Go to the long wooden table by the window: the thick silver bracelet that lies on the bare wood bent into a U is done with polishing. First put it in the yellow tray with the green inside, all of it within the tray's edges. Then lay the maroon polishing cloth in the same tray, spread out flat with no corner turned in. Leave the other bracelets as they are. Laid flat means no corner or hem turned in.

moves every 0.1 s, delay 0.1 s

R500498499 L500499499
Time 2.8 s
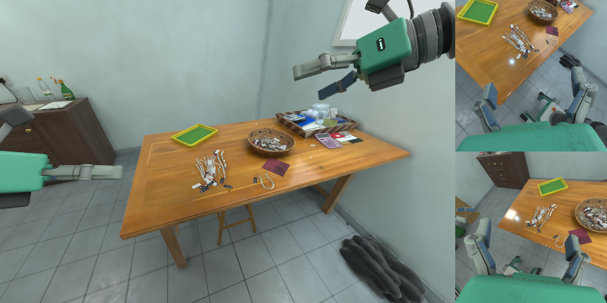C535 R541519333432552552573540555116e651526282 L438554306551560562586464465116e352501213 E483535

B502501497
B506502488
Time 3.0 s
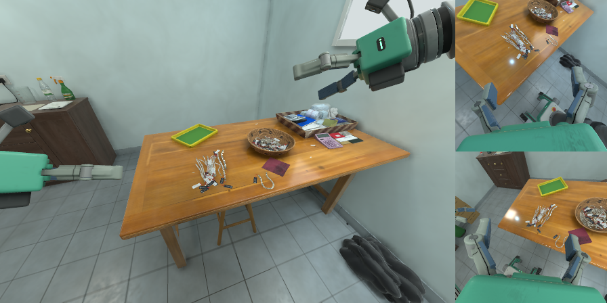C535 R541519333432552552573540555116e651526282 L438554306551560562586464465116e352501213 E483535

R499499499 L499499499 B512503477
B518505466
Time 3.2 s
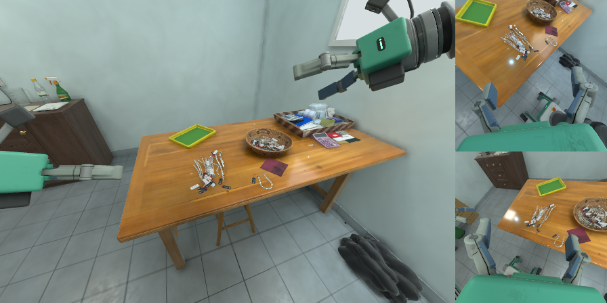C535 R541519334432552552573540555116e650526283 L438554306551560562586464465116e353501212 E483534

B523506455
B528507445
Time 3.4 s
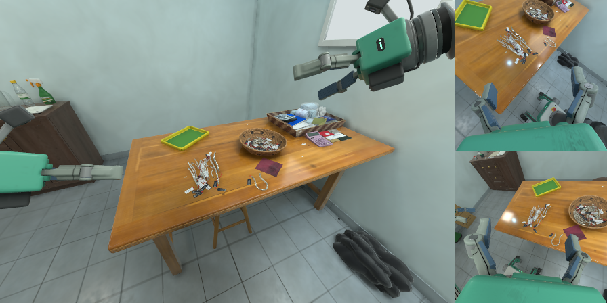C535 R541519334432552552573541555116e650526284 L438554306550560562586464465116e353501210 E483534

B533508437
B536509431
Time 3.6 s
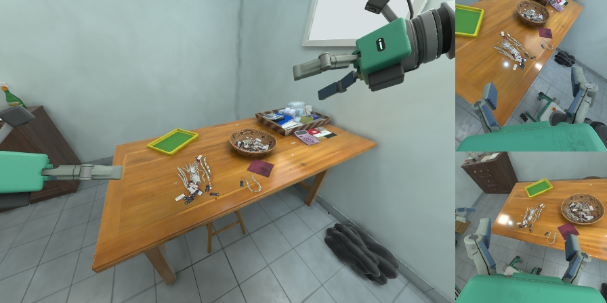C535 R541519334432552552573540555116e650526284 L438554306551560562586464465116e353501209 E483534

B539510425
B540510422
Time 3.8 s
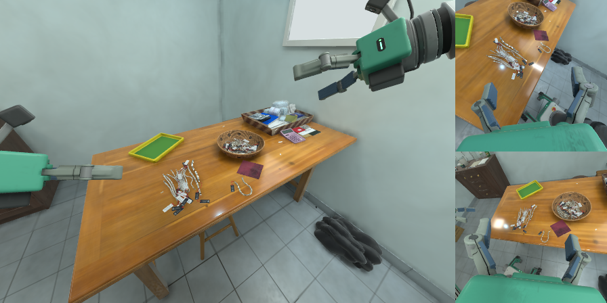C535 R541519333432552552573540555116e650526284 L438554306551560562586464465116e354501207 E483535

B541509421
B541509421
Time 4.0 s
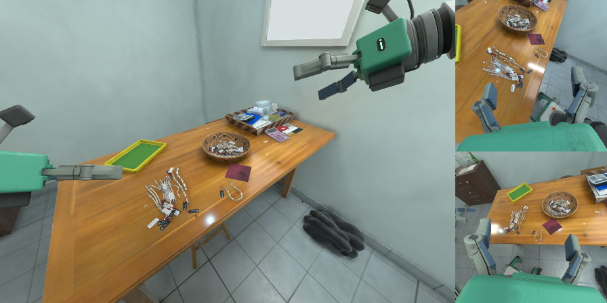C535 R541519333432552552573540555116e650526284 L438554306551560562586464465116e354501207 E483535

B540509423
B537509428
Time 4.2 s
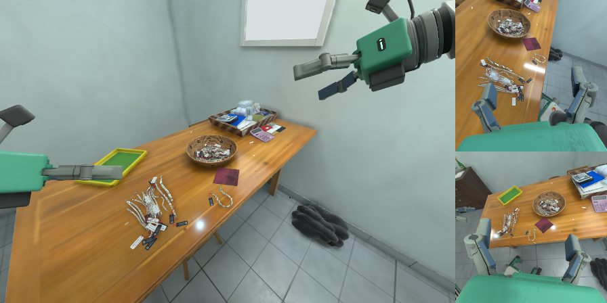C535 R541519333432552552573540555116e650526285 L438554306551560562586464465116e354501207 E483535

B533508434
B530508441
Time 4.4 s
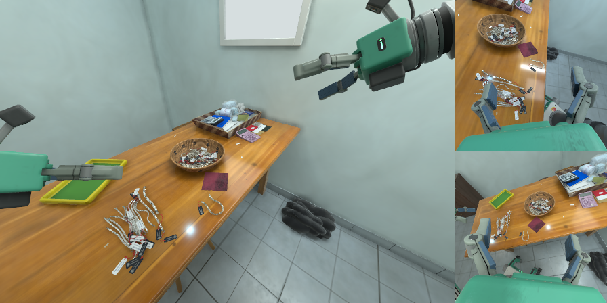C535 R541519333432552552573540555116e651526284 L438554305551560562586463465116e354501208 E483535

B526507450
B521506460
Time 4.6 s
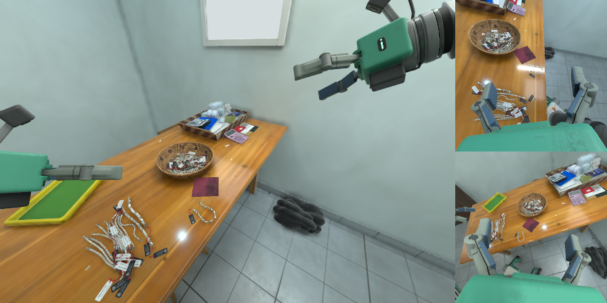C535 R541519333432552552573540555116e651526283 L438554305551560562586464465116e354501209 E483535

B515504471
B508502482
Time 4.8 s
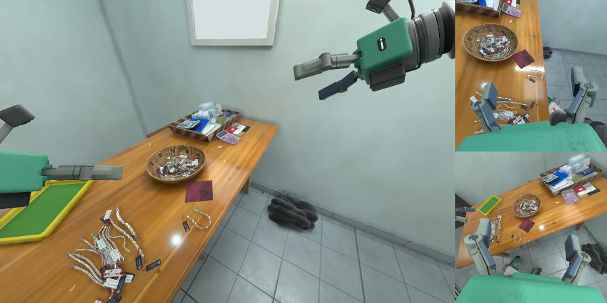C535 R541519333432552552573540555116e651526282 L438554305551560562586464465116e353501210 E483535

hold
hold
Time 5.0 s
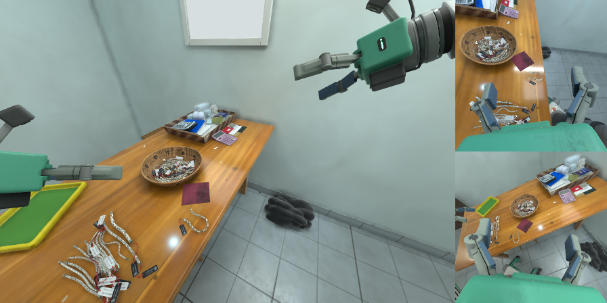C535 R541519333432552552573540555116e651526282 L438554305551560562586463465116e353501212 E483535

hold
hold
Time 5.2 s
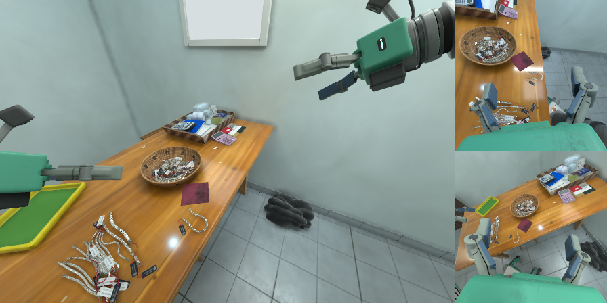C535 R541519333432552552573540555116e651526282 L438554305551560562586464465116e352501213 E483535

hold
hold
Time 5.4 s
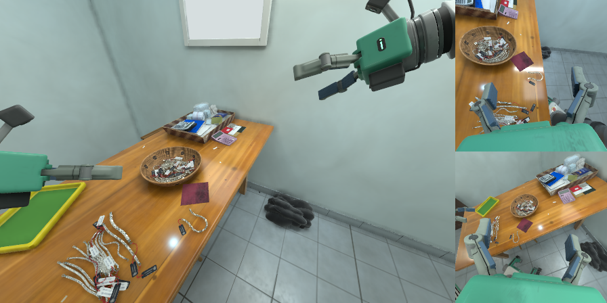C535 R541519333432552552573540555116e651526282 L438554305551560562586464465116e352501213 E483535

hold
E511501
E536504
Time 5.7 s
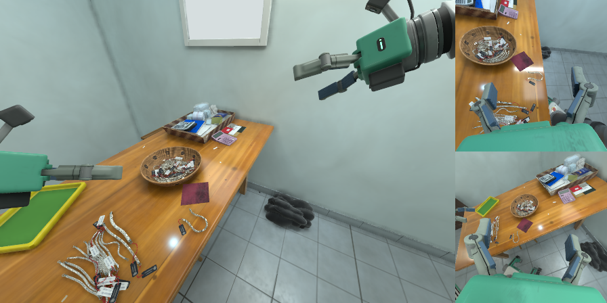C535 R541519333432552552573540555116e651526282 L438554305551560562586464465116e352501213 E483535

E569507
E601511
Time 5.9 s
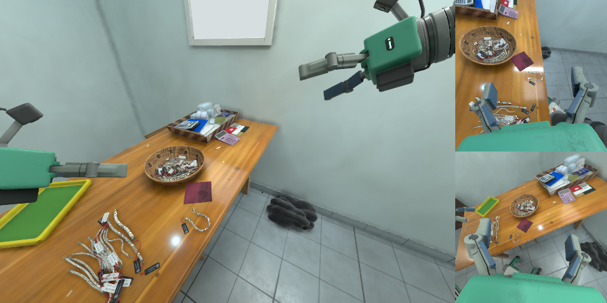C535 R545519331435552555576540551116e653526275 L441554308553560560585464461116e352501220 E486535

E624513
E634514
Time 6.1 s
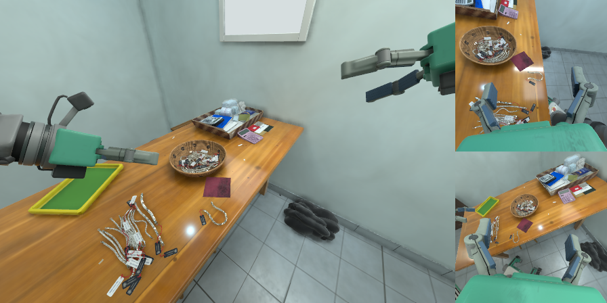C536 R564518321446552567584540536116e659525245 L457554318564560549576464446116e353501248 E496536

E628513
E607511
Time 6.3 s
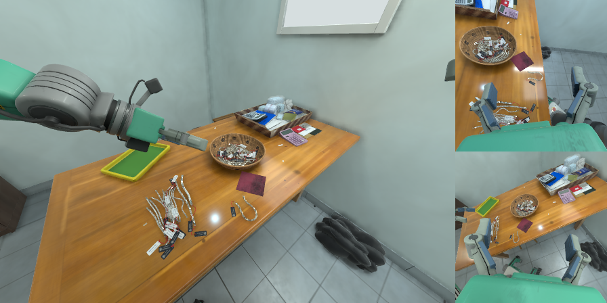C538 R588518299467552579591540511116e657525199 L485553326575560529557464426116e365500289 E513538

E574508
hold
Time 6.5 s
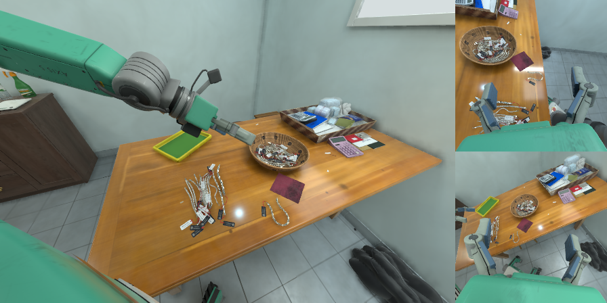C539 R603517274489552585591540487116e645524160 L511553327580560509536464414116e385499322 E528539

hold
hold
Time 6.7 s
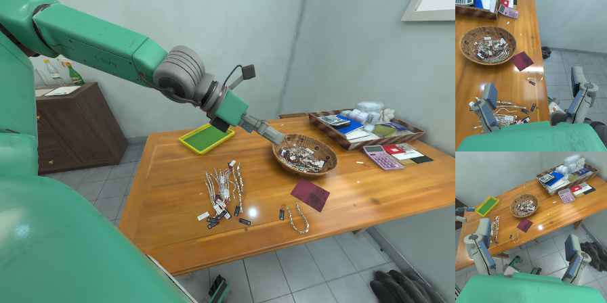C540 R608517261499552585588540476116e636524143 L523552325580560499526464410116e397499335 E535540

hold
hold
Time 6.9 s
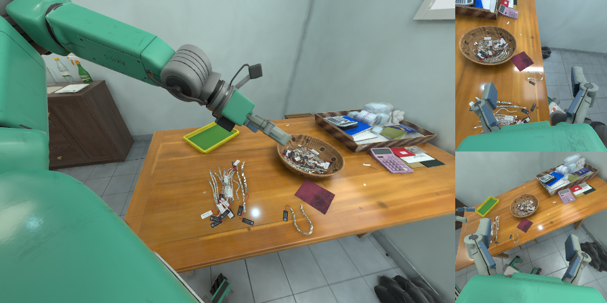C540 R609517259501552585588540475116e634524141 L524552325580560497524464410116e399499337 E536540

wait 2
L505505496501500502460
L511513492502501505460
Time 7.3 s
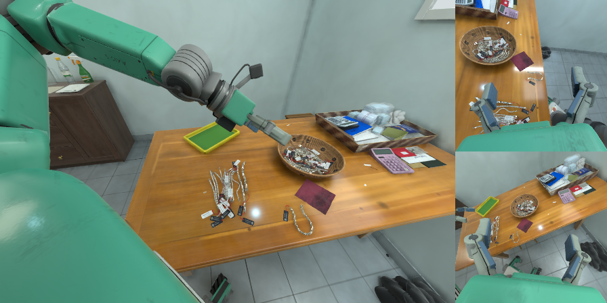C540 R609517259501552585588540475116e634524140 L524552325580560497524464410116e399499337 E536540

L520523488503501509460
L526530484504501512500
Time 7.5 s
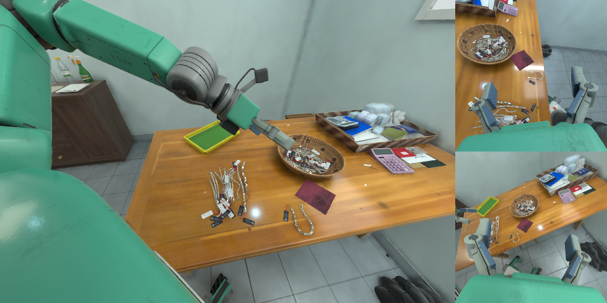C540 R609517259501552585588540474116e634524140 L527555323578562498525466409115e405496338 E536540

L529535480505501513461
L528537478505501513500
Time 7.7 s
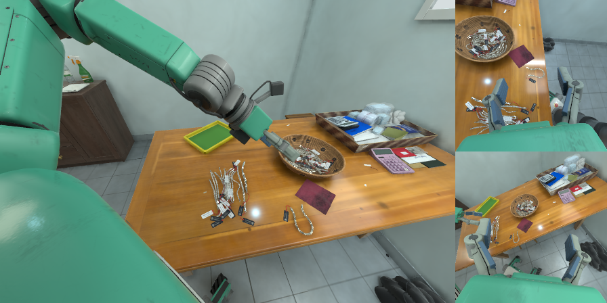C540 R609517259501552585588540474116e634524140 L533562320572569499527470408076e418491339 E536540

L526537476505502514500
L524537475505502514500
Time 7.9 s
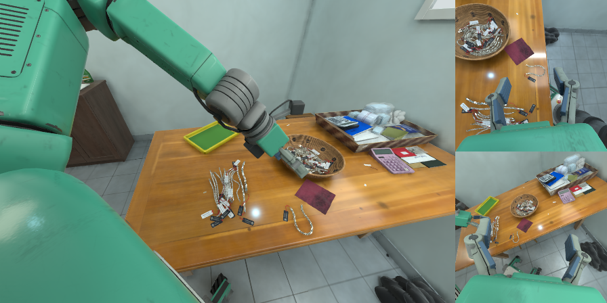C540 R609517259501552585588540474116e634524140 L539570315565576501529476407076e433488339 E536540

L521538474506501514500
L519538473506501514500
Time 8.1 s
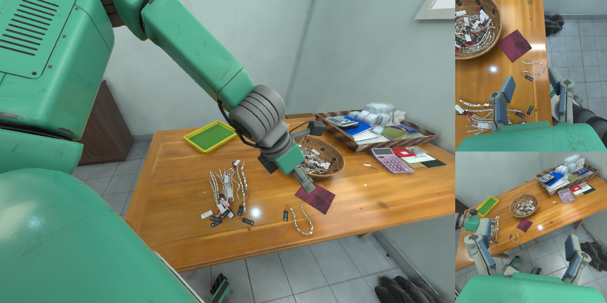C540 R609517259501552585588540474116e634524140 L544579310556583503529483406060e449487338 E536540

L516536473505502514500
L513533474504502512500
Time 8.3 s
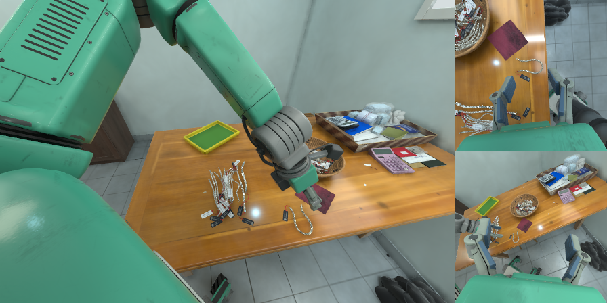C540 R609517259501552585588540474116e634523141 L549587305547588506530491405060e465487334 E536540

L508524480503501509500
L504514487502500506500
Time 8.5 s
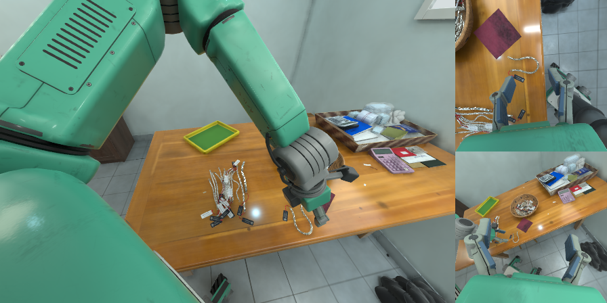C540 R608517259501552585588541474116e633523141 L552595299538592508529497404060e477489329 E536540

L501506494
hold
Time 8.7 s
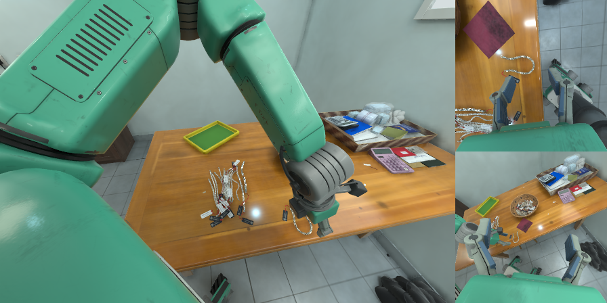C540 R608517259501552585588541475116e633523141 L553599296533594510529500404060e483491326 E536540

hold
hold
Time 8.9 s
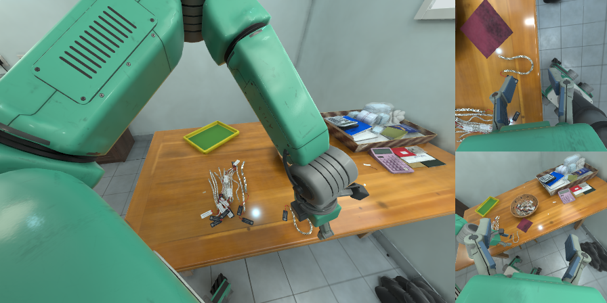C540 R608517259501552585588540475116e633523141 L553599296533594510529500404060e483491326 E536540

hold
hold
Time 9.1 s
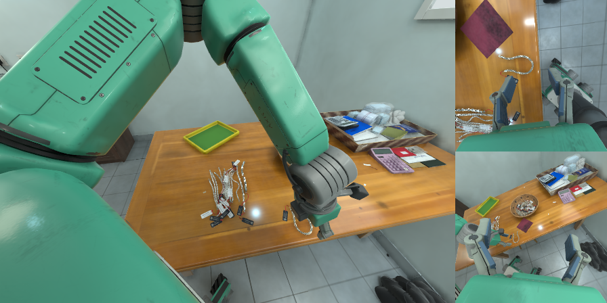C540 R608517259501552586588540475116e633523141 L553599296533594510529500404060e483491326 E536540

L499498500
L498497499
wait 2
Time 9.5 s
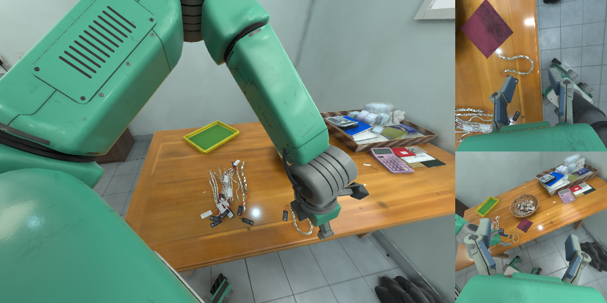C540 R608517259501552585588540475116e633523141 L553599296533594510529500404060e483491326 E536540

hold
L503508502500501500462
L507519503
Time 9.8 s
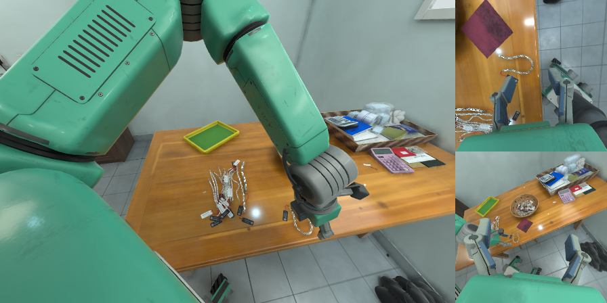C540 R608517259501552585588541475116e633523141 L553599295533594510529500404060e483491326 E536540

L511530504500502500500
L513534504501503500500
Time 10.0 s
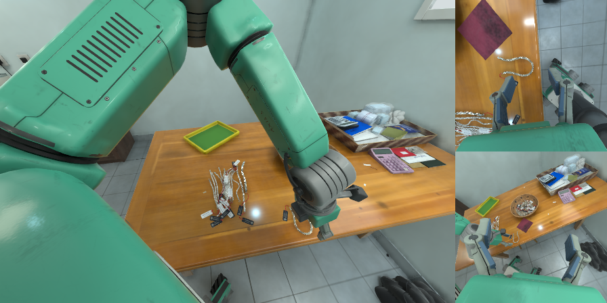C540 R608517259501552585588540475116e634523141 L555603296533594509528500404060e486494327 E536540

L510528503
L505519502
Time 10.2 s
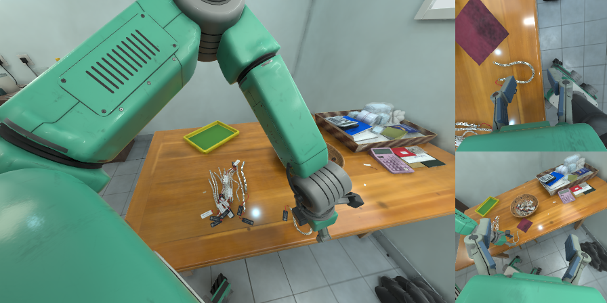C540 R608517259501552585588540474116e633523141 L558611297532594509526500404049e491500327 E536540

L502513500
L500511500
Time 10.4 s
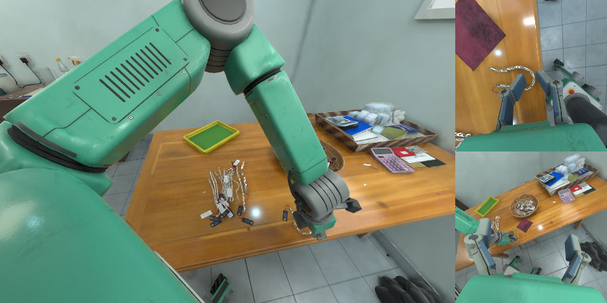C540 R608517259501552585588541475116e633523141 L560615298533594509526501403022e493504327 E536540

L499510500
L499509500
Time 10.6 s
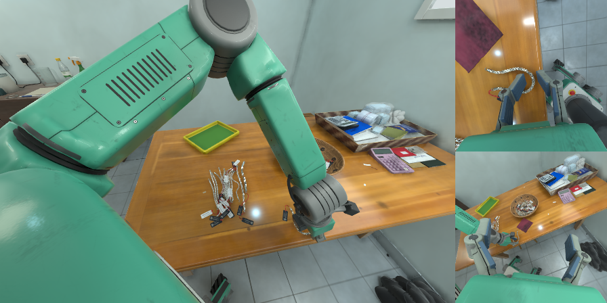C540 R608517259501552585588540475116e633523141 L560618298533594509526501403022e494506327 E536540

L499505500
hold
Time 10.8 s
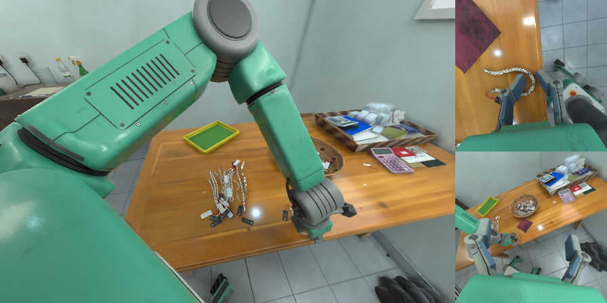C540 R608517259501552585588540475116e633523141 L560620298533594509526501403022e495508328 E536540

hold
L499500500
L499499500500500500490
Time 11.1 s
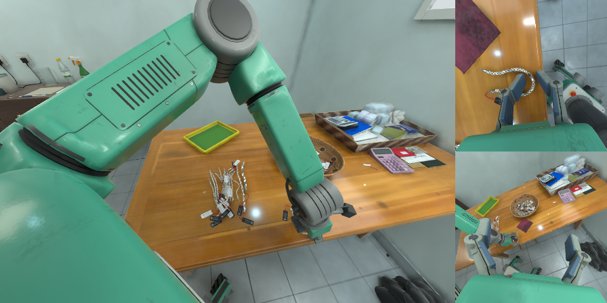C540 R608517259501552586588540475116e633523141 L560620298533594509526500403022e495508328 E536540

L499499500500501500490
L499499500500500500478
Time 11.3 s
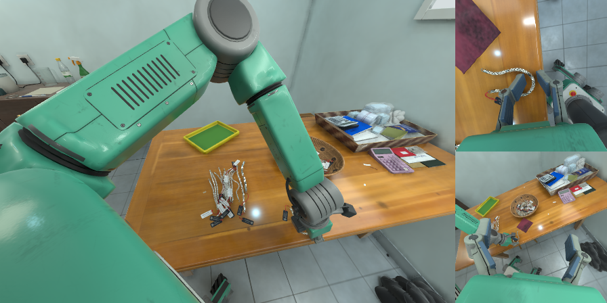C540 R608517259501552586588541475116e633523141 L560620298533594509526500403022e495508328 E536540

hold
hold
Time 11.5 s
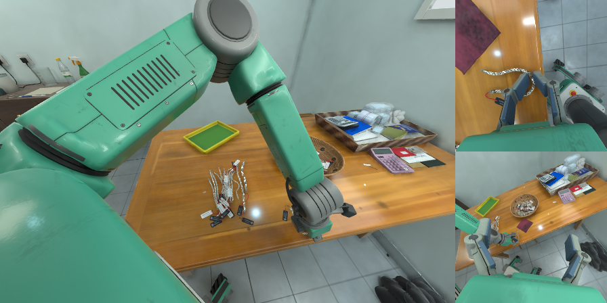C540 R608517259501552585588541475116e633523141 L560620298533594509526500403006e495508328 E536540

hold
L498497499
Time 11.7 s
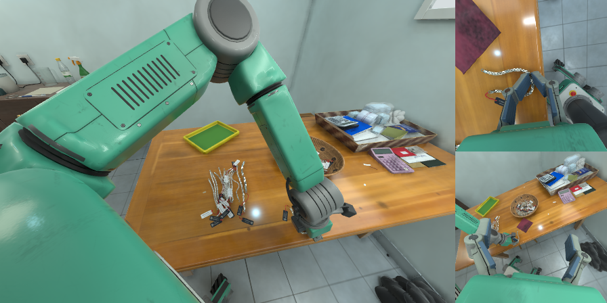C540 R608517259501552585588541475116e633523141 L560620298533594509526500403005e495508328 E536540

L498490500
L498480501
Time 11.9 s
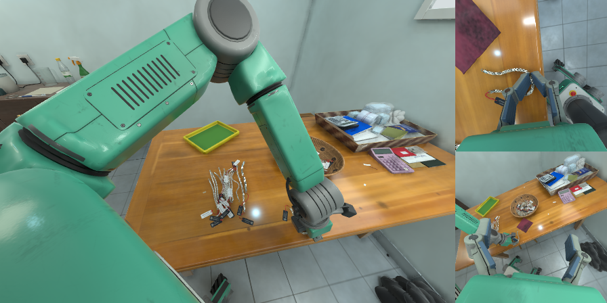C540 R608517259501552585588541475116e633523141 L560620298533594509526500403005e495508328 E536540

L497472502
L496467503
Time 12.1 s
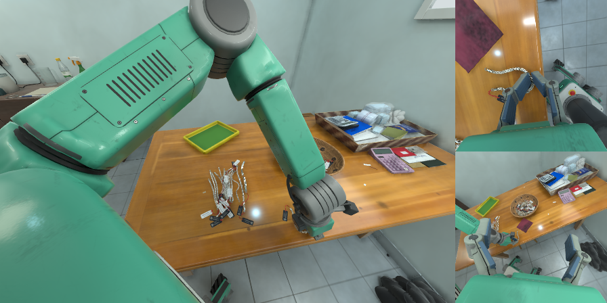C540 R608517259501552585588541475116e633523141 L560616298533594509526500403005e493505327 E536540

L495458505
L493449507
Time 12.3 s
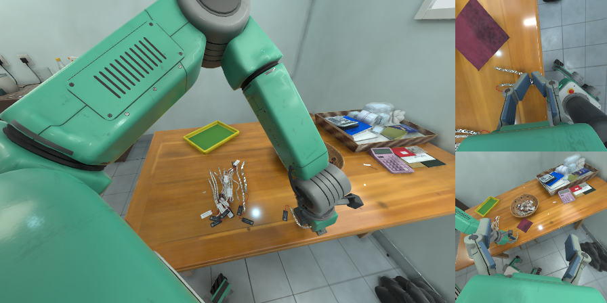C540 R608517259501552586588541475116e633523141 L559610299533594509526500403005e490500327 E536540

L492445508
L492445508
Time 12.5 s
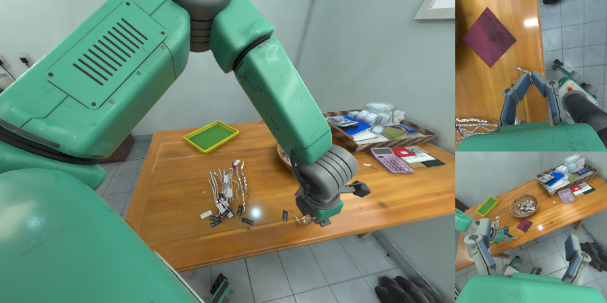C540 R608517259501552586588541475116e633523141 L558599300533594509526500403005e484493327 E536540

L492447508
L493450507
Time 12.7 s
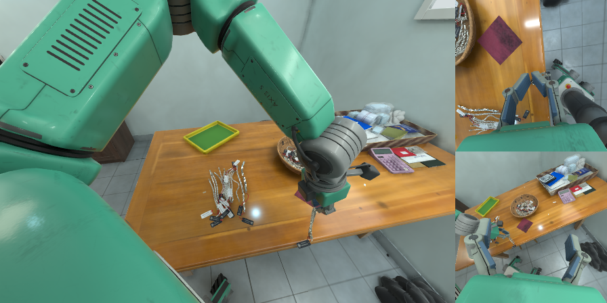C540 R608517259501552586588541475116e633523141 L557587302533594509526500403005e476488328 E536540

L495462506
L496475504
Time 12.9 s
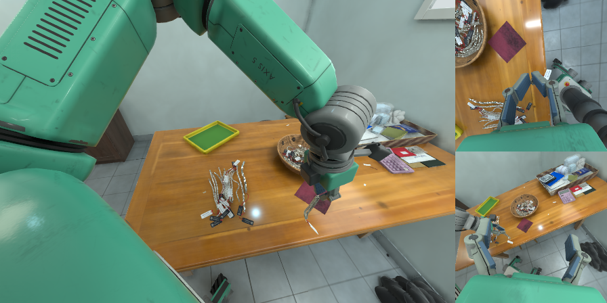C540 R608517259501552586588541475116e633523141 L555577303533594509526500403005e470484329 E536540

L498487502
hold
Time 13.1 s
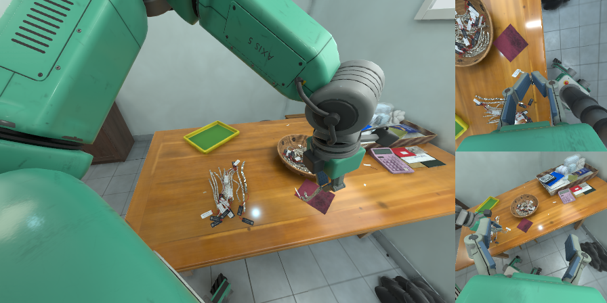C540 R608517259501552586588540475116e634523141 L555571304533594509526500403005e466483329 E536540

hold
hold
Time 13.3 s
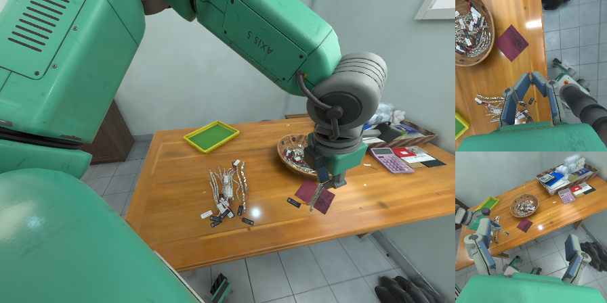C540 R608517259501552586588541475116e633523141 L555570304533594509526500403005e466483329 E536540

hold
hold
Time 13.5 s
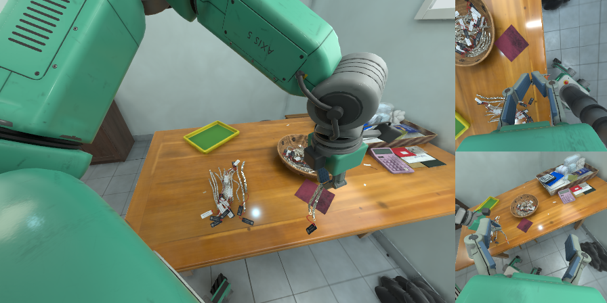C540 R608517259501552585588541475116e633523141 L555570304533594509526500403005e466483329 E536540

hold
hold
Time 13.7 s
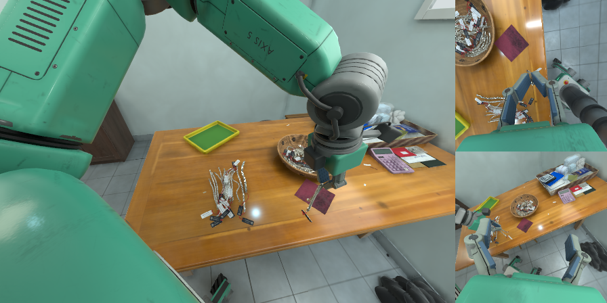C540 R608517259501552585588541475116e633523141 L555570304533594509526500403005e466483329 E536540

L494499505500499499500
L488499512500496499500
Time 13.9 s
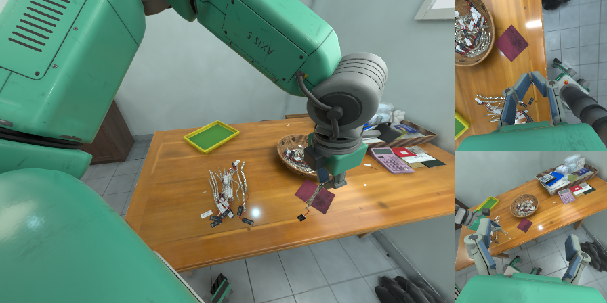C540 R608517259501552585588541475116e633523141 L555570304533594509526500403005e466483329 E536540

L482498520500493500500
L477497527500491500500
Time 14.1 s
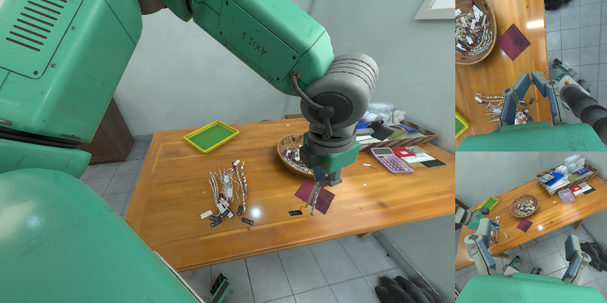C540 R608517259501552586588541475116e633523141 L553570307533594510528500404005e463483330 E536540

L471498533500489500500
L467498538501488500500
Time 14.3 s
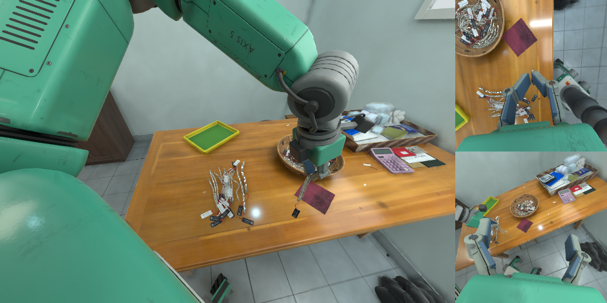C540 R608517259501552586588541475116e633523141 L548570312533594512534500406005e458482332 E536540

L465498541501486500500
L464498542501486500500
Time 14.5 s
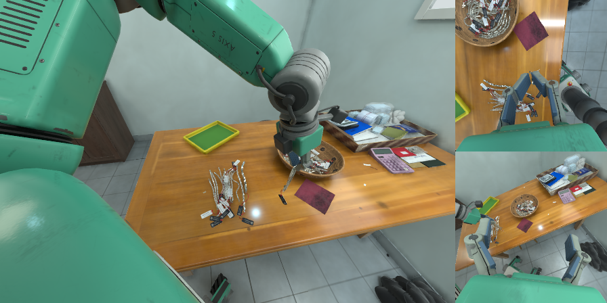C540 R608517259501552586588541475116e633523141 L542570320532594515543500410005e451482334 E536540

L464498542501486500500
L464498543501486500500
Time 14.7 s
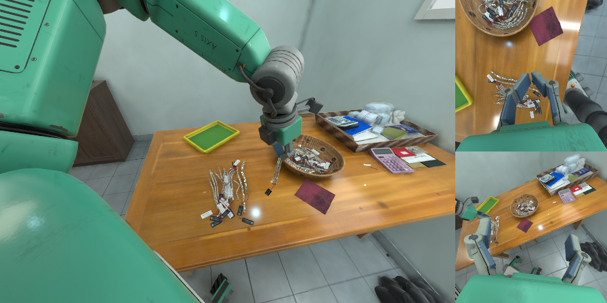C540 R608517259501552586588541475116e634523141 L534570329530594519552500415005e443483335 E536540

L464498542500486500500
L464498542500485500500
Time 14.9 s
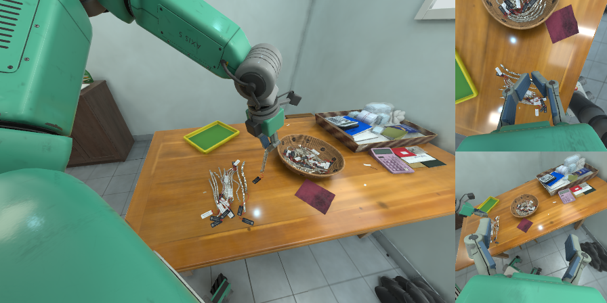C540 R608517259501552586588541475116e634523141 L527570339528593522560500420005e435484336 E536540

L465498542501485500500
L465498542501486501500
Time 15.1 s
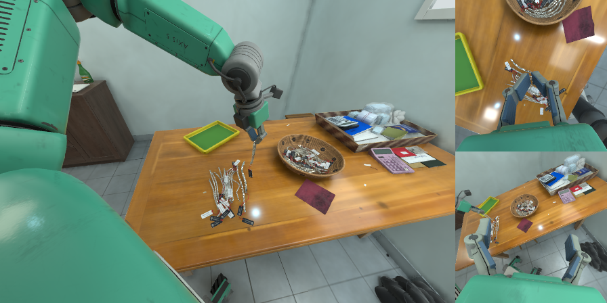C540 R609517259501552586588541475116e634524140 L519570348526593524569500427005e427486337 E536540

L464498542501486501500
L464497542501486500500
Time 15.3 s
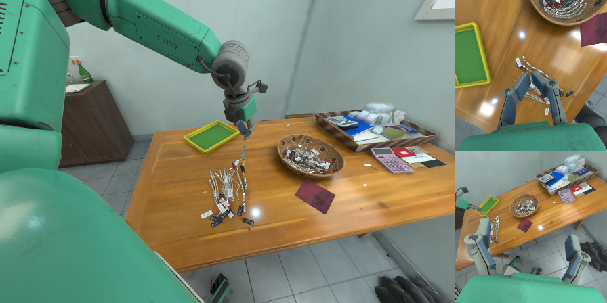C540 R609517259501552586588541475116e634524140 L512570357523593527576500435005e420487337 E536540

L464497542501486500500
L464498542501486500500
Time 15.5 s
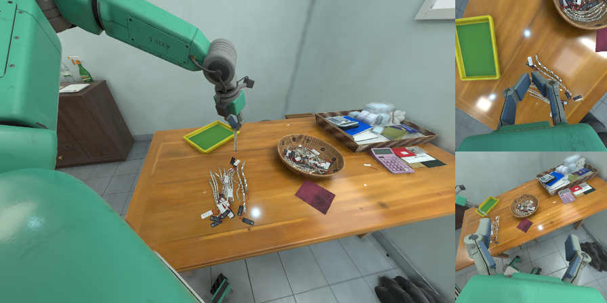C540 R609517259501552586588541475116e634524140 L504569366520593530582500443005e414490337 E536540

L465498542501485500500
L465498542501485500500
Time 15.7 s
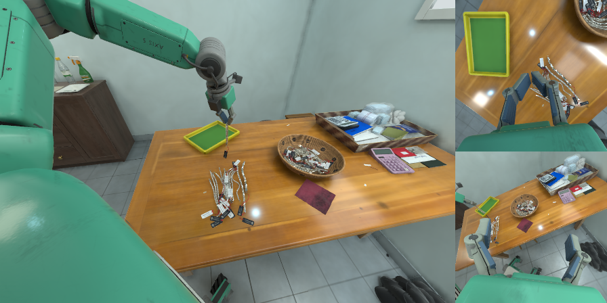C540 R609517259501552586588541475116e634524140 L497569375517593532588500452005e409492337 E536540

L464498542501486500500
L464497542501486500500
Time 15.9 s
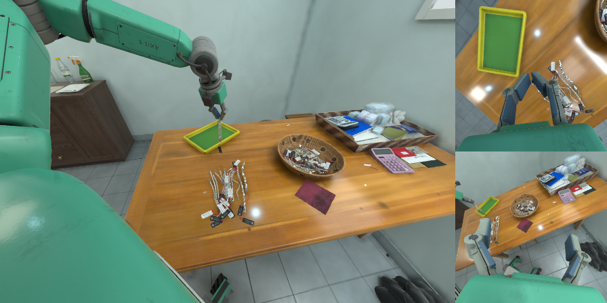C540 R609517259501552586588541475116e634524140 L490569384514593534593500462005e406494337 E536540

L464497542501486500500
L465498542501486500500
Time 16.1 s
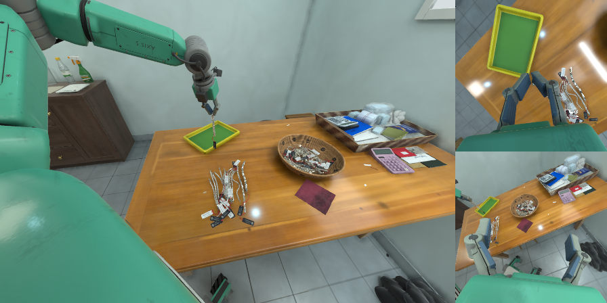C540 R609517259501552586588540475116e634524140 L482569393511593535596500472005e403496337 E536540

L466498540501486500500
L468498538501487500500
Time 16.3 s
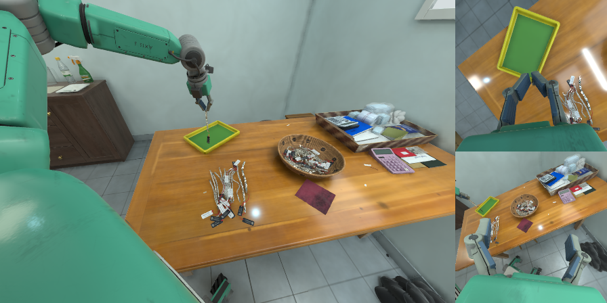C540 R609517259501552585588540475116e634524140 L474569402507593536598499482005e401498337 E536540

L473497532501489500500
L478497525501491500500
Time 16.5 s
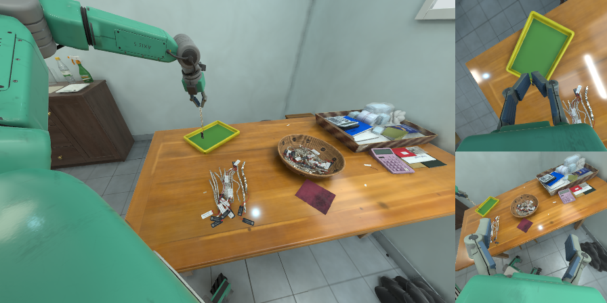C540 R609517259501552585588540475116e634524140 L467569411504593537600499492005e401500338 E536540

L485497518501494500500
L490498511501496501500
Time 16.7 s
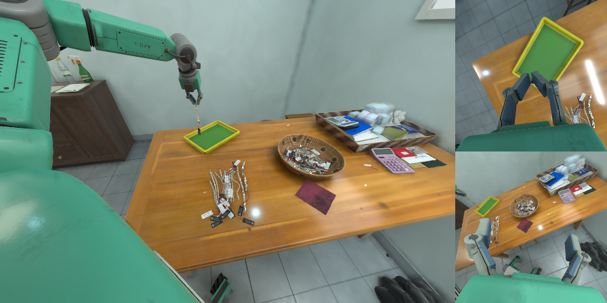C540 R609517259501552585588540475116e634524140 L462569417501593537600499499005e402501339 E536540

L495498505
hold
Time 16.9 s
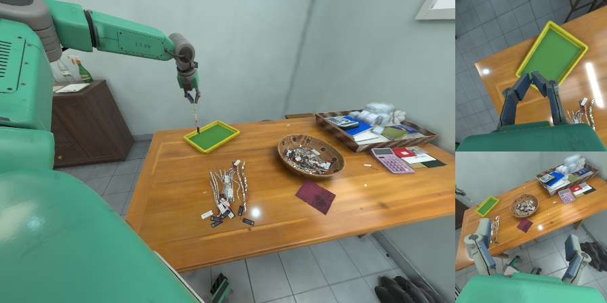C540 R609517259501552585588540475116e634524140 L460569419500593537600500502005e402501339 E536540

hold
hold
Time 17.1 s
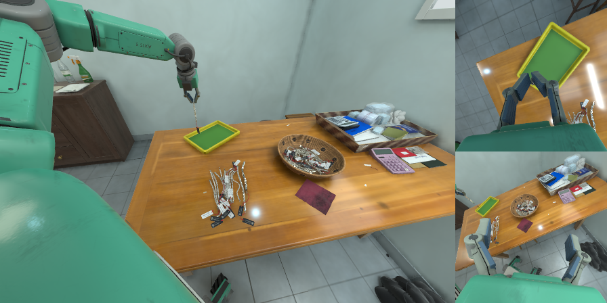C540 R609517259501552585588540475116e634524140 L460569420499593538600500502005e402501339 E536540

hold
hold
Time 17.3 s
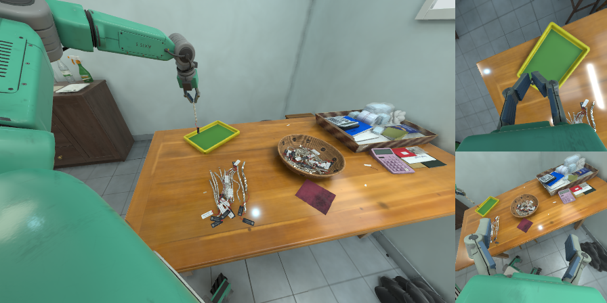C540 R609517259501552585588540475116e634524140 L460569420499593538600500502005e402501339 E536540

L501498498
hold
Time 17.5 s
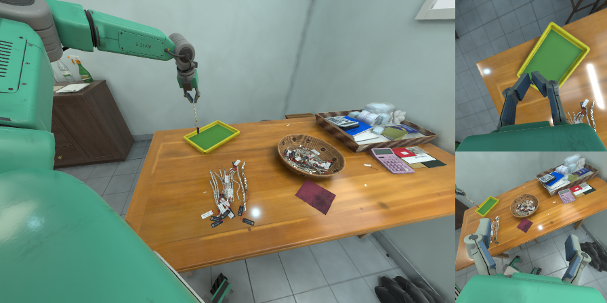C540 R609517259501552585588540475116e634524140 L460569420499593538600500502005e402501339 E536540

hold
hold
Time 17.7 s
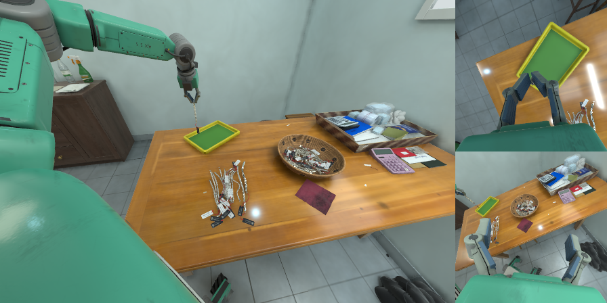C540 R609517259501552585588540475116e634524140 L460569420499593538600500502005e403501339 E536540

L500498499
hold
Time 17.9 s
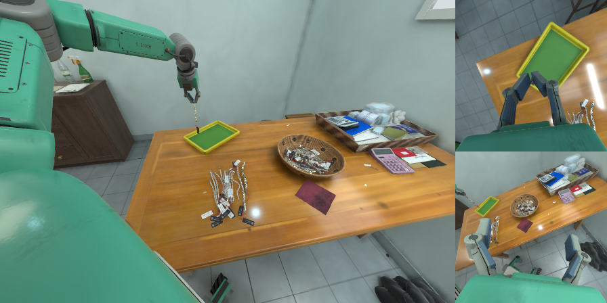C540 R609517259501552585588540475116e634524140 L460569420499593538600500502005e403501339 E536540

hold
L499507498
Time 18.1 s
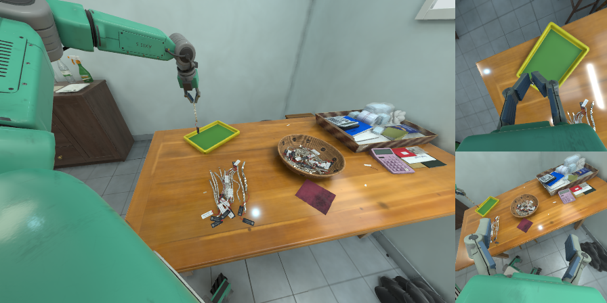C540 R609517259501552585588540475116e634524140 L460569420499593538600500502005e403501339 E536540

L499517498
L498528499500499499500
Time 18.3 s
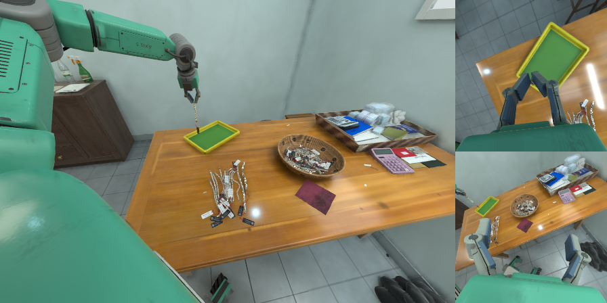C540 R609517259501552585588540475116e634524140 L460570420499593538600500502005e403502340 E536540

L498534499
L499538497
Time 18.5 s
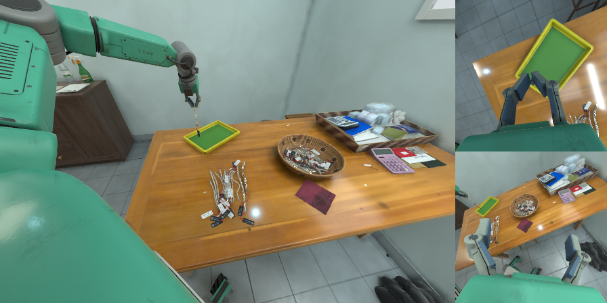C540 R609517259501552585588540475116e634524140 L460576420499593538600500503005e403503341 E536540

L501537496
L504534493
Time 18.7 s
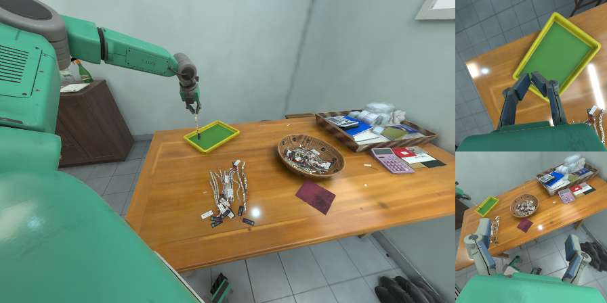C540 R609517259501552585588540475116e634524140 L460584419499593538600499503005e403506342 E536540

L508531490
L511528487
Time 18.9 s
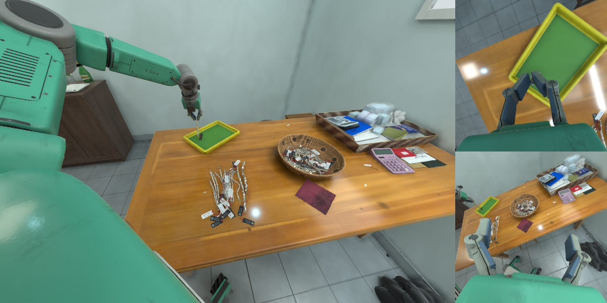C540 R609517259501552585588540474116e634524140 L461592418499593537600499503005e405508344 E536540

L513526486
L514525486
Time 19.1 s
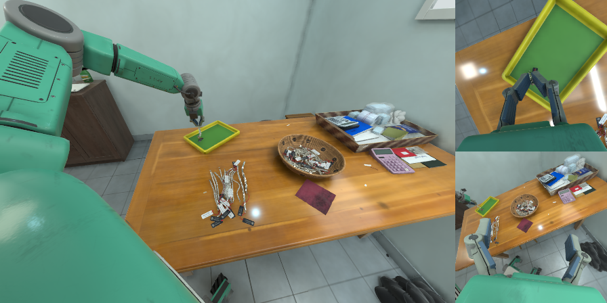C540 R609517259501552585588540474116e634524140 L463599416499593538600499503005e407509345 E536540

L513525486500500500500
L511521488
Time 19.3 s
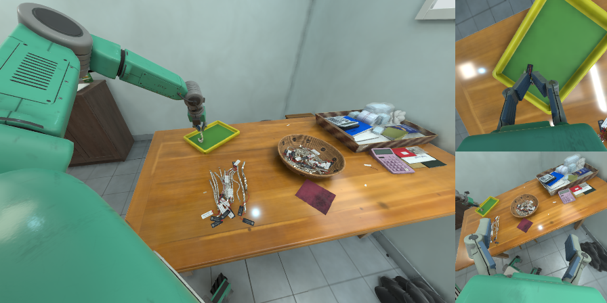C540 R609517259501552585588540474116e634524140 L466605413499593538600499503005e410510347 E536540

L509517490
L507514491
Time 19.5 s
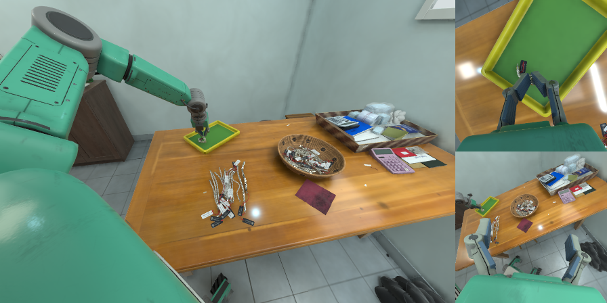C540 R609517259501552585588540474116e634524140 L468610411499593538600500503005e413512348 E536540

L506512492500500500517
L506510493
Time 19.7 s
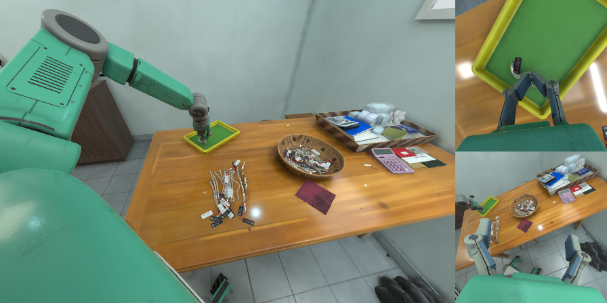C540 R609517259501552585588540475116e634524140 L470614409499593538600500503005e415513349 E536540

L505508494
L503504496
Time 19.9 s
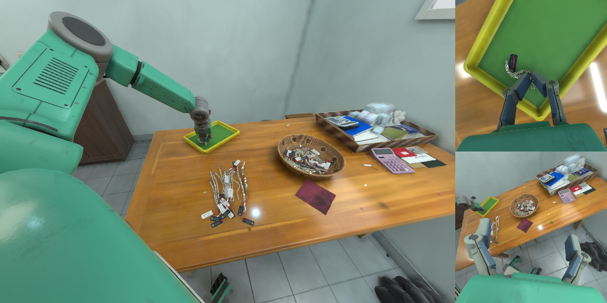C540 R609517259501552585588540475116e634524140 L471616408499593538600500503005e417513350 E536540

hold
L500499499
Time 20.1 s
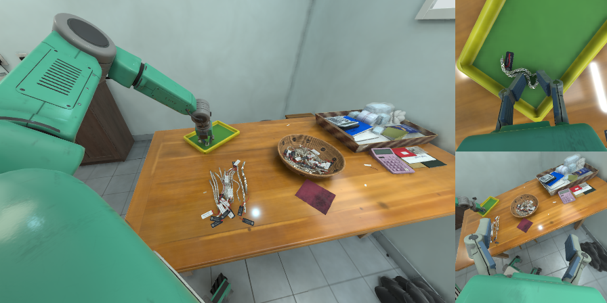C540 R609517259501552585588540475116e634524140 L472618407499593538600500503022e418514350 E536540

hold
hold
hold
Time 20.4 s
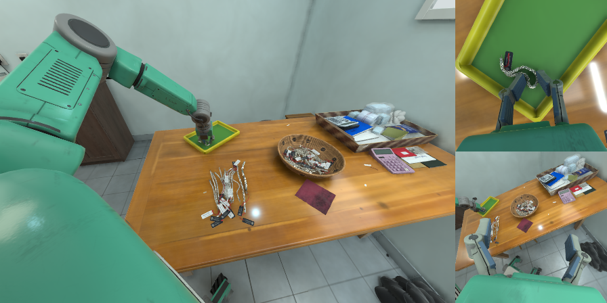C540 R609517259501552585588540475116e634524140 L472618407499593538600500503023e418514350 E536540

hold
hold
L498499500
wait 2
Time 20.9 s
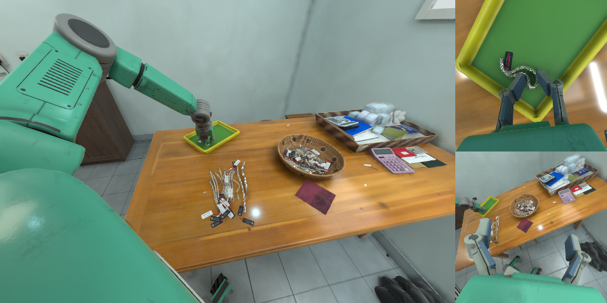C540 R609517259501552585588540475116e634524140 L472618407499593538600500503023e418514350 E536540

hold
L499488498
L499477497
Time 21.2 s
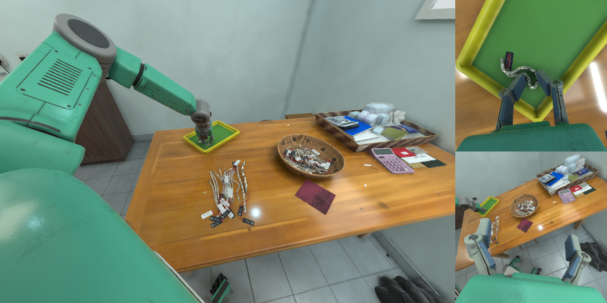C540 R609517259501552585588540475116e634524140 L472618407499593538600500503022e418514350 E536540

L500466497
L500460496500500500522
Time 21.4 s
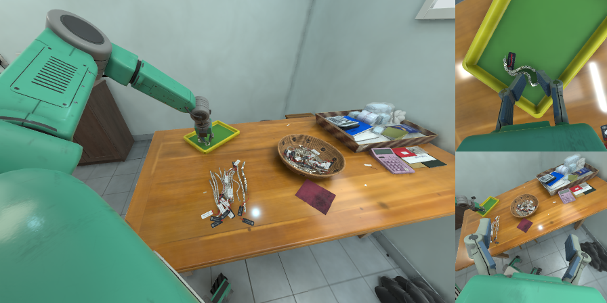C540 R609517259501552585588540475116e634524140 L472614407499593538600500503023e416512349 E536540

L500453496
L502450494500500500514
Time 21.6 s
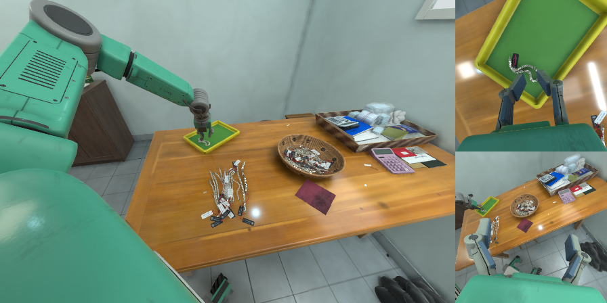C540 R609517259501552585588540475116e634524140 L472605406499593538600499503023e413508347 E536540

L510456488500502500500
L520468481500504501500
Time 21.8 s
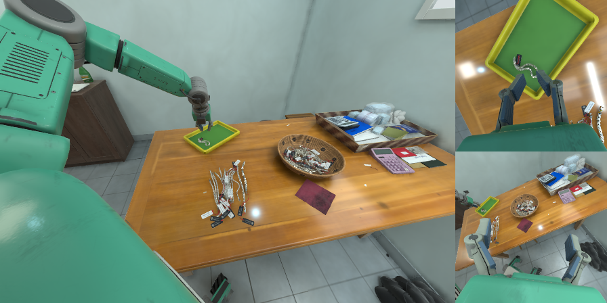C540 R609517259501552585588540475116e634524140 L472595405500592538600499503023e410504344 E536540

L531483474499506501500
L538495469499508500500
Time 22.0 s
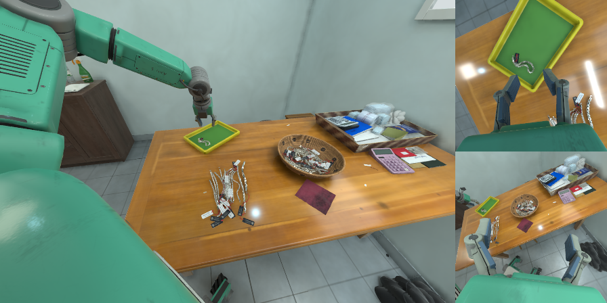C540 R609517259501552585588540475116e634524140 L477588401501592538600499500043e410500342 E536540

L542501465500510500500
L543502464500510500500
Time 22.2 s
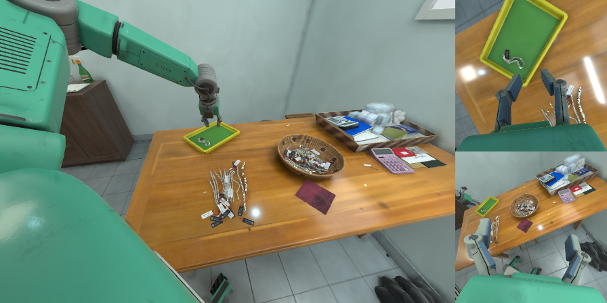C540 R609517259501552585588540475116e634524140 L485587395502593537600500494036e415498342 E536540

L544501465499509500500
L544502465499509500500
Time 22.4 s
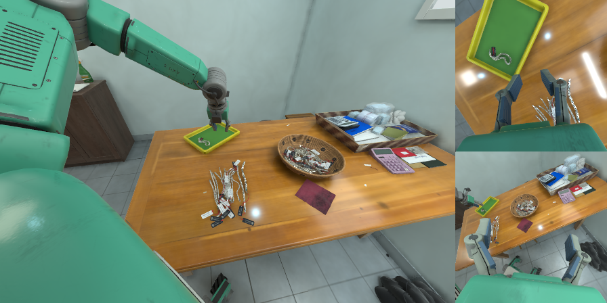C540 R609517259501552585588540474116e634524140 L494588387505593537599500487036e421496343 E536540

L543502465499510500500
L542502464499510500500
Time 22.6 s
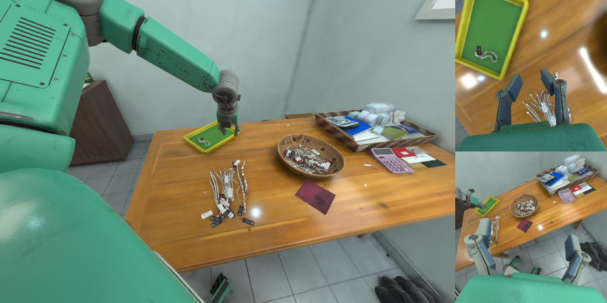C540 R609517259501552585588540474116e634524140 L504588380507593537598500480036e429494343 E536540

L543501465500509499500
L543502465500509499500
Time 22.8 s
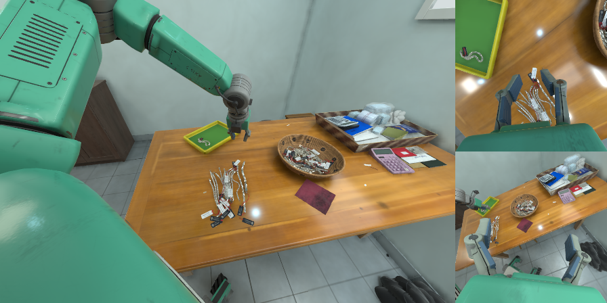C540 R609517259501552585588540474116e634524140 L513589373509593535596501473036e437493343 E536540

L542502465499510499500
L542502465499510500500
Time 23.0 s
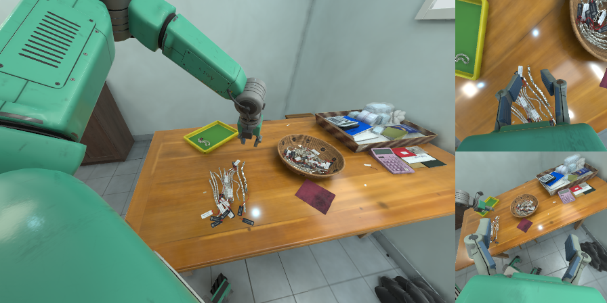C540 R609517259501552585588540474116e634524140 L522590365512593535594501467036e445492342 E536540

L542501466500509500500
L543502464499509499500
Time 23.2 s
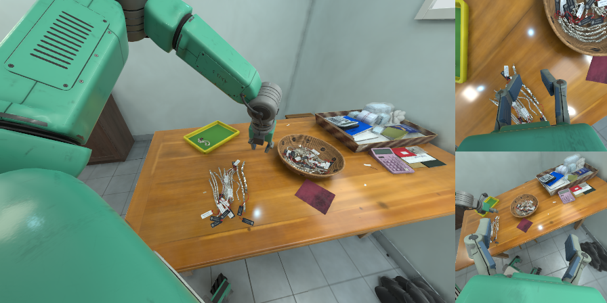C540 R609517259501552585588540474116e634524140 L532590358514593533592501460036e453492341 E536540

L543502465499510499500
L542502466500510500500
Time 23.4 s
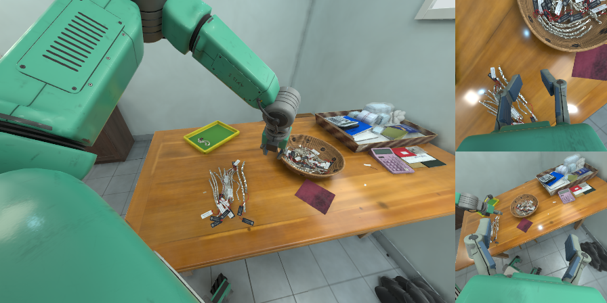C540 R609517259501552585588540474116e634524140 L541591350516593532589500454036e462493339 E536540

L542502465500509500500
L542502465499509499500
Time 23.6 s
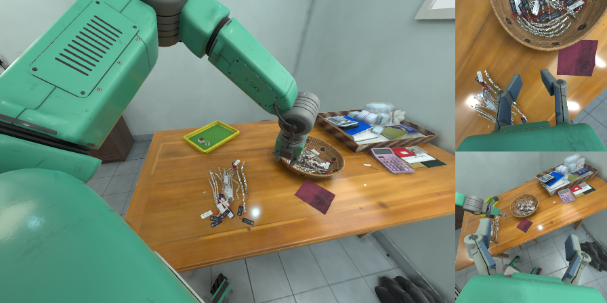C540 R608517259501552585588540474116e634523140 L551592343518593531585501448036e470494336 E536540

L542501465499510499500
L541502467499510499500
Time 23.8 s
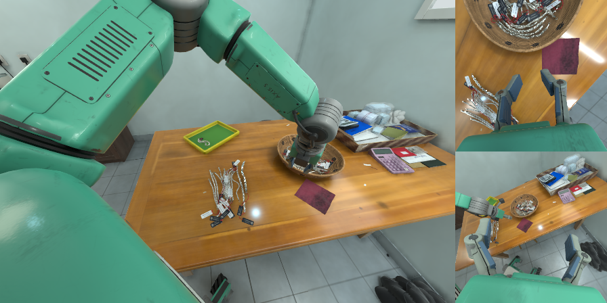C540 R608517259501552585588540474116e633523141 L560593335520594529582501442036e478496333 E536540

L536507472500509499500
L531513480500508499500
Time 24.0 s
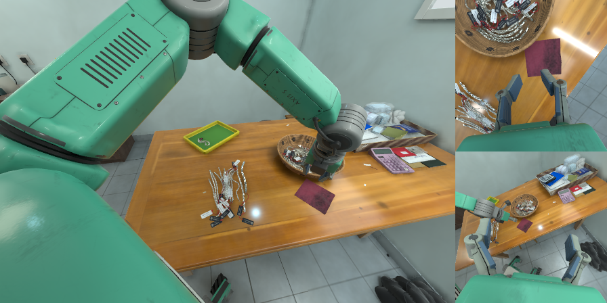C540 R608517259501552585588540474116e633523141 L569593328522594527577500436036e486499330 E536540

L525522490500505499500
L519529498
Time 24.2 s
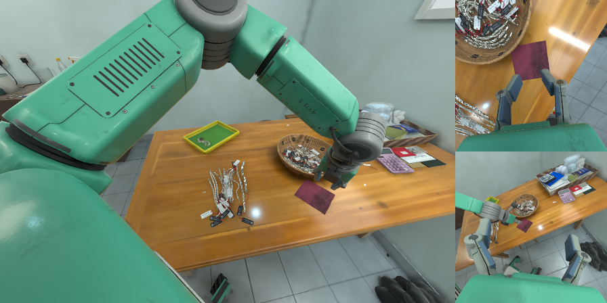C540 R608517259501552585588540475116e633523141 L576596324523594526573500432036e492503328 E536540

L512527503
L506520504
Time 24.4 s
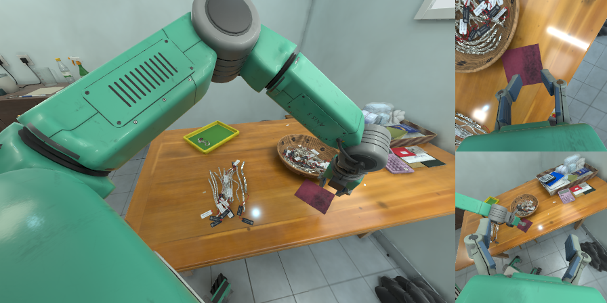C540 R608517259501552585588540474116e633523141 L581603323524594525572500431036e496509327 E536540

L501510503
hold
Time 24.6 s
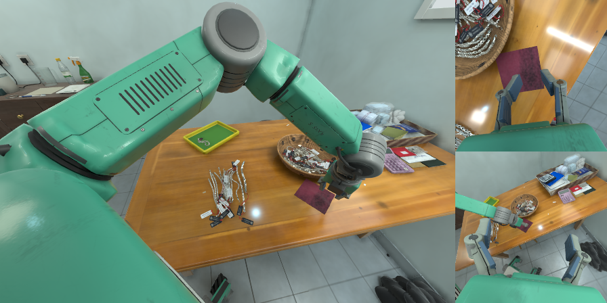C540 R608517259501552585588540475116e633523141 L583607324524594525572500431036e498512326 E536540

hold
L498498500500500500500
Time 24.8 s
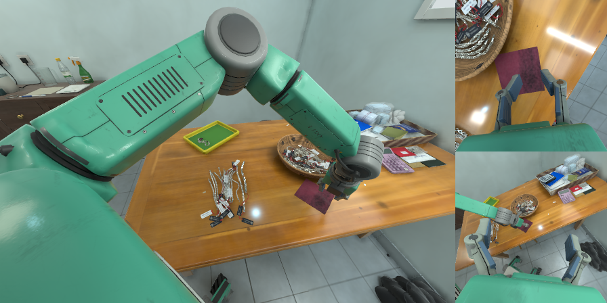C540 R608517259501552585588540475116e633523141 L583608324524594525572500431036e499513327 E536540

hold
L499500500500500500491
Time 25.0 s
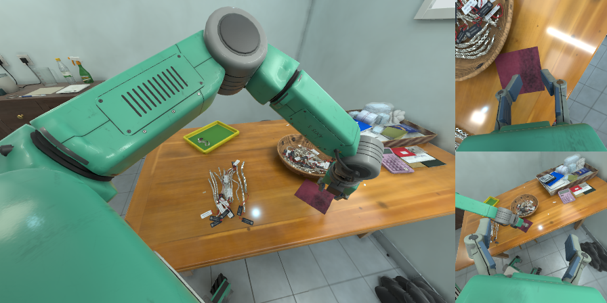C540 R608517259501552586588540475116e633523141 L583608324524594525572500431036e499513327 E536540

L500506502
L501513504500501500500
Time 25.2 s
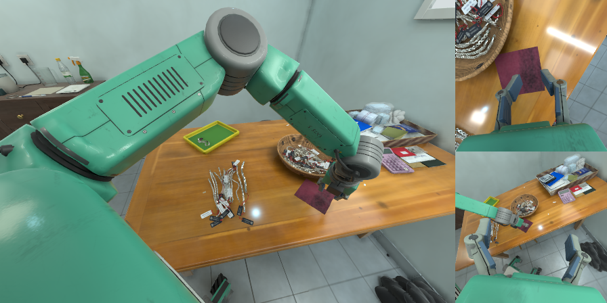C540 R608517259501552586588540475116e633523141 L583609324524594525572500431036e499513327 E536540

L502516505500502500500
L502516504
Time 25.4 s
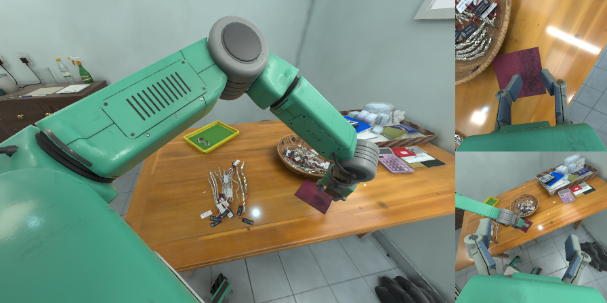C540 R608517259501552585588540475116e633523141 L584613325524594525571500430036e500515327 E536540

L501514503500501500500
L500511501
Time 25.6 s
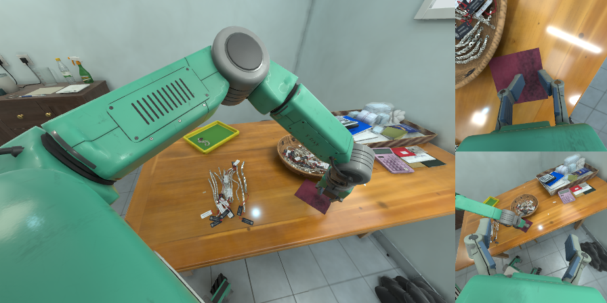C540 R608517259501552585588540475116e633523141 L584616326524594524571500429027e501518327 E536540

L499509500
L499507500
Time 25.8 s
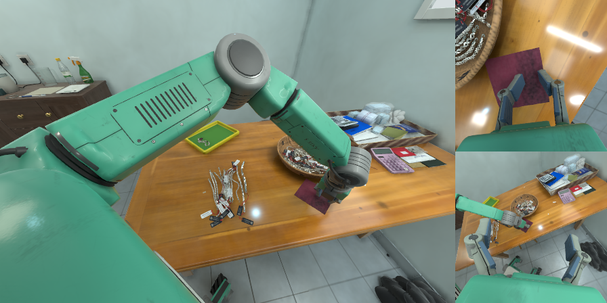C540 R608517259501552585588540475116e633523141 L585619326524594524570500429027e501521327 E536540

L499504500
hold
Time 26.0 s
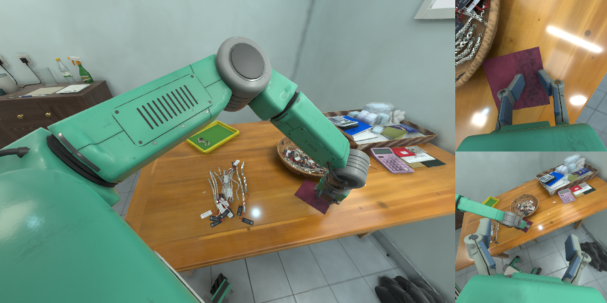C540 R608517259501552586588540475116e633523141 L585620326524594524570500429027e502522327 E536540

L498501500500500500490
L498501500500500500490
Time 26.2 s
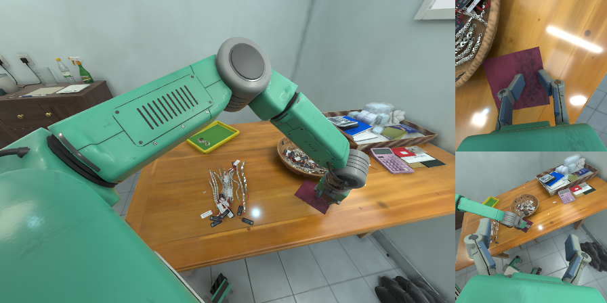C540 R608517259501552586588540475116e633523141 L585620326525594524570500429027e502522327 E536540

L498501500500500500490
L498501500499500500490
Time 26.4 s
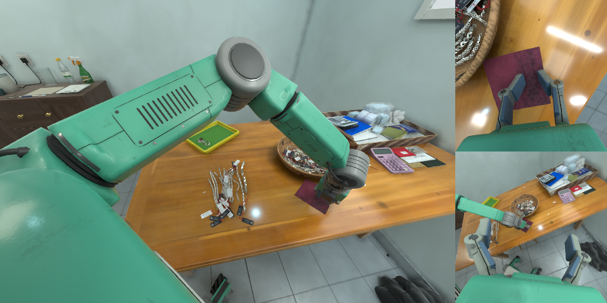C540 R608517259501552586588541475116e633523141 L585620326525594525570500429018e502522327 E536540

L499501499499500500491
L499501499500500500491
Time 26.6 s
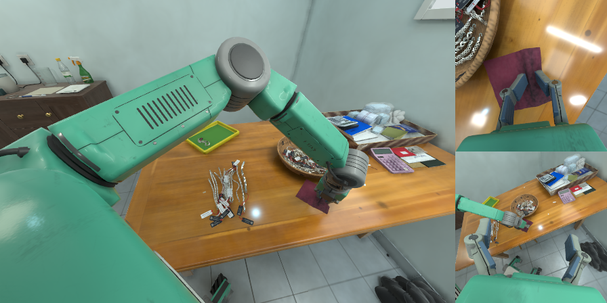C540 R608517259501552586588541475116e633523141 L585620327525594524570500429017e502522327 E536540

L498501499500500500491
L498501499500500500495
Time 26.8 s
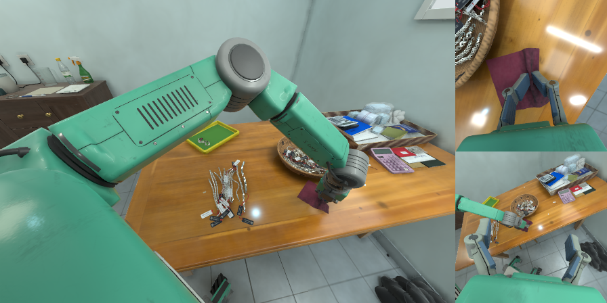C540 R608517259501552586588540475116e633523141 L585620326525594524570500429007e502522327 E536540

hold
hold
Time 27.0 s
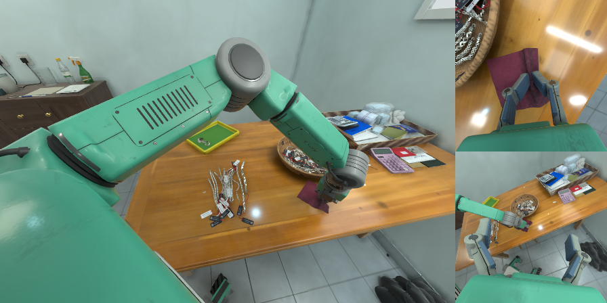C540 R608517259501552586588540475116e633523141 L585620326525594524570500429007e502522327 E536540

hold
hold
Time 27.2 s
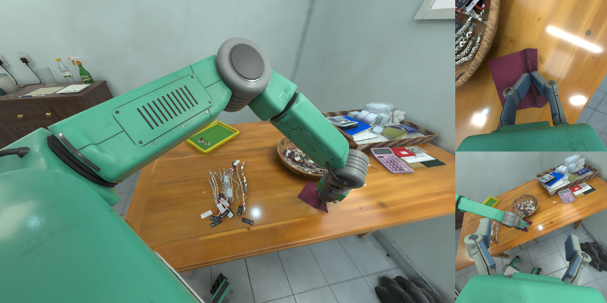C540 R608517259501552586588540475116e633523141 L585620326525594524570500429003e502522327 E536540

L499499500
L499495500
L498490499
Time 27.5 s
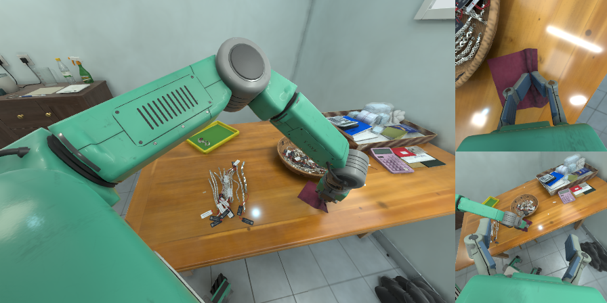C540 R608517259501552586588540475116e633523141 L585620326524594524570500429003e502522327 E536540

L498482499
L497477500
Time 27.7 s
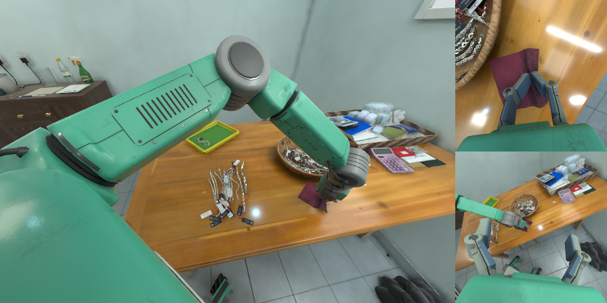C540 R608517259501552585588541475116e633523141 L585619326524594524570500429003e501521327 E536540

L495470502
L494465503
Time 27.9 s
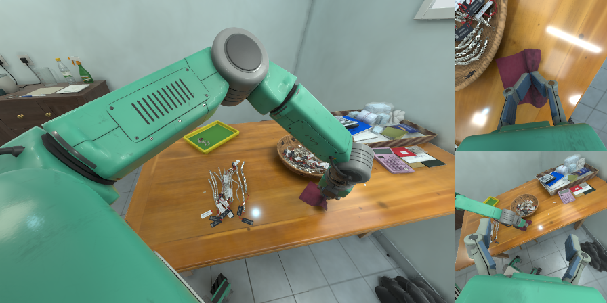C540 R608517259501552586588541475116e633523141 L584614326525594524570500429003e500518328 E536540

L493457504
L491454504
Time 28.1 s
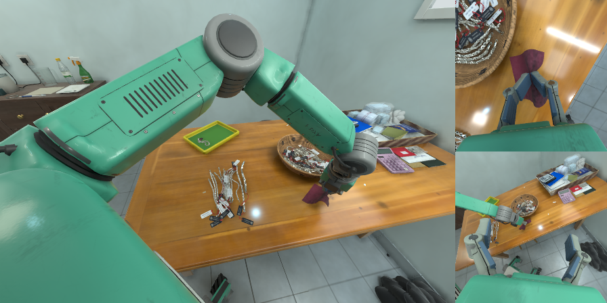C540 R608517259501552586588541475116e633523141 L583607327525594524570500429003e497514328 E536540

L491455504
L493460503
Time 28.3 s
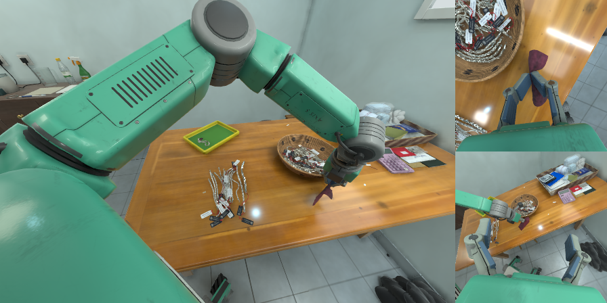C540 R608517259501552586588541475116e633523141 L582597328525594524570500429003e493508329 E536540

L495470502
L496480501
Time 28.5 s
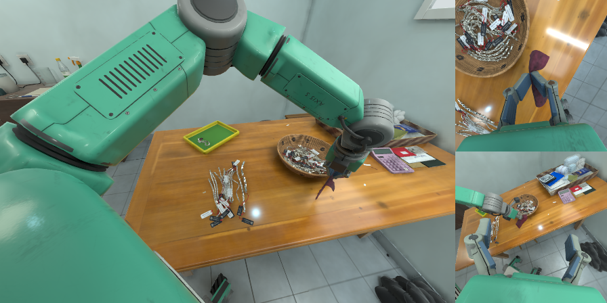C540 R608517259501552586588541475116e633523141 L581589329525594524570500429003e490504330 E536540

L497490501
hold
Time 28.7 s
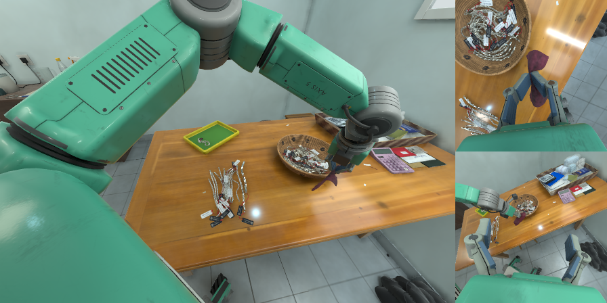C540 R608517259501552586588541475116e633523141 L580584329525594524570500429003e488501330 E536540

hold
hold
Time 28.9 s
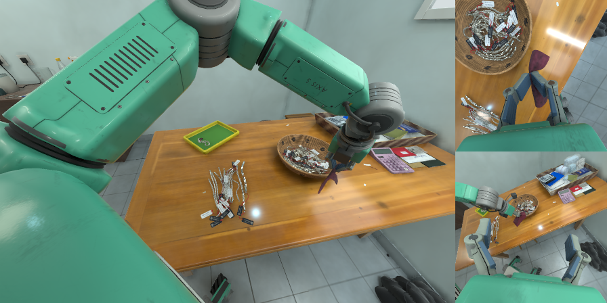C540 R608517259501552586588541475116e633523141 L580584329524594524570500429003e488501330 E536540

hold
hold
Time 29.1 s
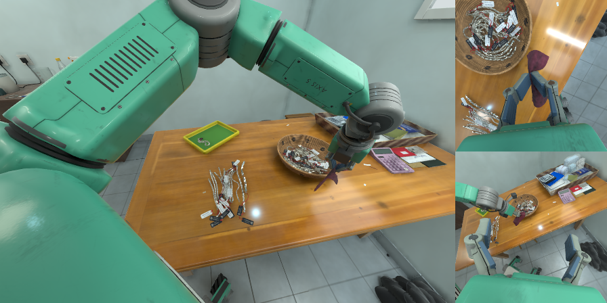C540 R608517259501552585588541475116e633523141 L580584329524594524570500429003e488501330 E536540

L498499499
hold
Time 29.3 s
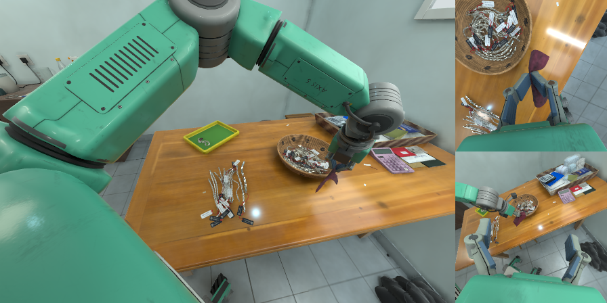C540 R608517259501552585588541475116e633523141 L580584329524594524570500429003e488501330 E536540

hold
hold
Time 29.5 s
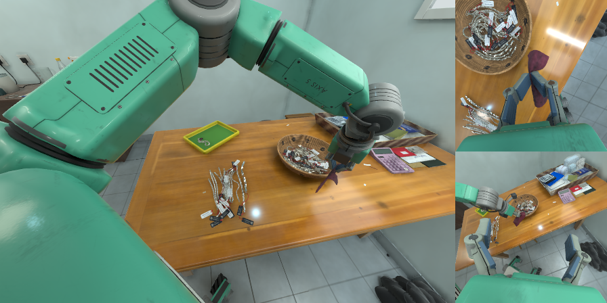C540 R608517259501552585588541475116e633523141 L580584329524594524570500429003e488501330 E536540

hold
hold
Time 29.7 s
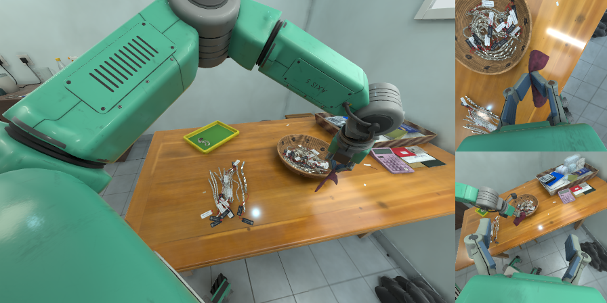C540 R608517259501552586588541475116e633523141 L580584329524594524570500429003e488501330 E536540

hold
L497498501
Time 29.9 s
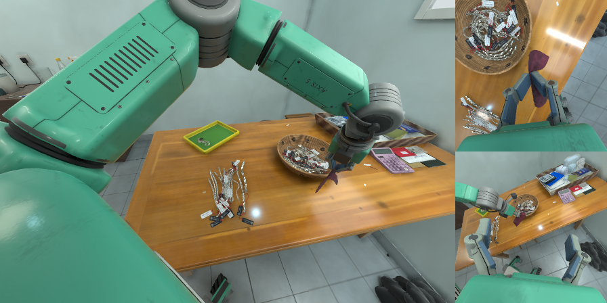C540 R608517259501552586588541475116e633523141 L580584329524594524570500429003e488501330 E536540

L491497504
L483496509500499500500
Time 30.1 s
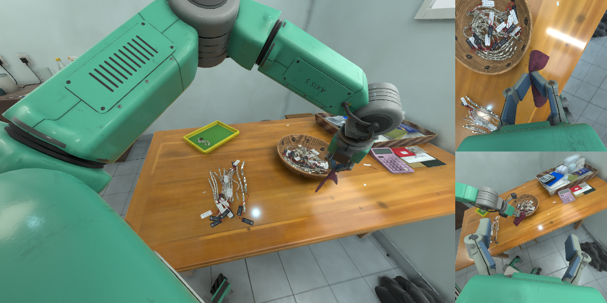C540 R608517259501552586588541475116e633523141 L579584329524594524570500429003e488501330 E536540

L472494516
L462492522
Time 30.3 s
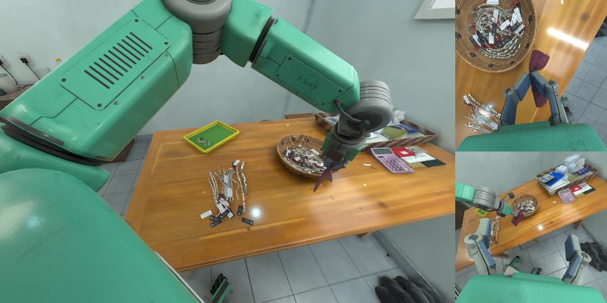C540 R608517259501552586588541475116e633523141 L575583332524594524571500429003e485500331 E536540

L455492527
L453493530500499500500
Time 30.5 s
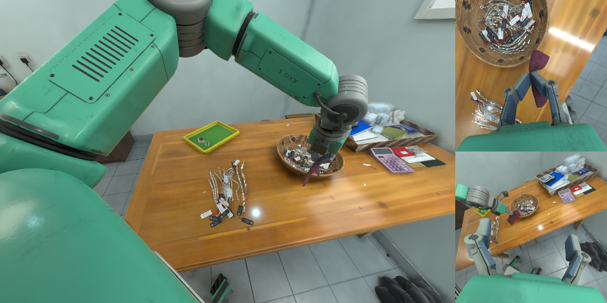C540 R608517259501552586588541475116e633523141 L566582337524594524571500429003e478498335 E536540

L454494532
L455495534
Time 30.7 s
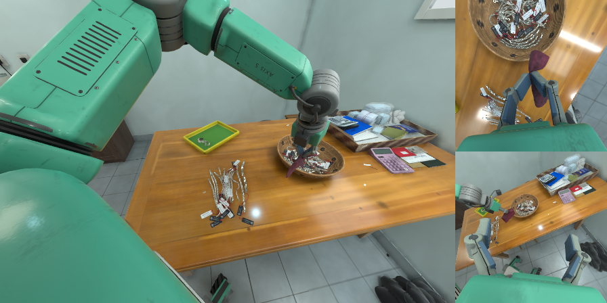C540 R608517259501552586588541475116e633523141 L557581343525594525571500430003e468496339 E536540

L456497536
L457498537
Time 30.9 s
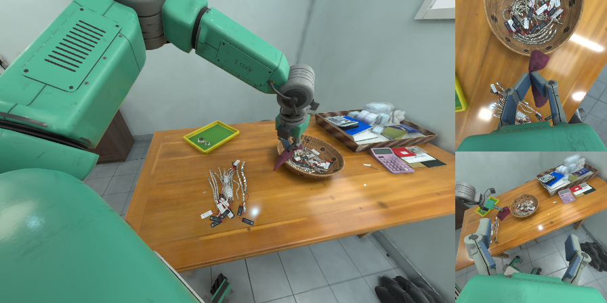C540 R608517259501552586588541475116e633523141 L547580351525594525571500430003e458496342 E536540

L459499538
L460500539
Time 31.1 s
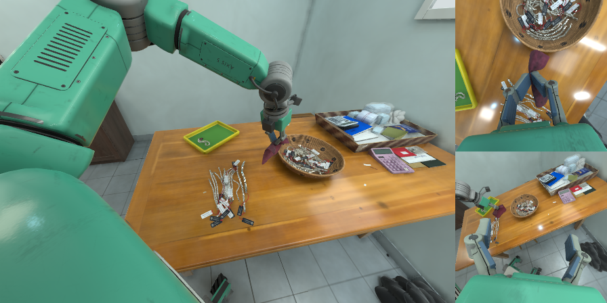C540 R608517259501552586588541475116e634523140 L538580359525594524571500430003e448497344 E536540

L461501541501499500500
L463502542
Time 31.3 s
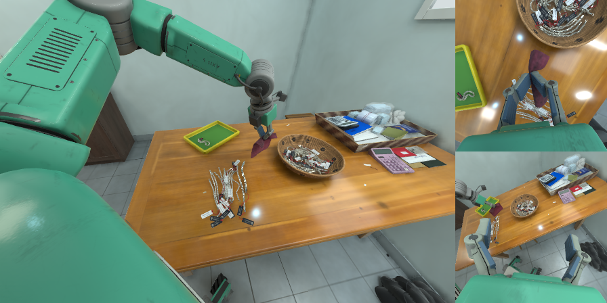C540 R608517259501552586588541475116e634524140 L530580368524594524571500430003e440499346 E536540

L464504543
L465505543
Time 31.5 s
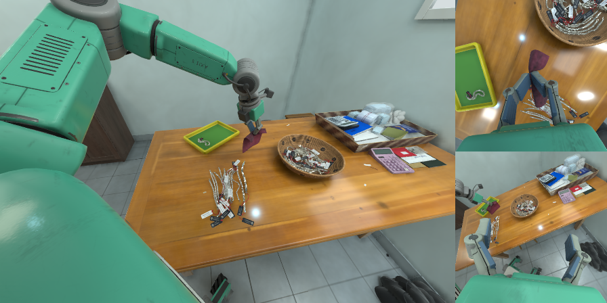C540 R609517259501552586588541475116e634524140 L523581377525594525572500430003e432501347 E536540

L466505544
L466505544
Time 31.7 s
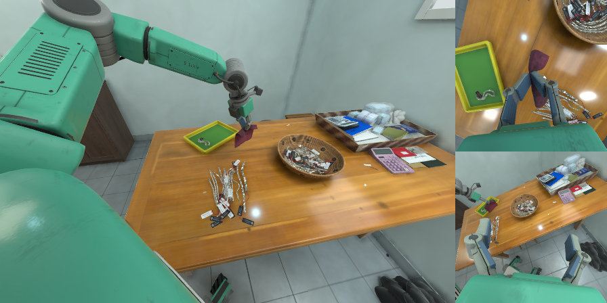C540 R609517259501552586588541475116e634524140 L515582386524594525572500430003e426505348 E536540

L466505544
L466504544
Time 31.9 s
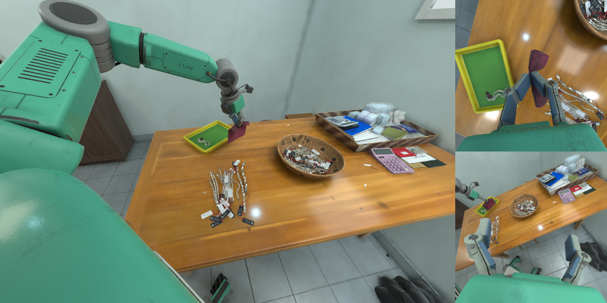C540 R609517259501552586588541475116e634524140 L508584396524594525572500430003e421508349 E536540

L466504543
L466505543
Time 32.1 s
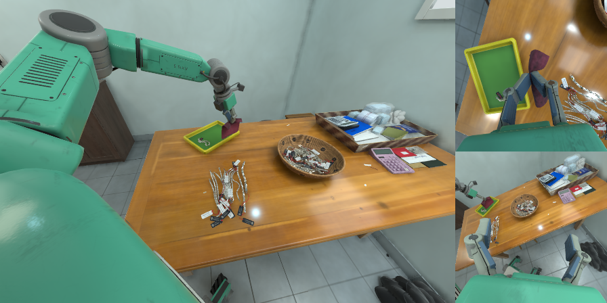C540 R609517259501552586588541475116e634524140 L501585405524594525572500430003e418511350 E536540

L466505544
L466504544
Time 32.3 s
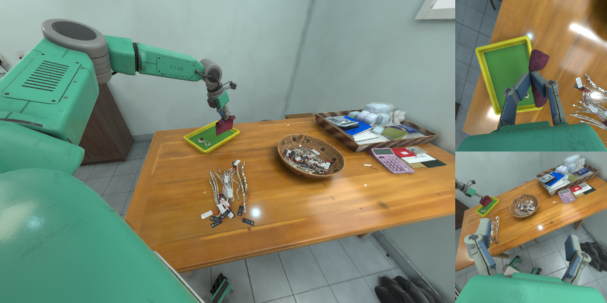C540 R609517259501552586588540475116e634524140 L494586415524594525572500430003e416515350 E536540

L466504544
L467505543
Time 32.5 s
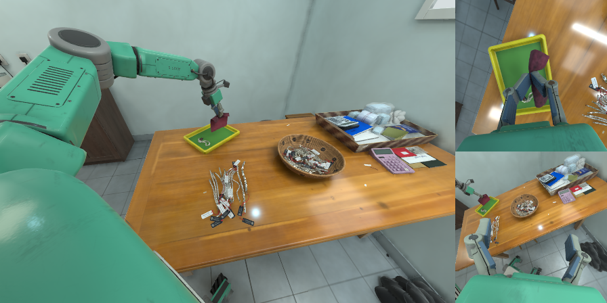C540 R609517259501552585588540475116e634524140 L487588424524594525572500430003e415518351 E536540

L470504539
L474503533
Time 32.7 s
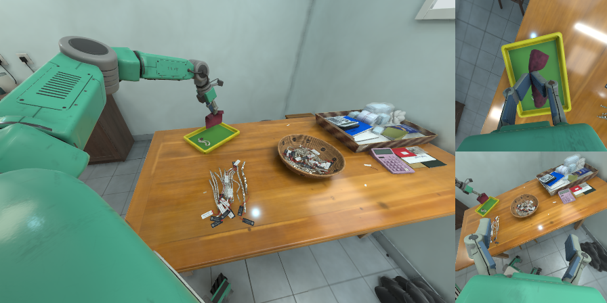C540 R609517259501552585588540475116e634524140 L480589434525594525572499430003e417522352 E536540

L481501524
L488500515
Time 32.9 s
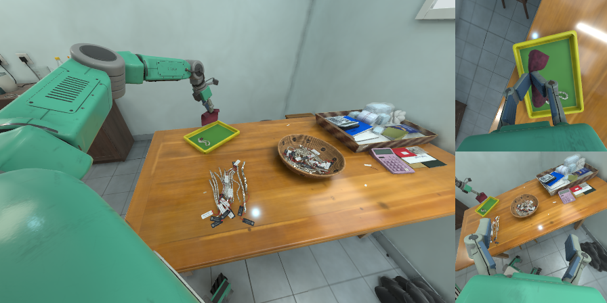C540 R609517259501552585588540474116e634524140 L474590441525594525572500430003e419525353 E536540

L495499506
hold
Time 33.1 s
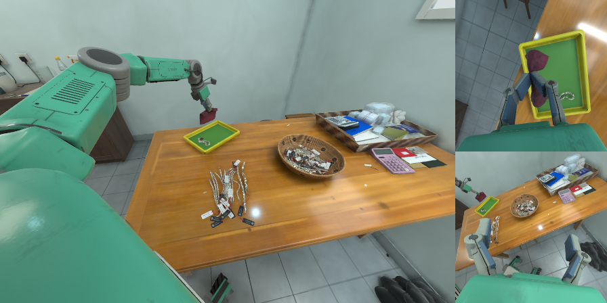C540 R609517259501552585588540474116e634524140 L472590443524594525572500430003e421527354 E536540

hold
hold
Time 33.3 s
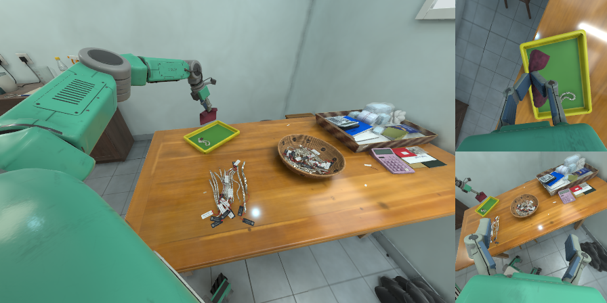C540 R609517259501552585588540475116e634524140 L472590443524594525572500430003e421527354 E536540

hold
hold
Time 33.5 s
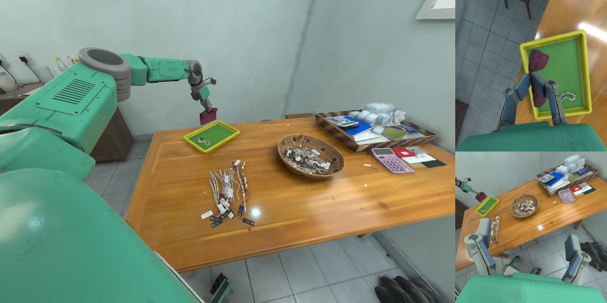C540 R609517259501552585588540475116e634524140 L472590443524594525572500430003e421527354 E536540

hold
L501497498
hold
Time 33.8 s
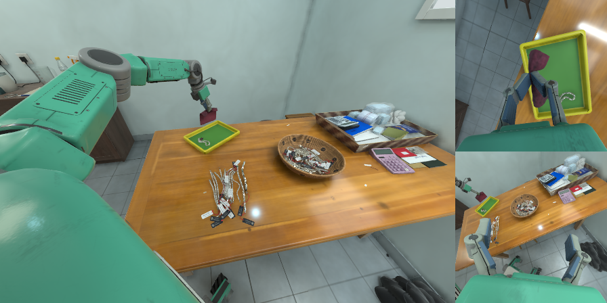C540 R609517259501552585588540475116e634524140 L472590443524594525572500430003e421527354 E536540

hold
hold
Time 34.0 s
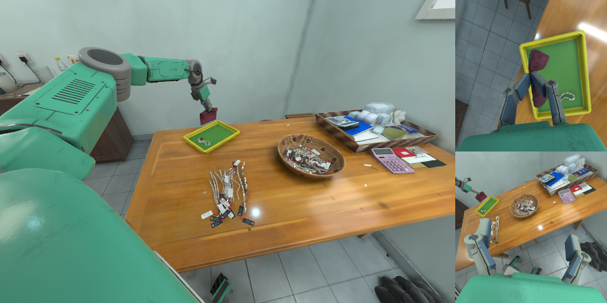C540 R609517259501552585588540475116e634524140 L473590443524594525572500431003e421527354 E536540

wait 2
L500506499
L501516498
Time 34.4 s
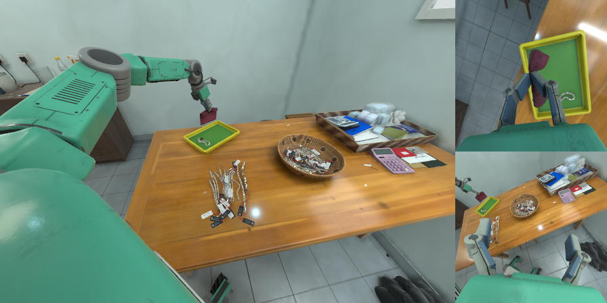C540 R609517259501552585588540475116e634524140 L473590443524594525572500431003e421527354 E536540

L504523496
L507525493
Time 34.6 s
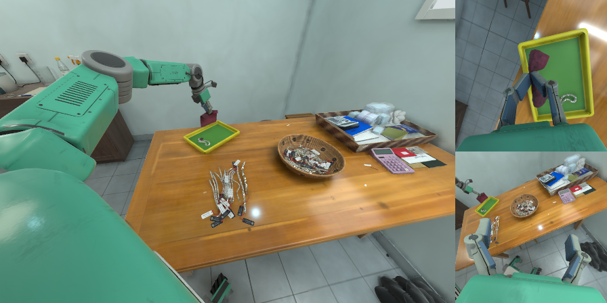C540 R609517259501552585588540475116e634524140 L473595443524594525572500430003e422529355 E536540

L510522489500501500500
L512518486
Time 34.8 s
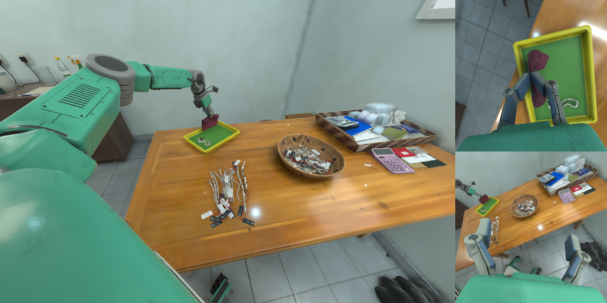C540 R609517259501552585588540475116e634524140 L475601442524594525572500430003e422531355 E536540

L514515485
L514514484
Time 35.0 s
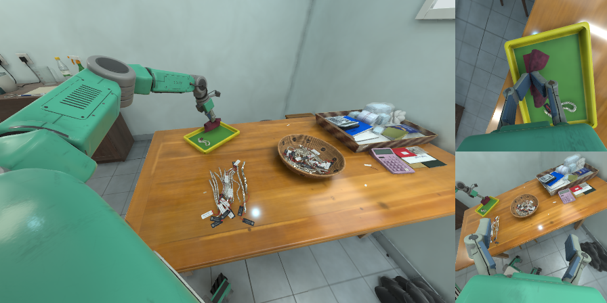C540 R609517259501552585588540475116e634524140 L478605439524594525571500430003e422532355 E536540

L514514484
L513514486
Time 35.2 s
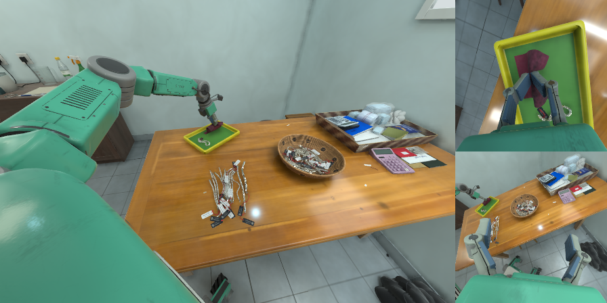C540 R609517259501552585588540475116e634524140 L481608436524594525571500430003e422532355 E536540

L512513487
L510512489
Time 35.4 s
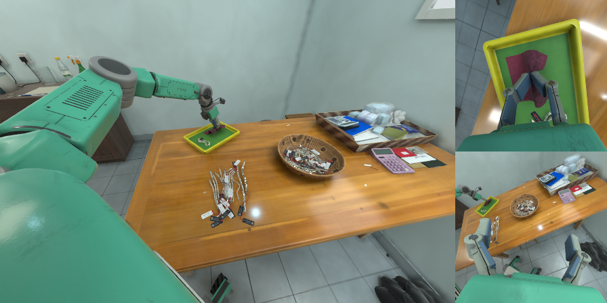C540 R609517259501552585588540475116e634524140 L484612433524594525571500430003e422532355 E536540

L508510491
L506510492
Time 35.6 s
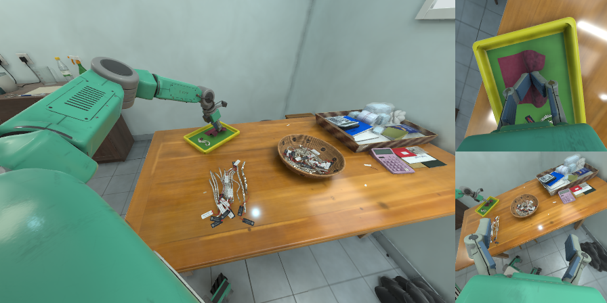C540 R609517259501552585588540475116e634524140 L486615431524594525571500430003e423533355 E536540

L503509495
L501507497500500500533
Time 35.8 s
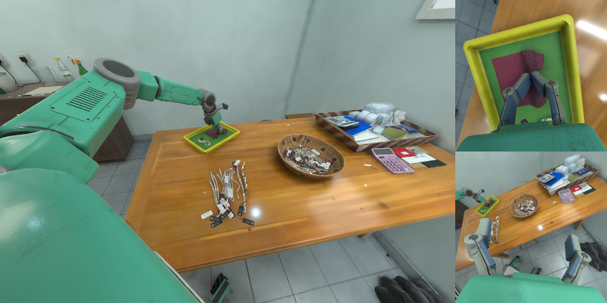C540 R609517259501552585588540475116e634524140 L487617430524594525571500430003e424533355 E536540

L500504498
L501500497
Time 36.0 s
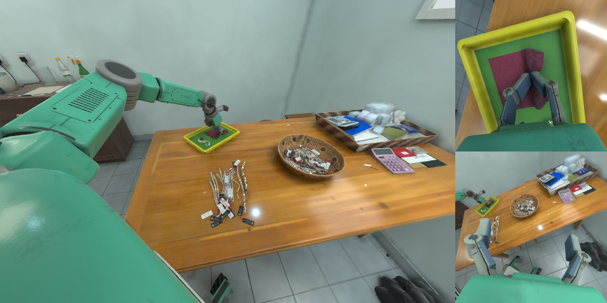C540 R609517259501552585588540475116e634524140 L487619429524594525571500430003e424534356 E536540

L502499496
L503499496
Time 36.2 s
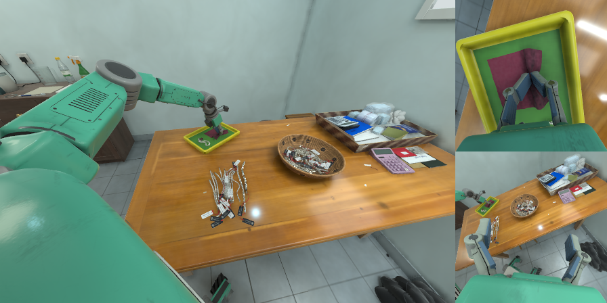C540 R609517259501552585588540475116e634524140 L488619429524594525571500430008e424534356 E536540

L504500495
L504500494
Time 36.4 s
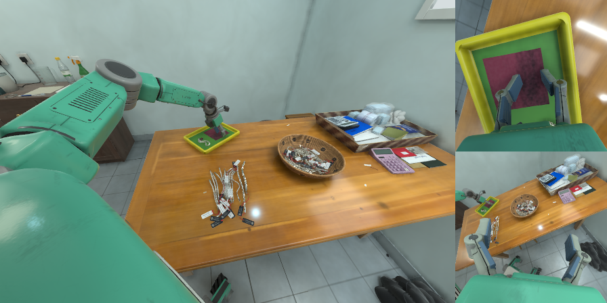C540 R609517259501552585588540475116e634524140 L489619428525594525571500430036e424534356 E536540

L503500494
L503500496
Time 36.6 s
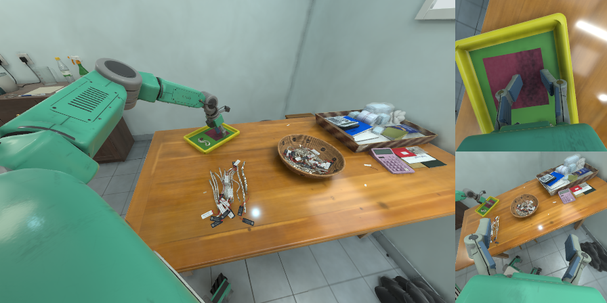C540 R609517259501552585588540475116e634524140 L490619427525594525571500430036e424533356 E536540

hold
hold
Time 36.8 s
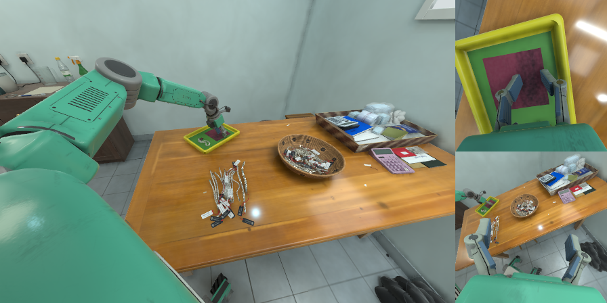C540 R609517259501552585588540475116e634524140 L490619427525594525571500430036e425533356 E536540

hold
L499491499
L499482499500500500540
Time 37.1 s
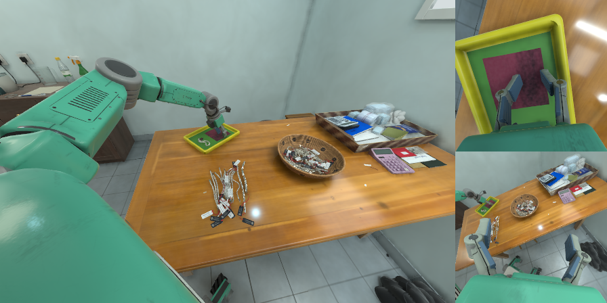C540 R609517259501552585588540475116e634524140 L490619427524594525571500430036e425533356 E536540

L497472500500500500540
L494467500500500500540
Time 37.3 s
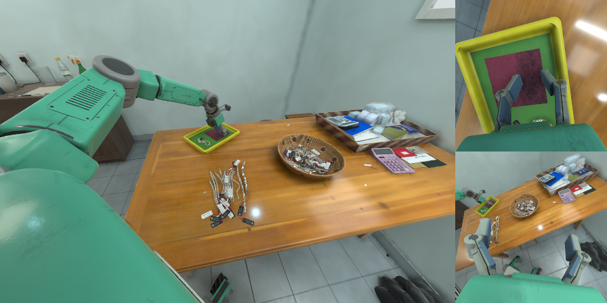C540 R609517259501552585588540475116e634524140 L490616427524594525571500430036e424531355 E536540

L490460500500500500540
L486455500500500500540
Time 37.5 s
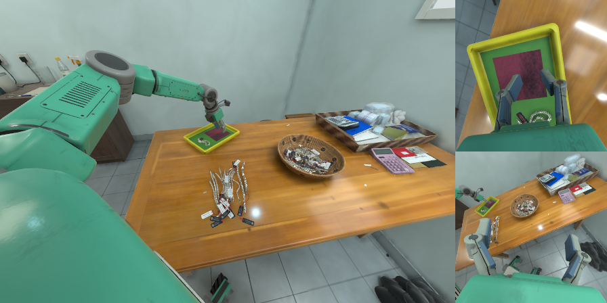C540 R609517259501552585588540475116e634524140 L489609427524594525571500430036e422528354 E536540

L484454501500500500540
L485457501500500500518
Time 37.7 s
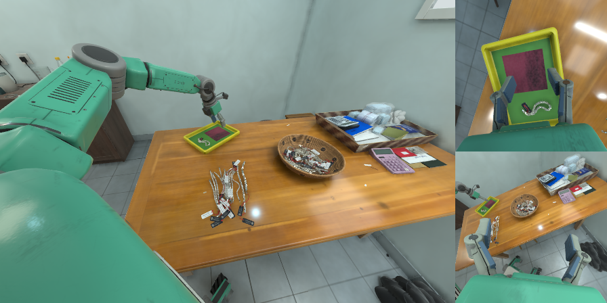C540 R609517259501552585588540475116e634524140 L486600427524594525571500430072e418525353 E536540

L489468501
L494480500
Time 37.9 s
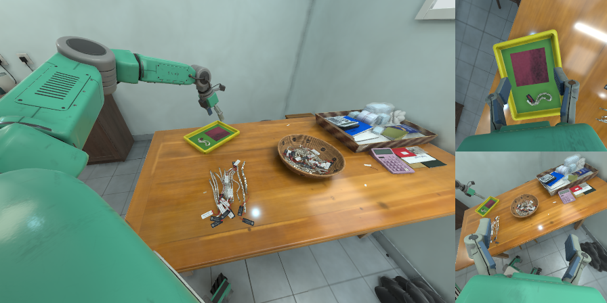C540 R609517259501552585588540475116e634524140 L483591428525594525571500430079e414521352 E536540

L497490500
hold
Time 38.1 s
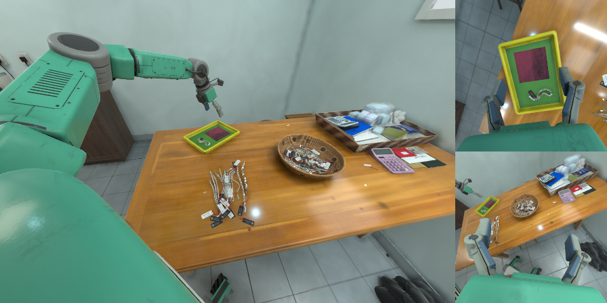C540 R609517259501552585588540475116e634524140 L482586428525594525571500430090e413520351 E536540

hold
hold
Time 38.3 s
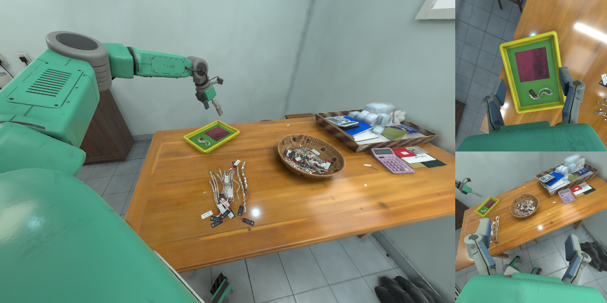C540 R609517259501552585588540475116e634524140 L481585428525594525571500430090e413520351 E536540

hold
hold
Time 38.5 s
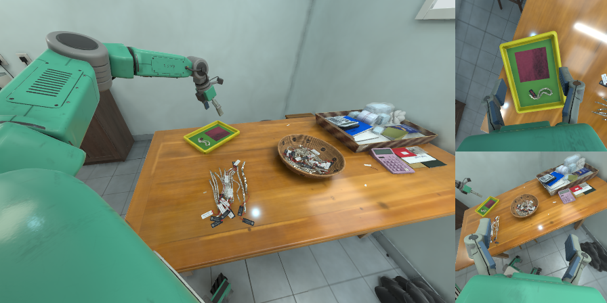C540 R609517259501552585588540475116e634524140 L481586428525594525571500430090e413520351 E536540

hold
hold
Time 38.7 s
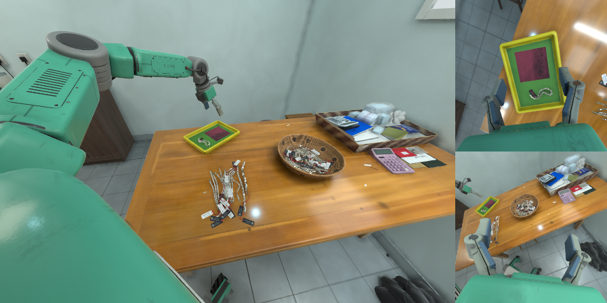C540 R609517259501552585588540475116e634524140 L481586428524594525571500430090e413520351 E536540

hold
hold
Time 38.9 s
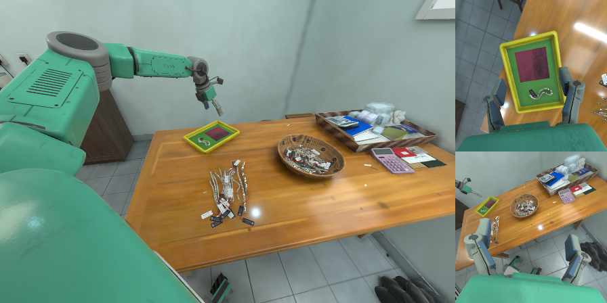C540 R609517259501552585588540475116e634524140 L481586428524594525571500430090e413520351 E536540

done
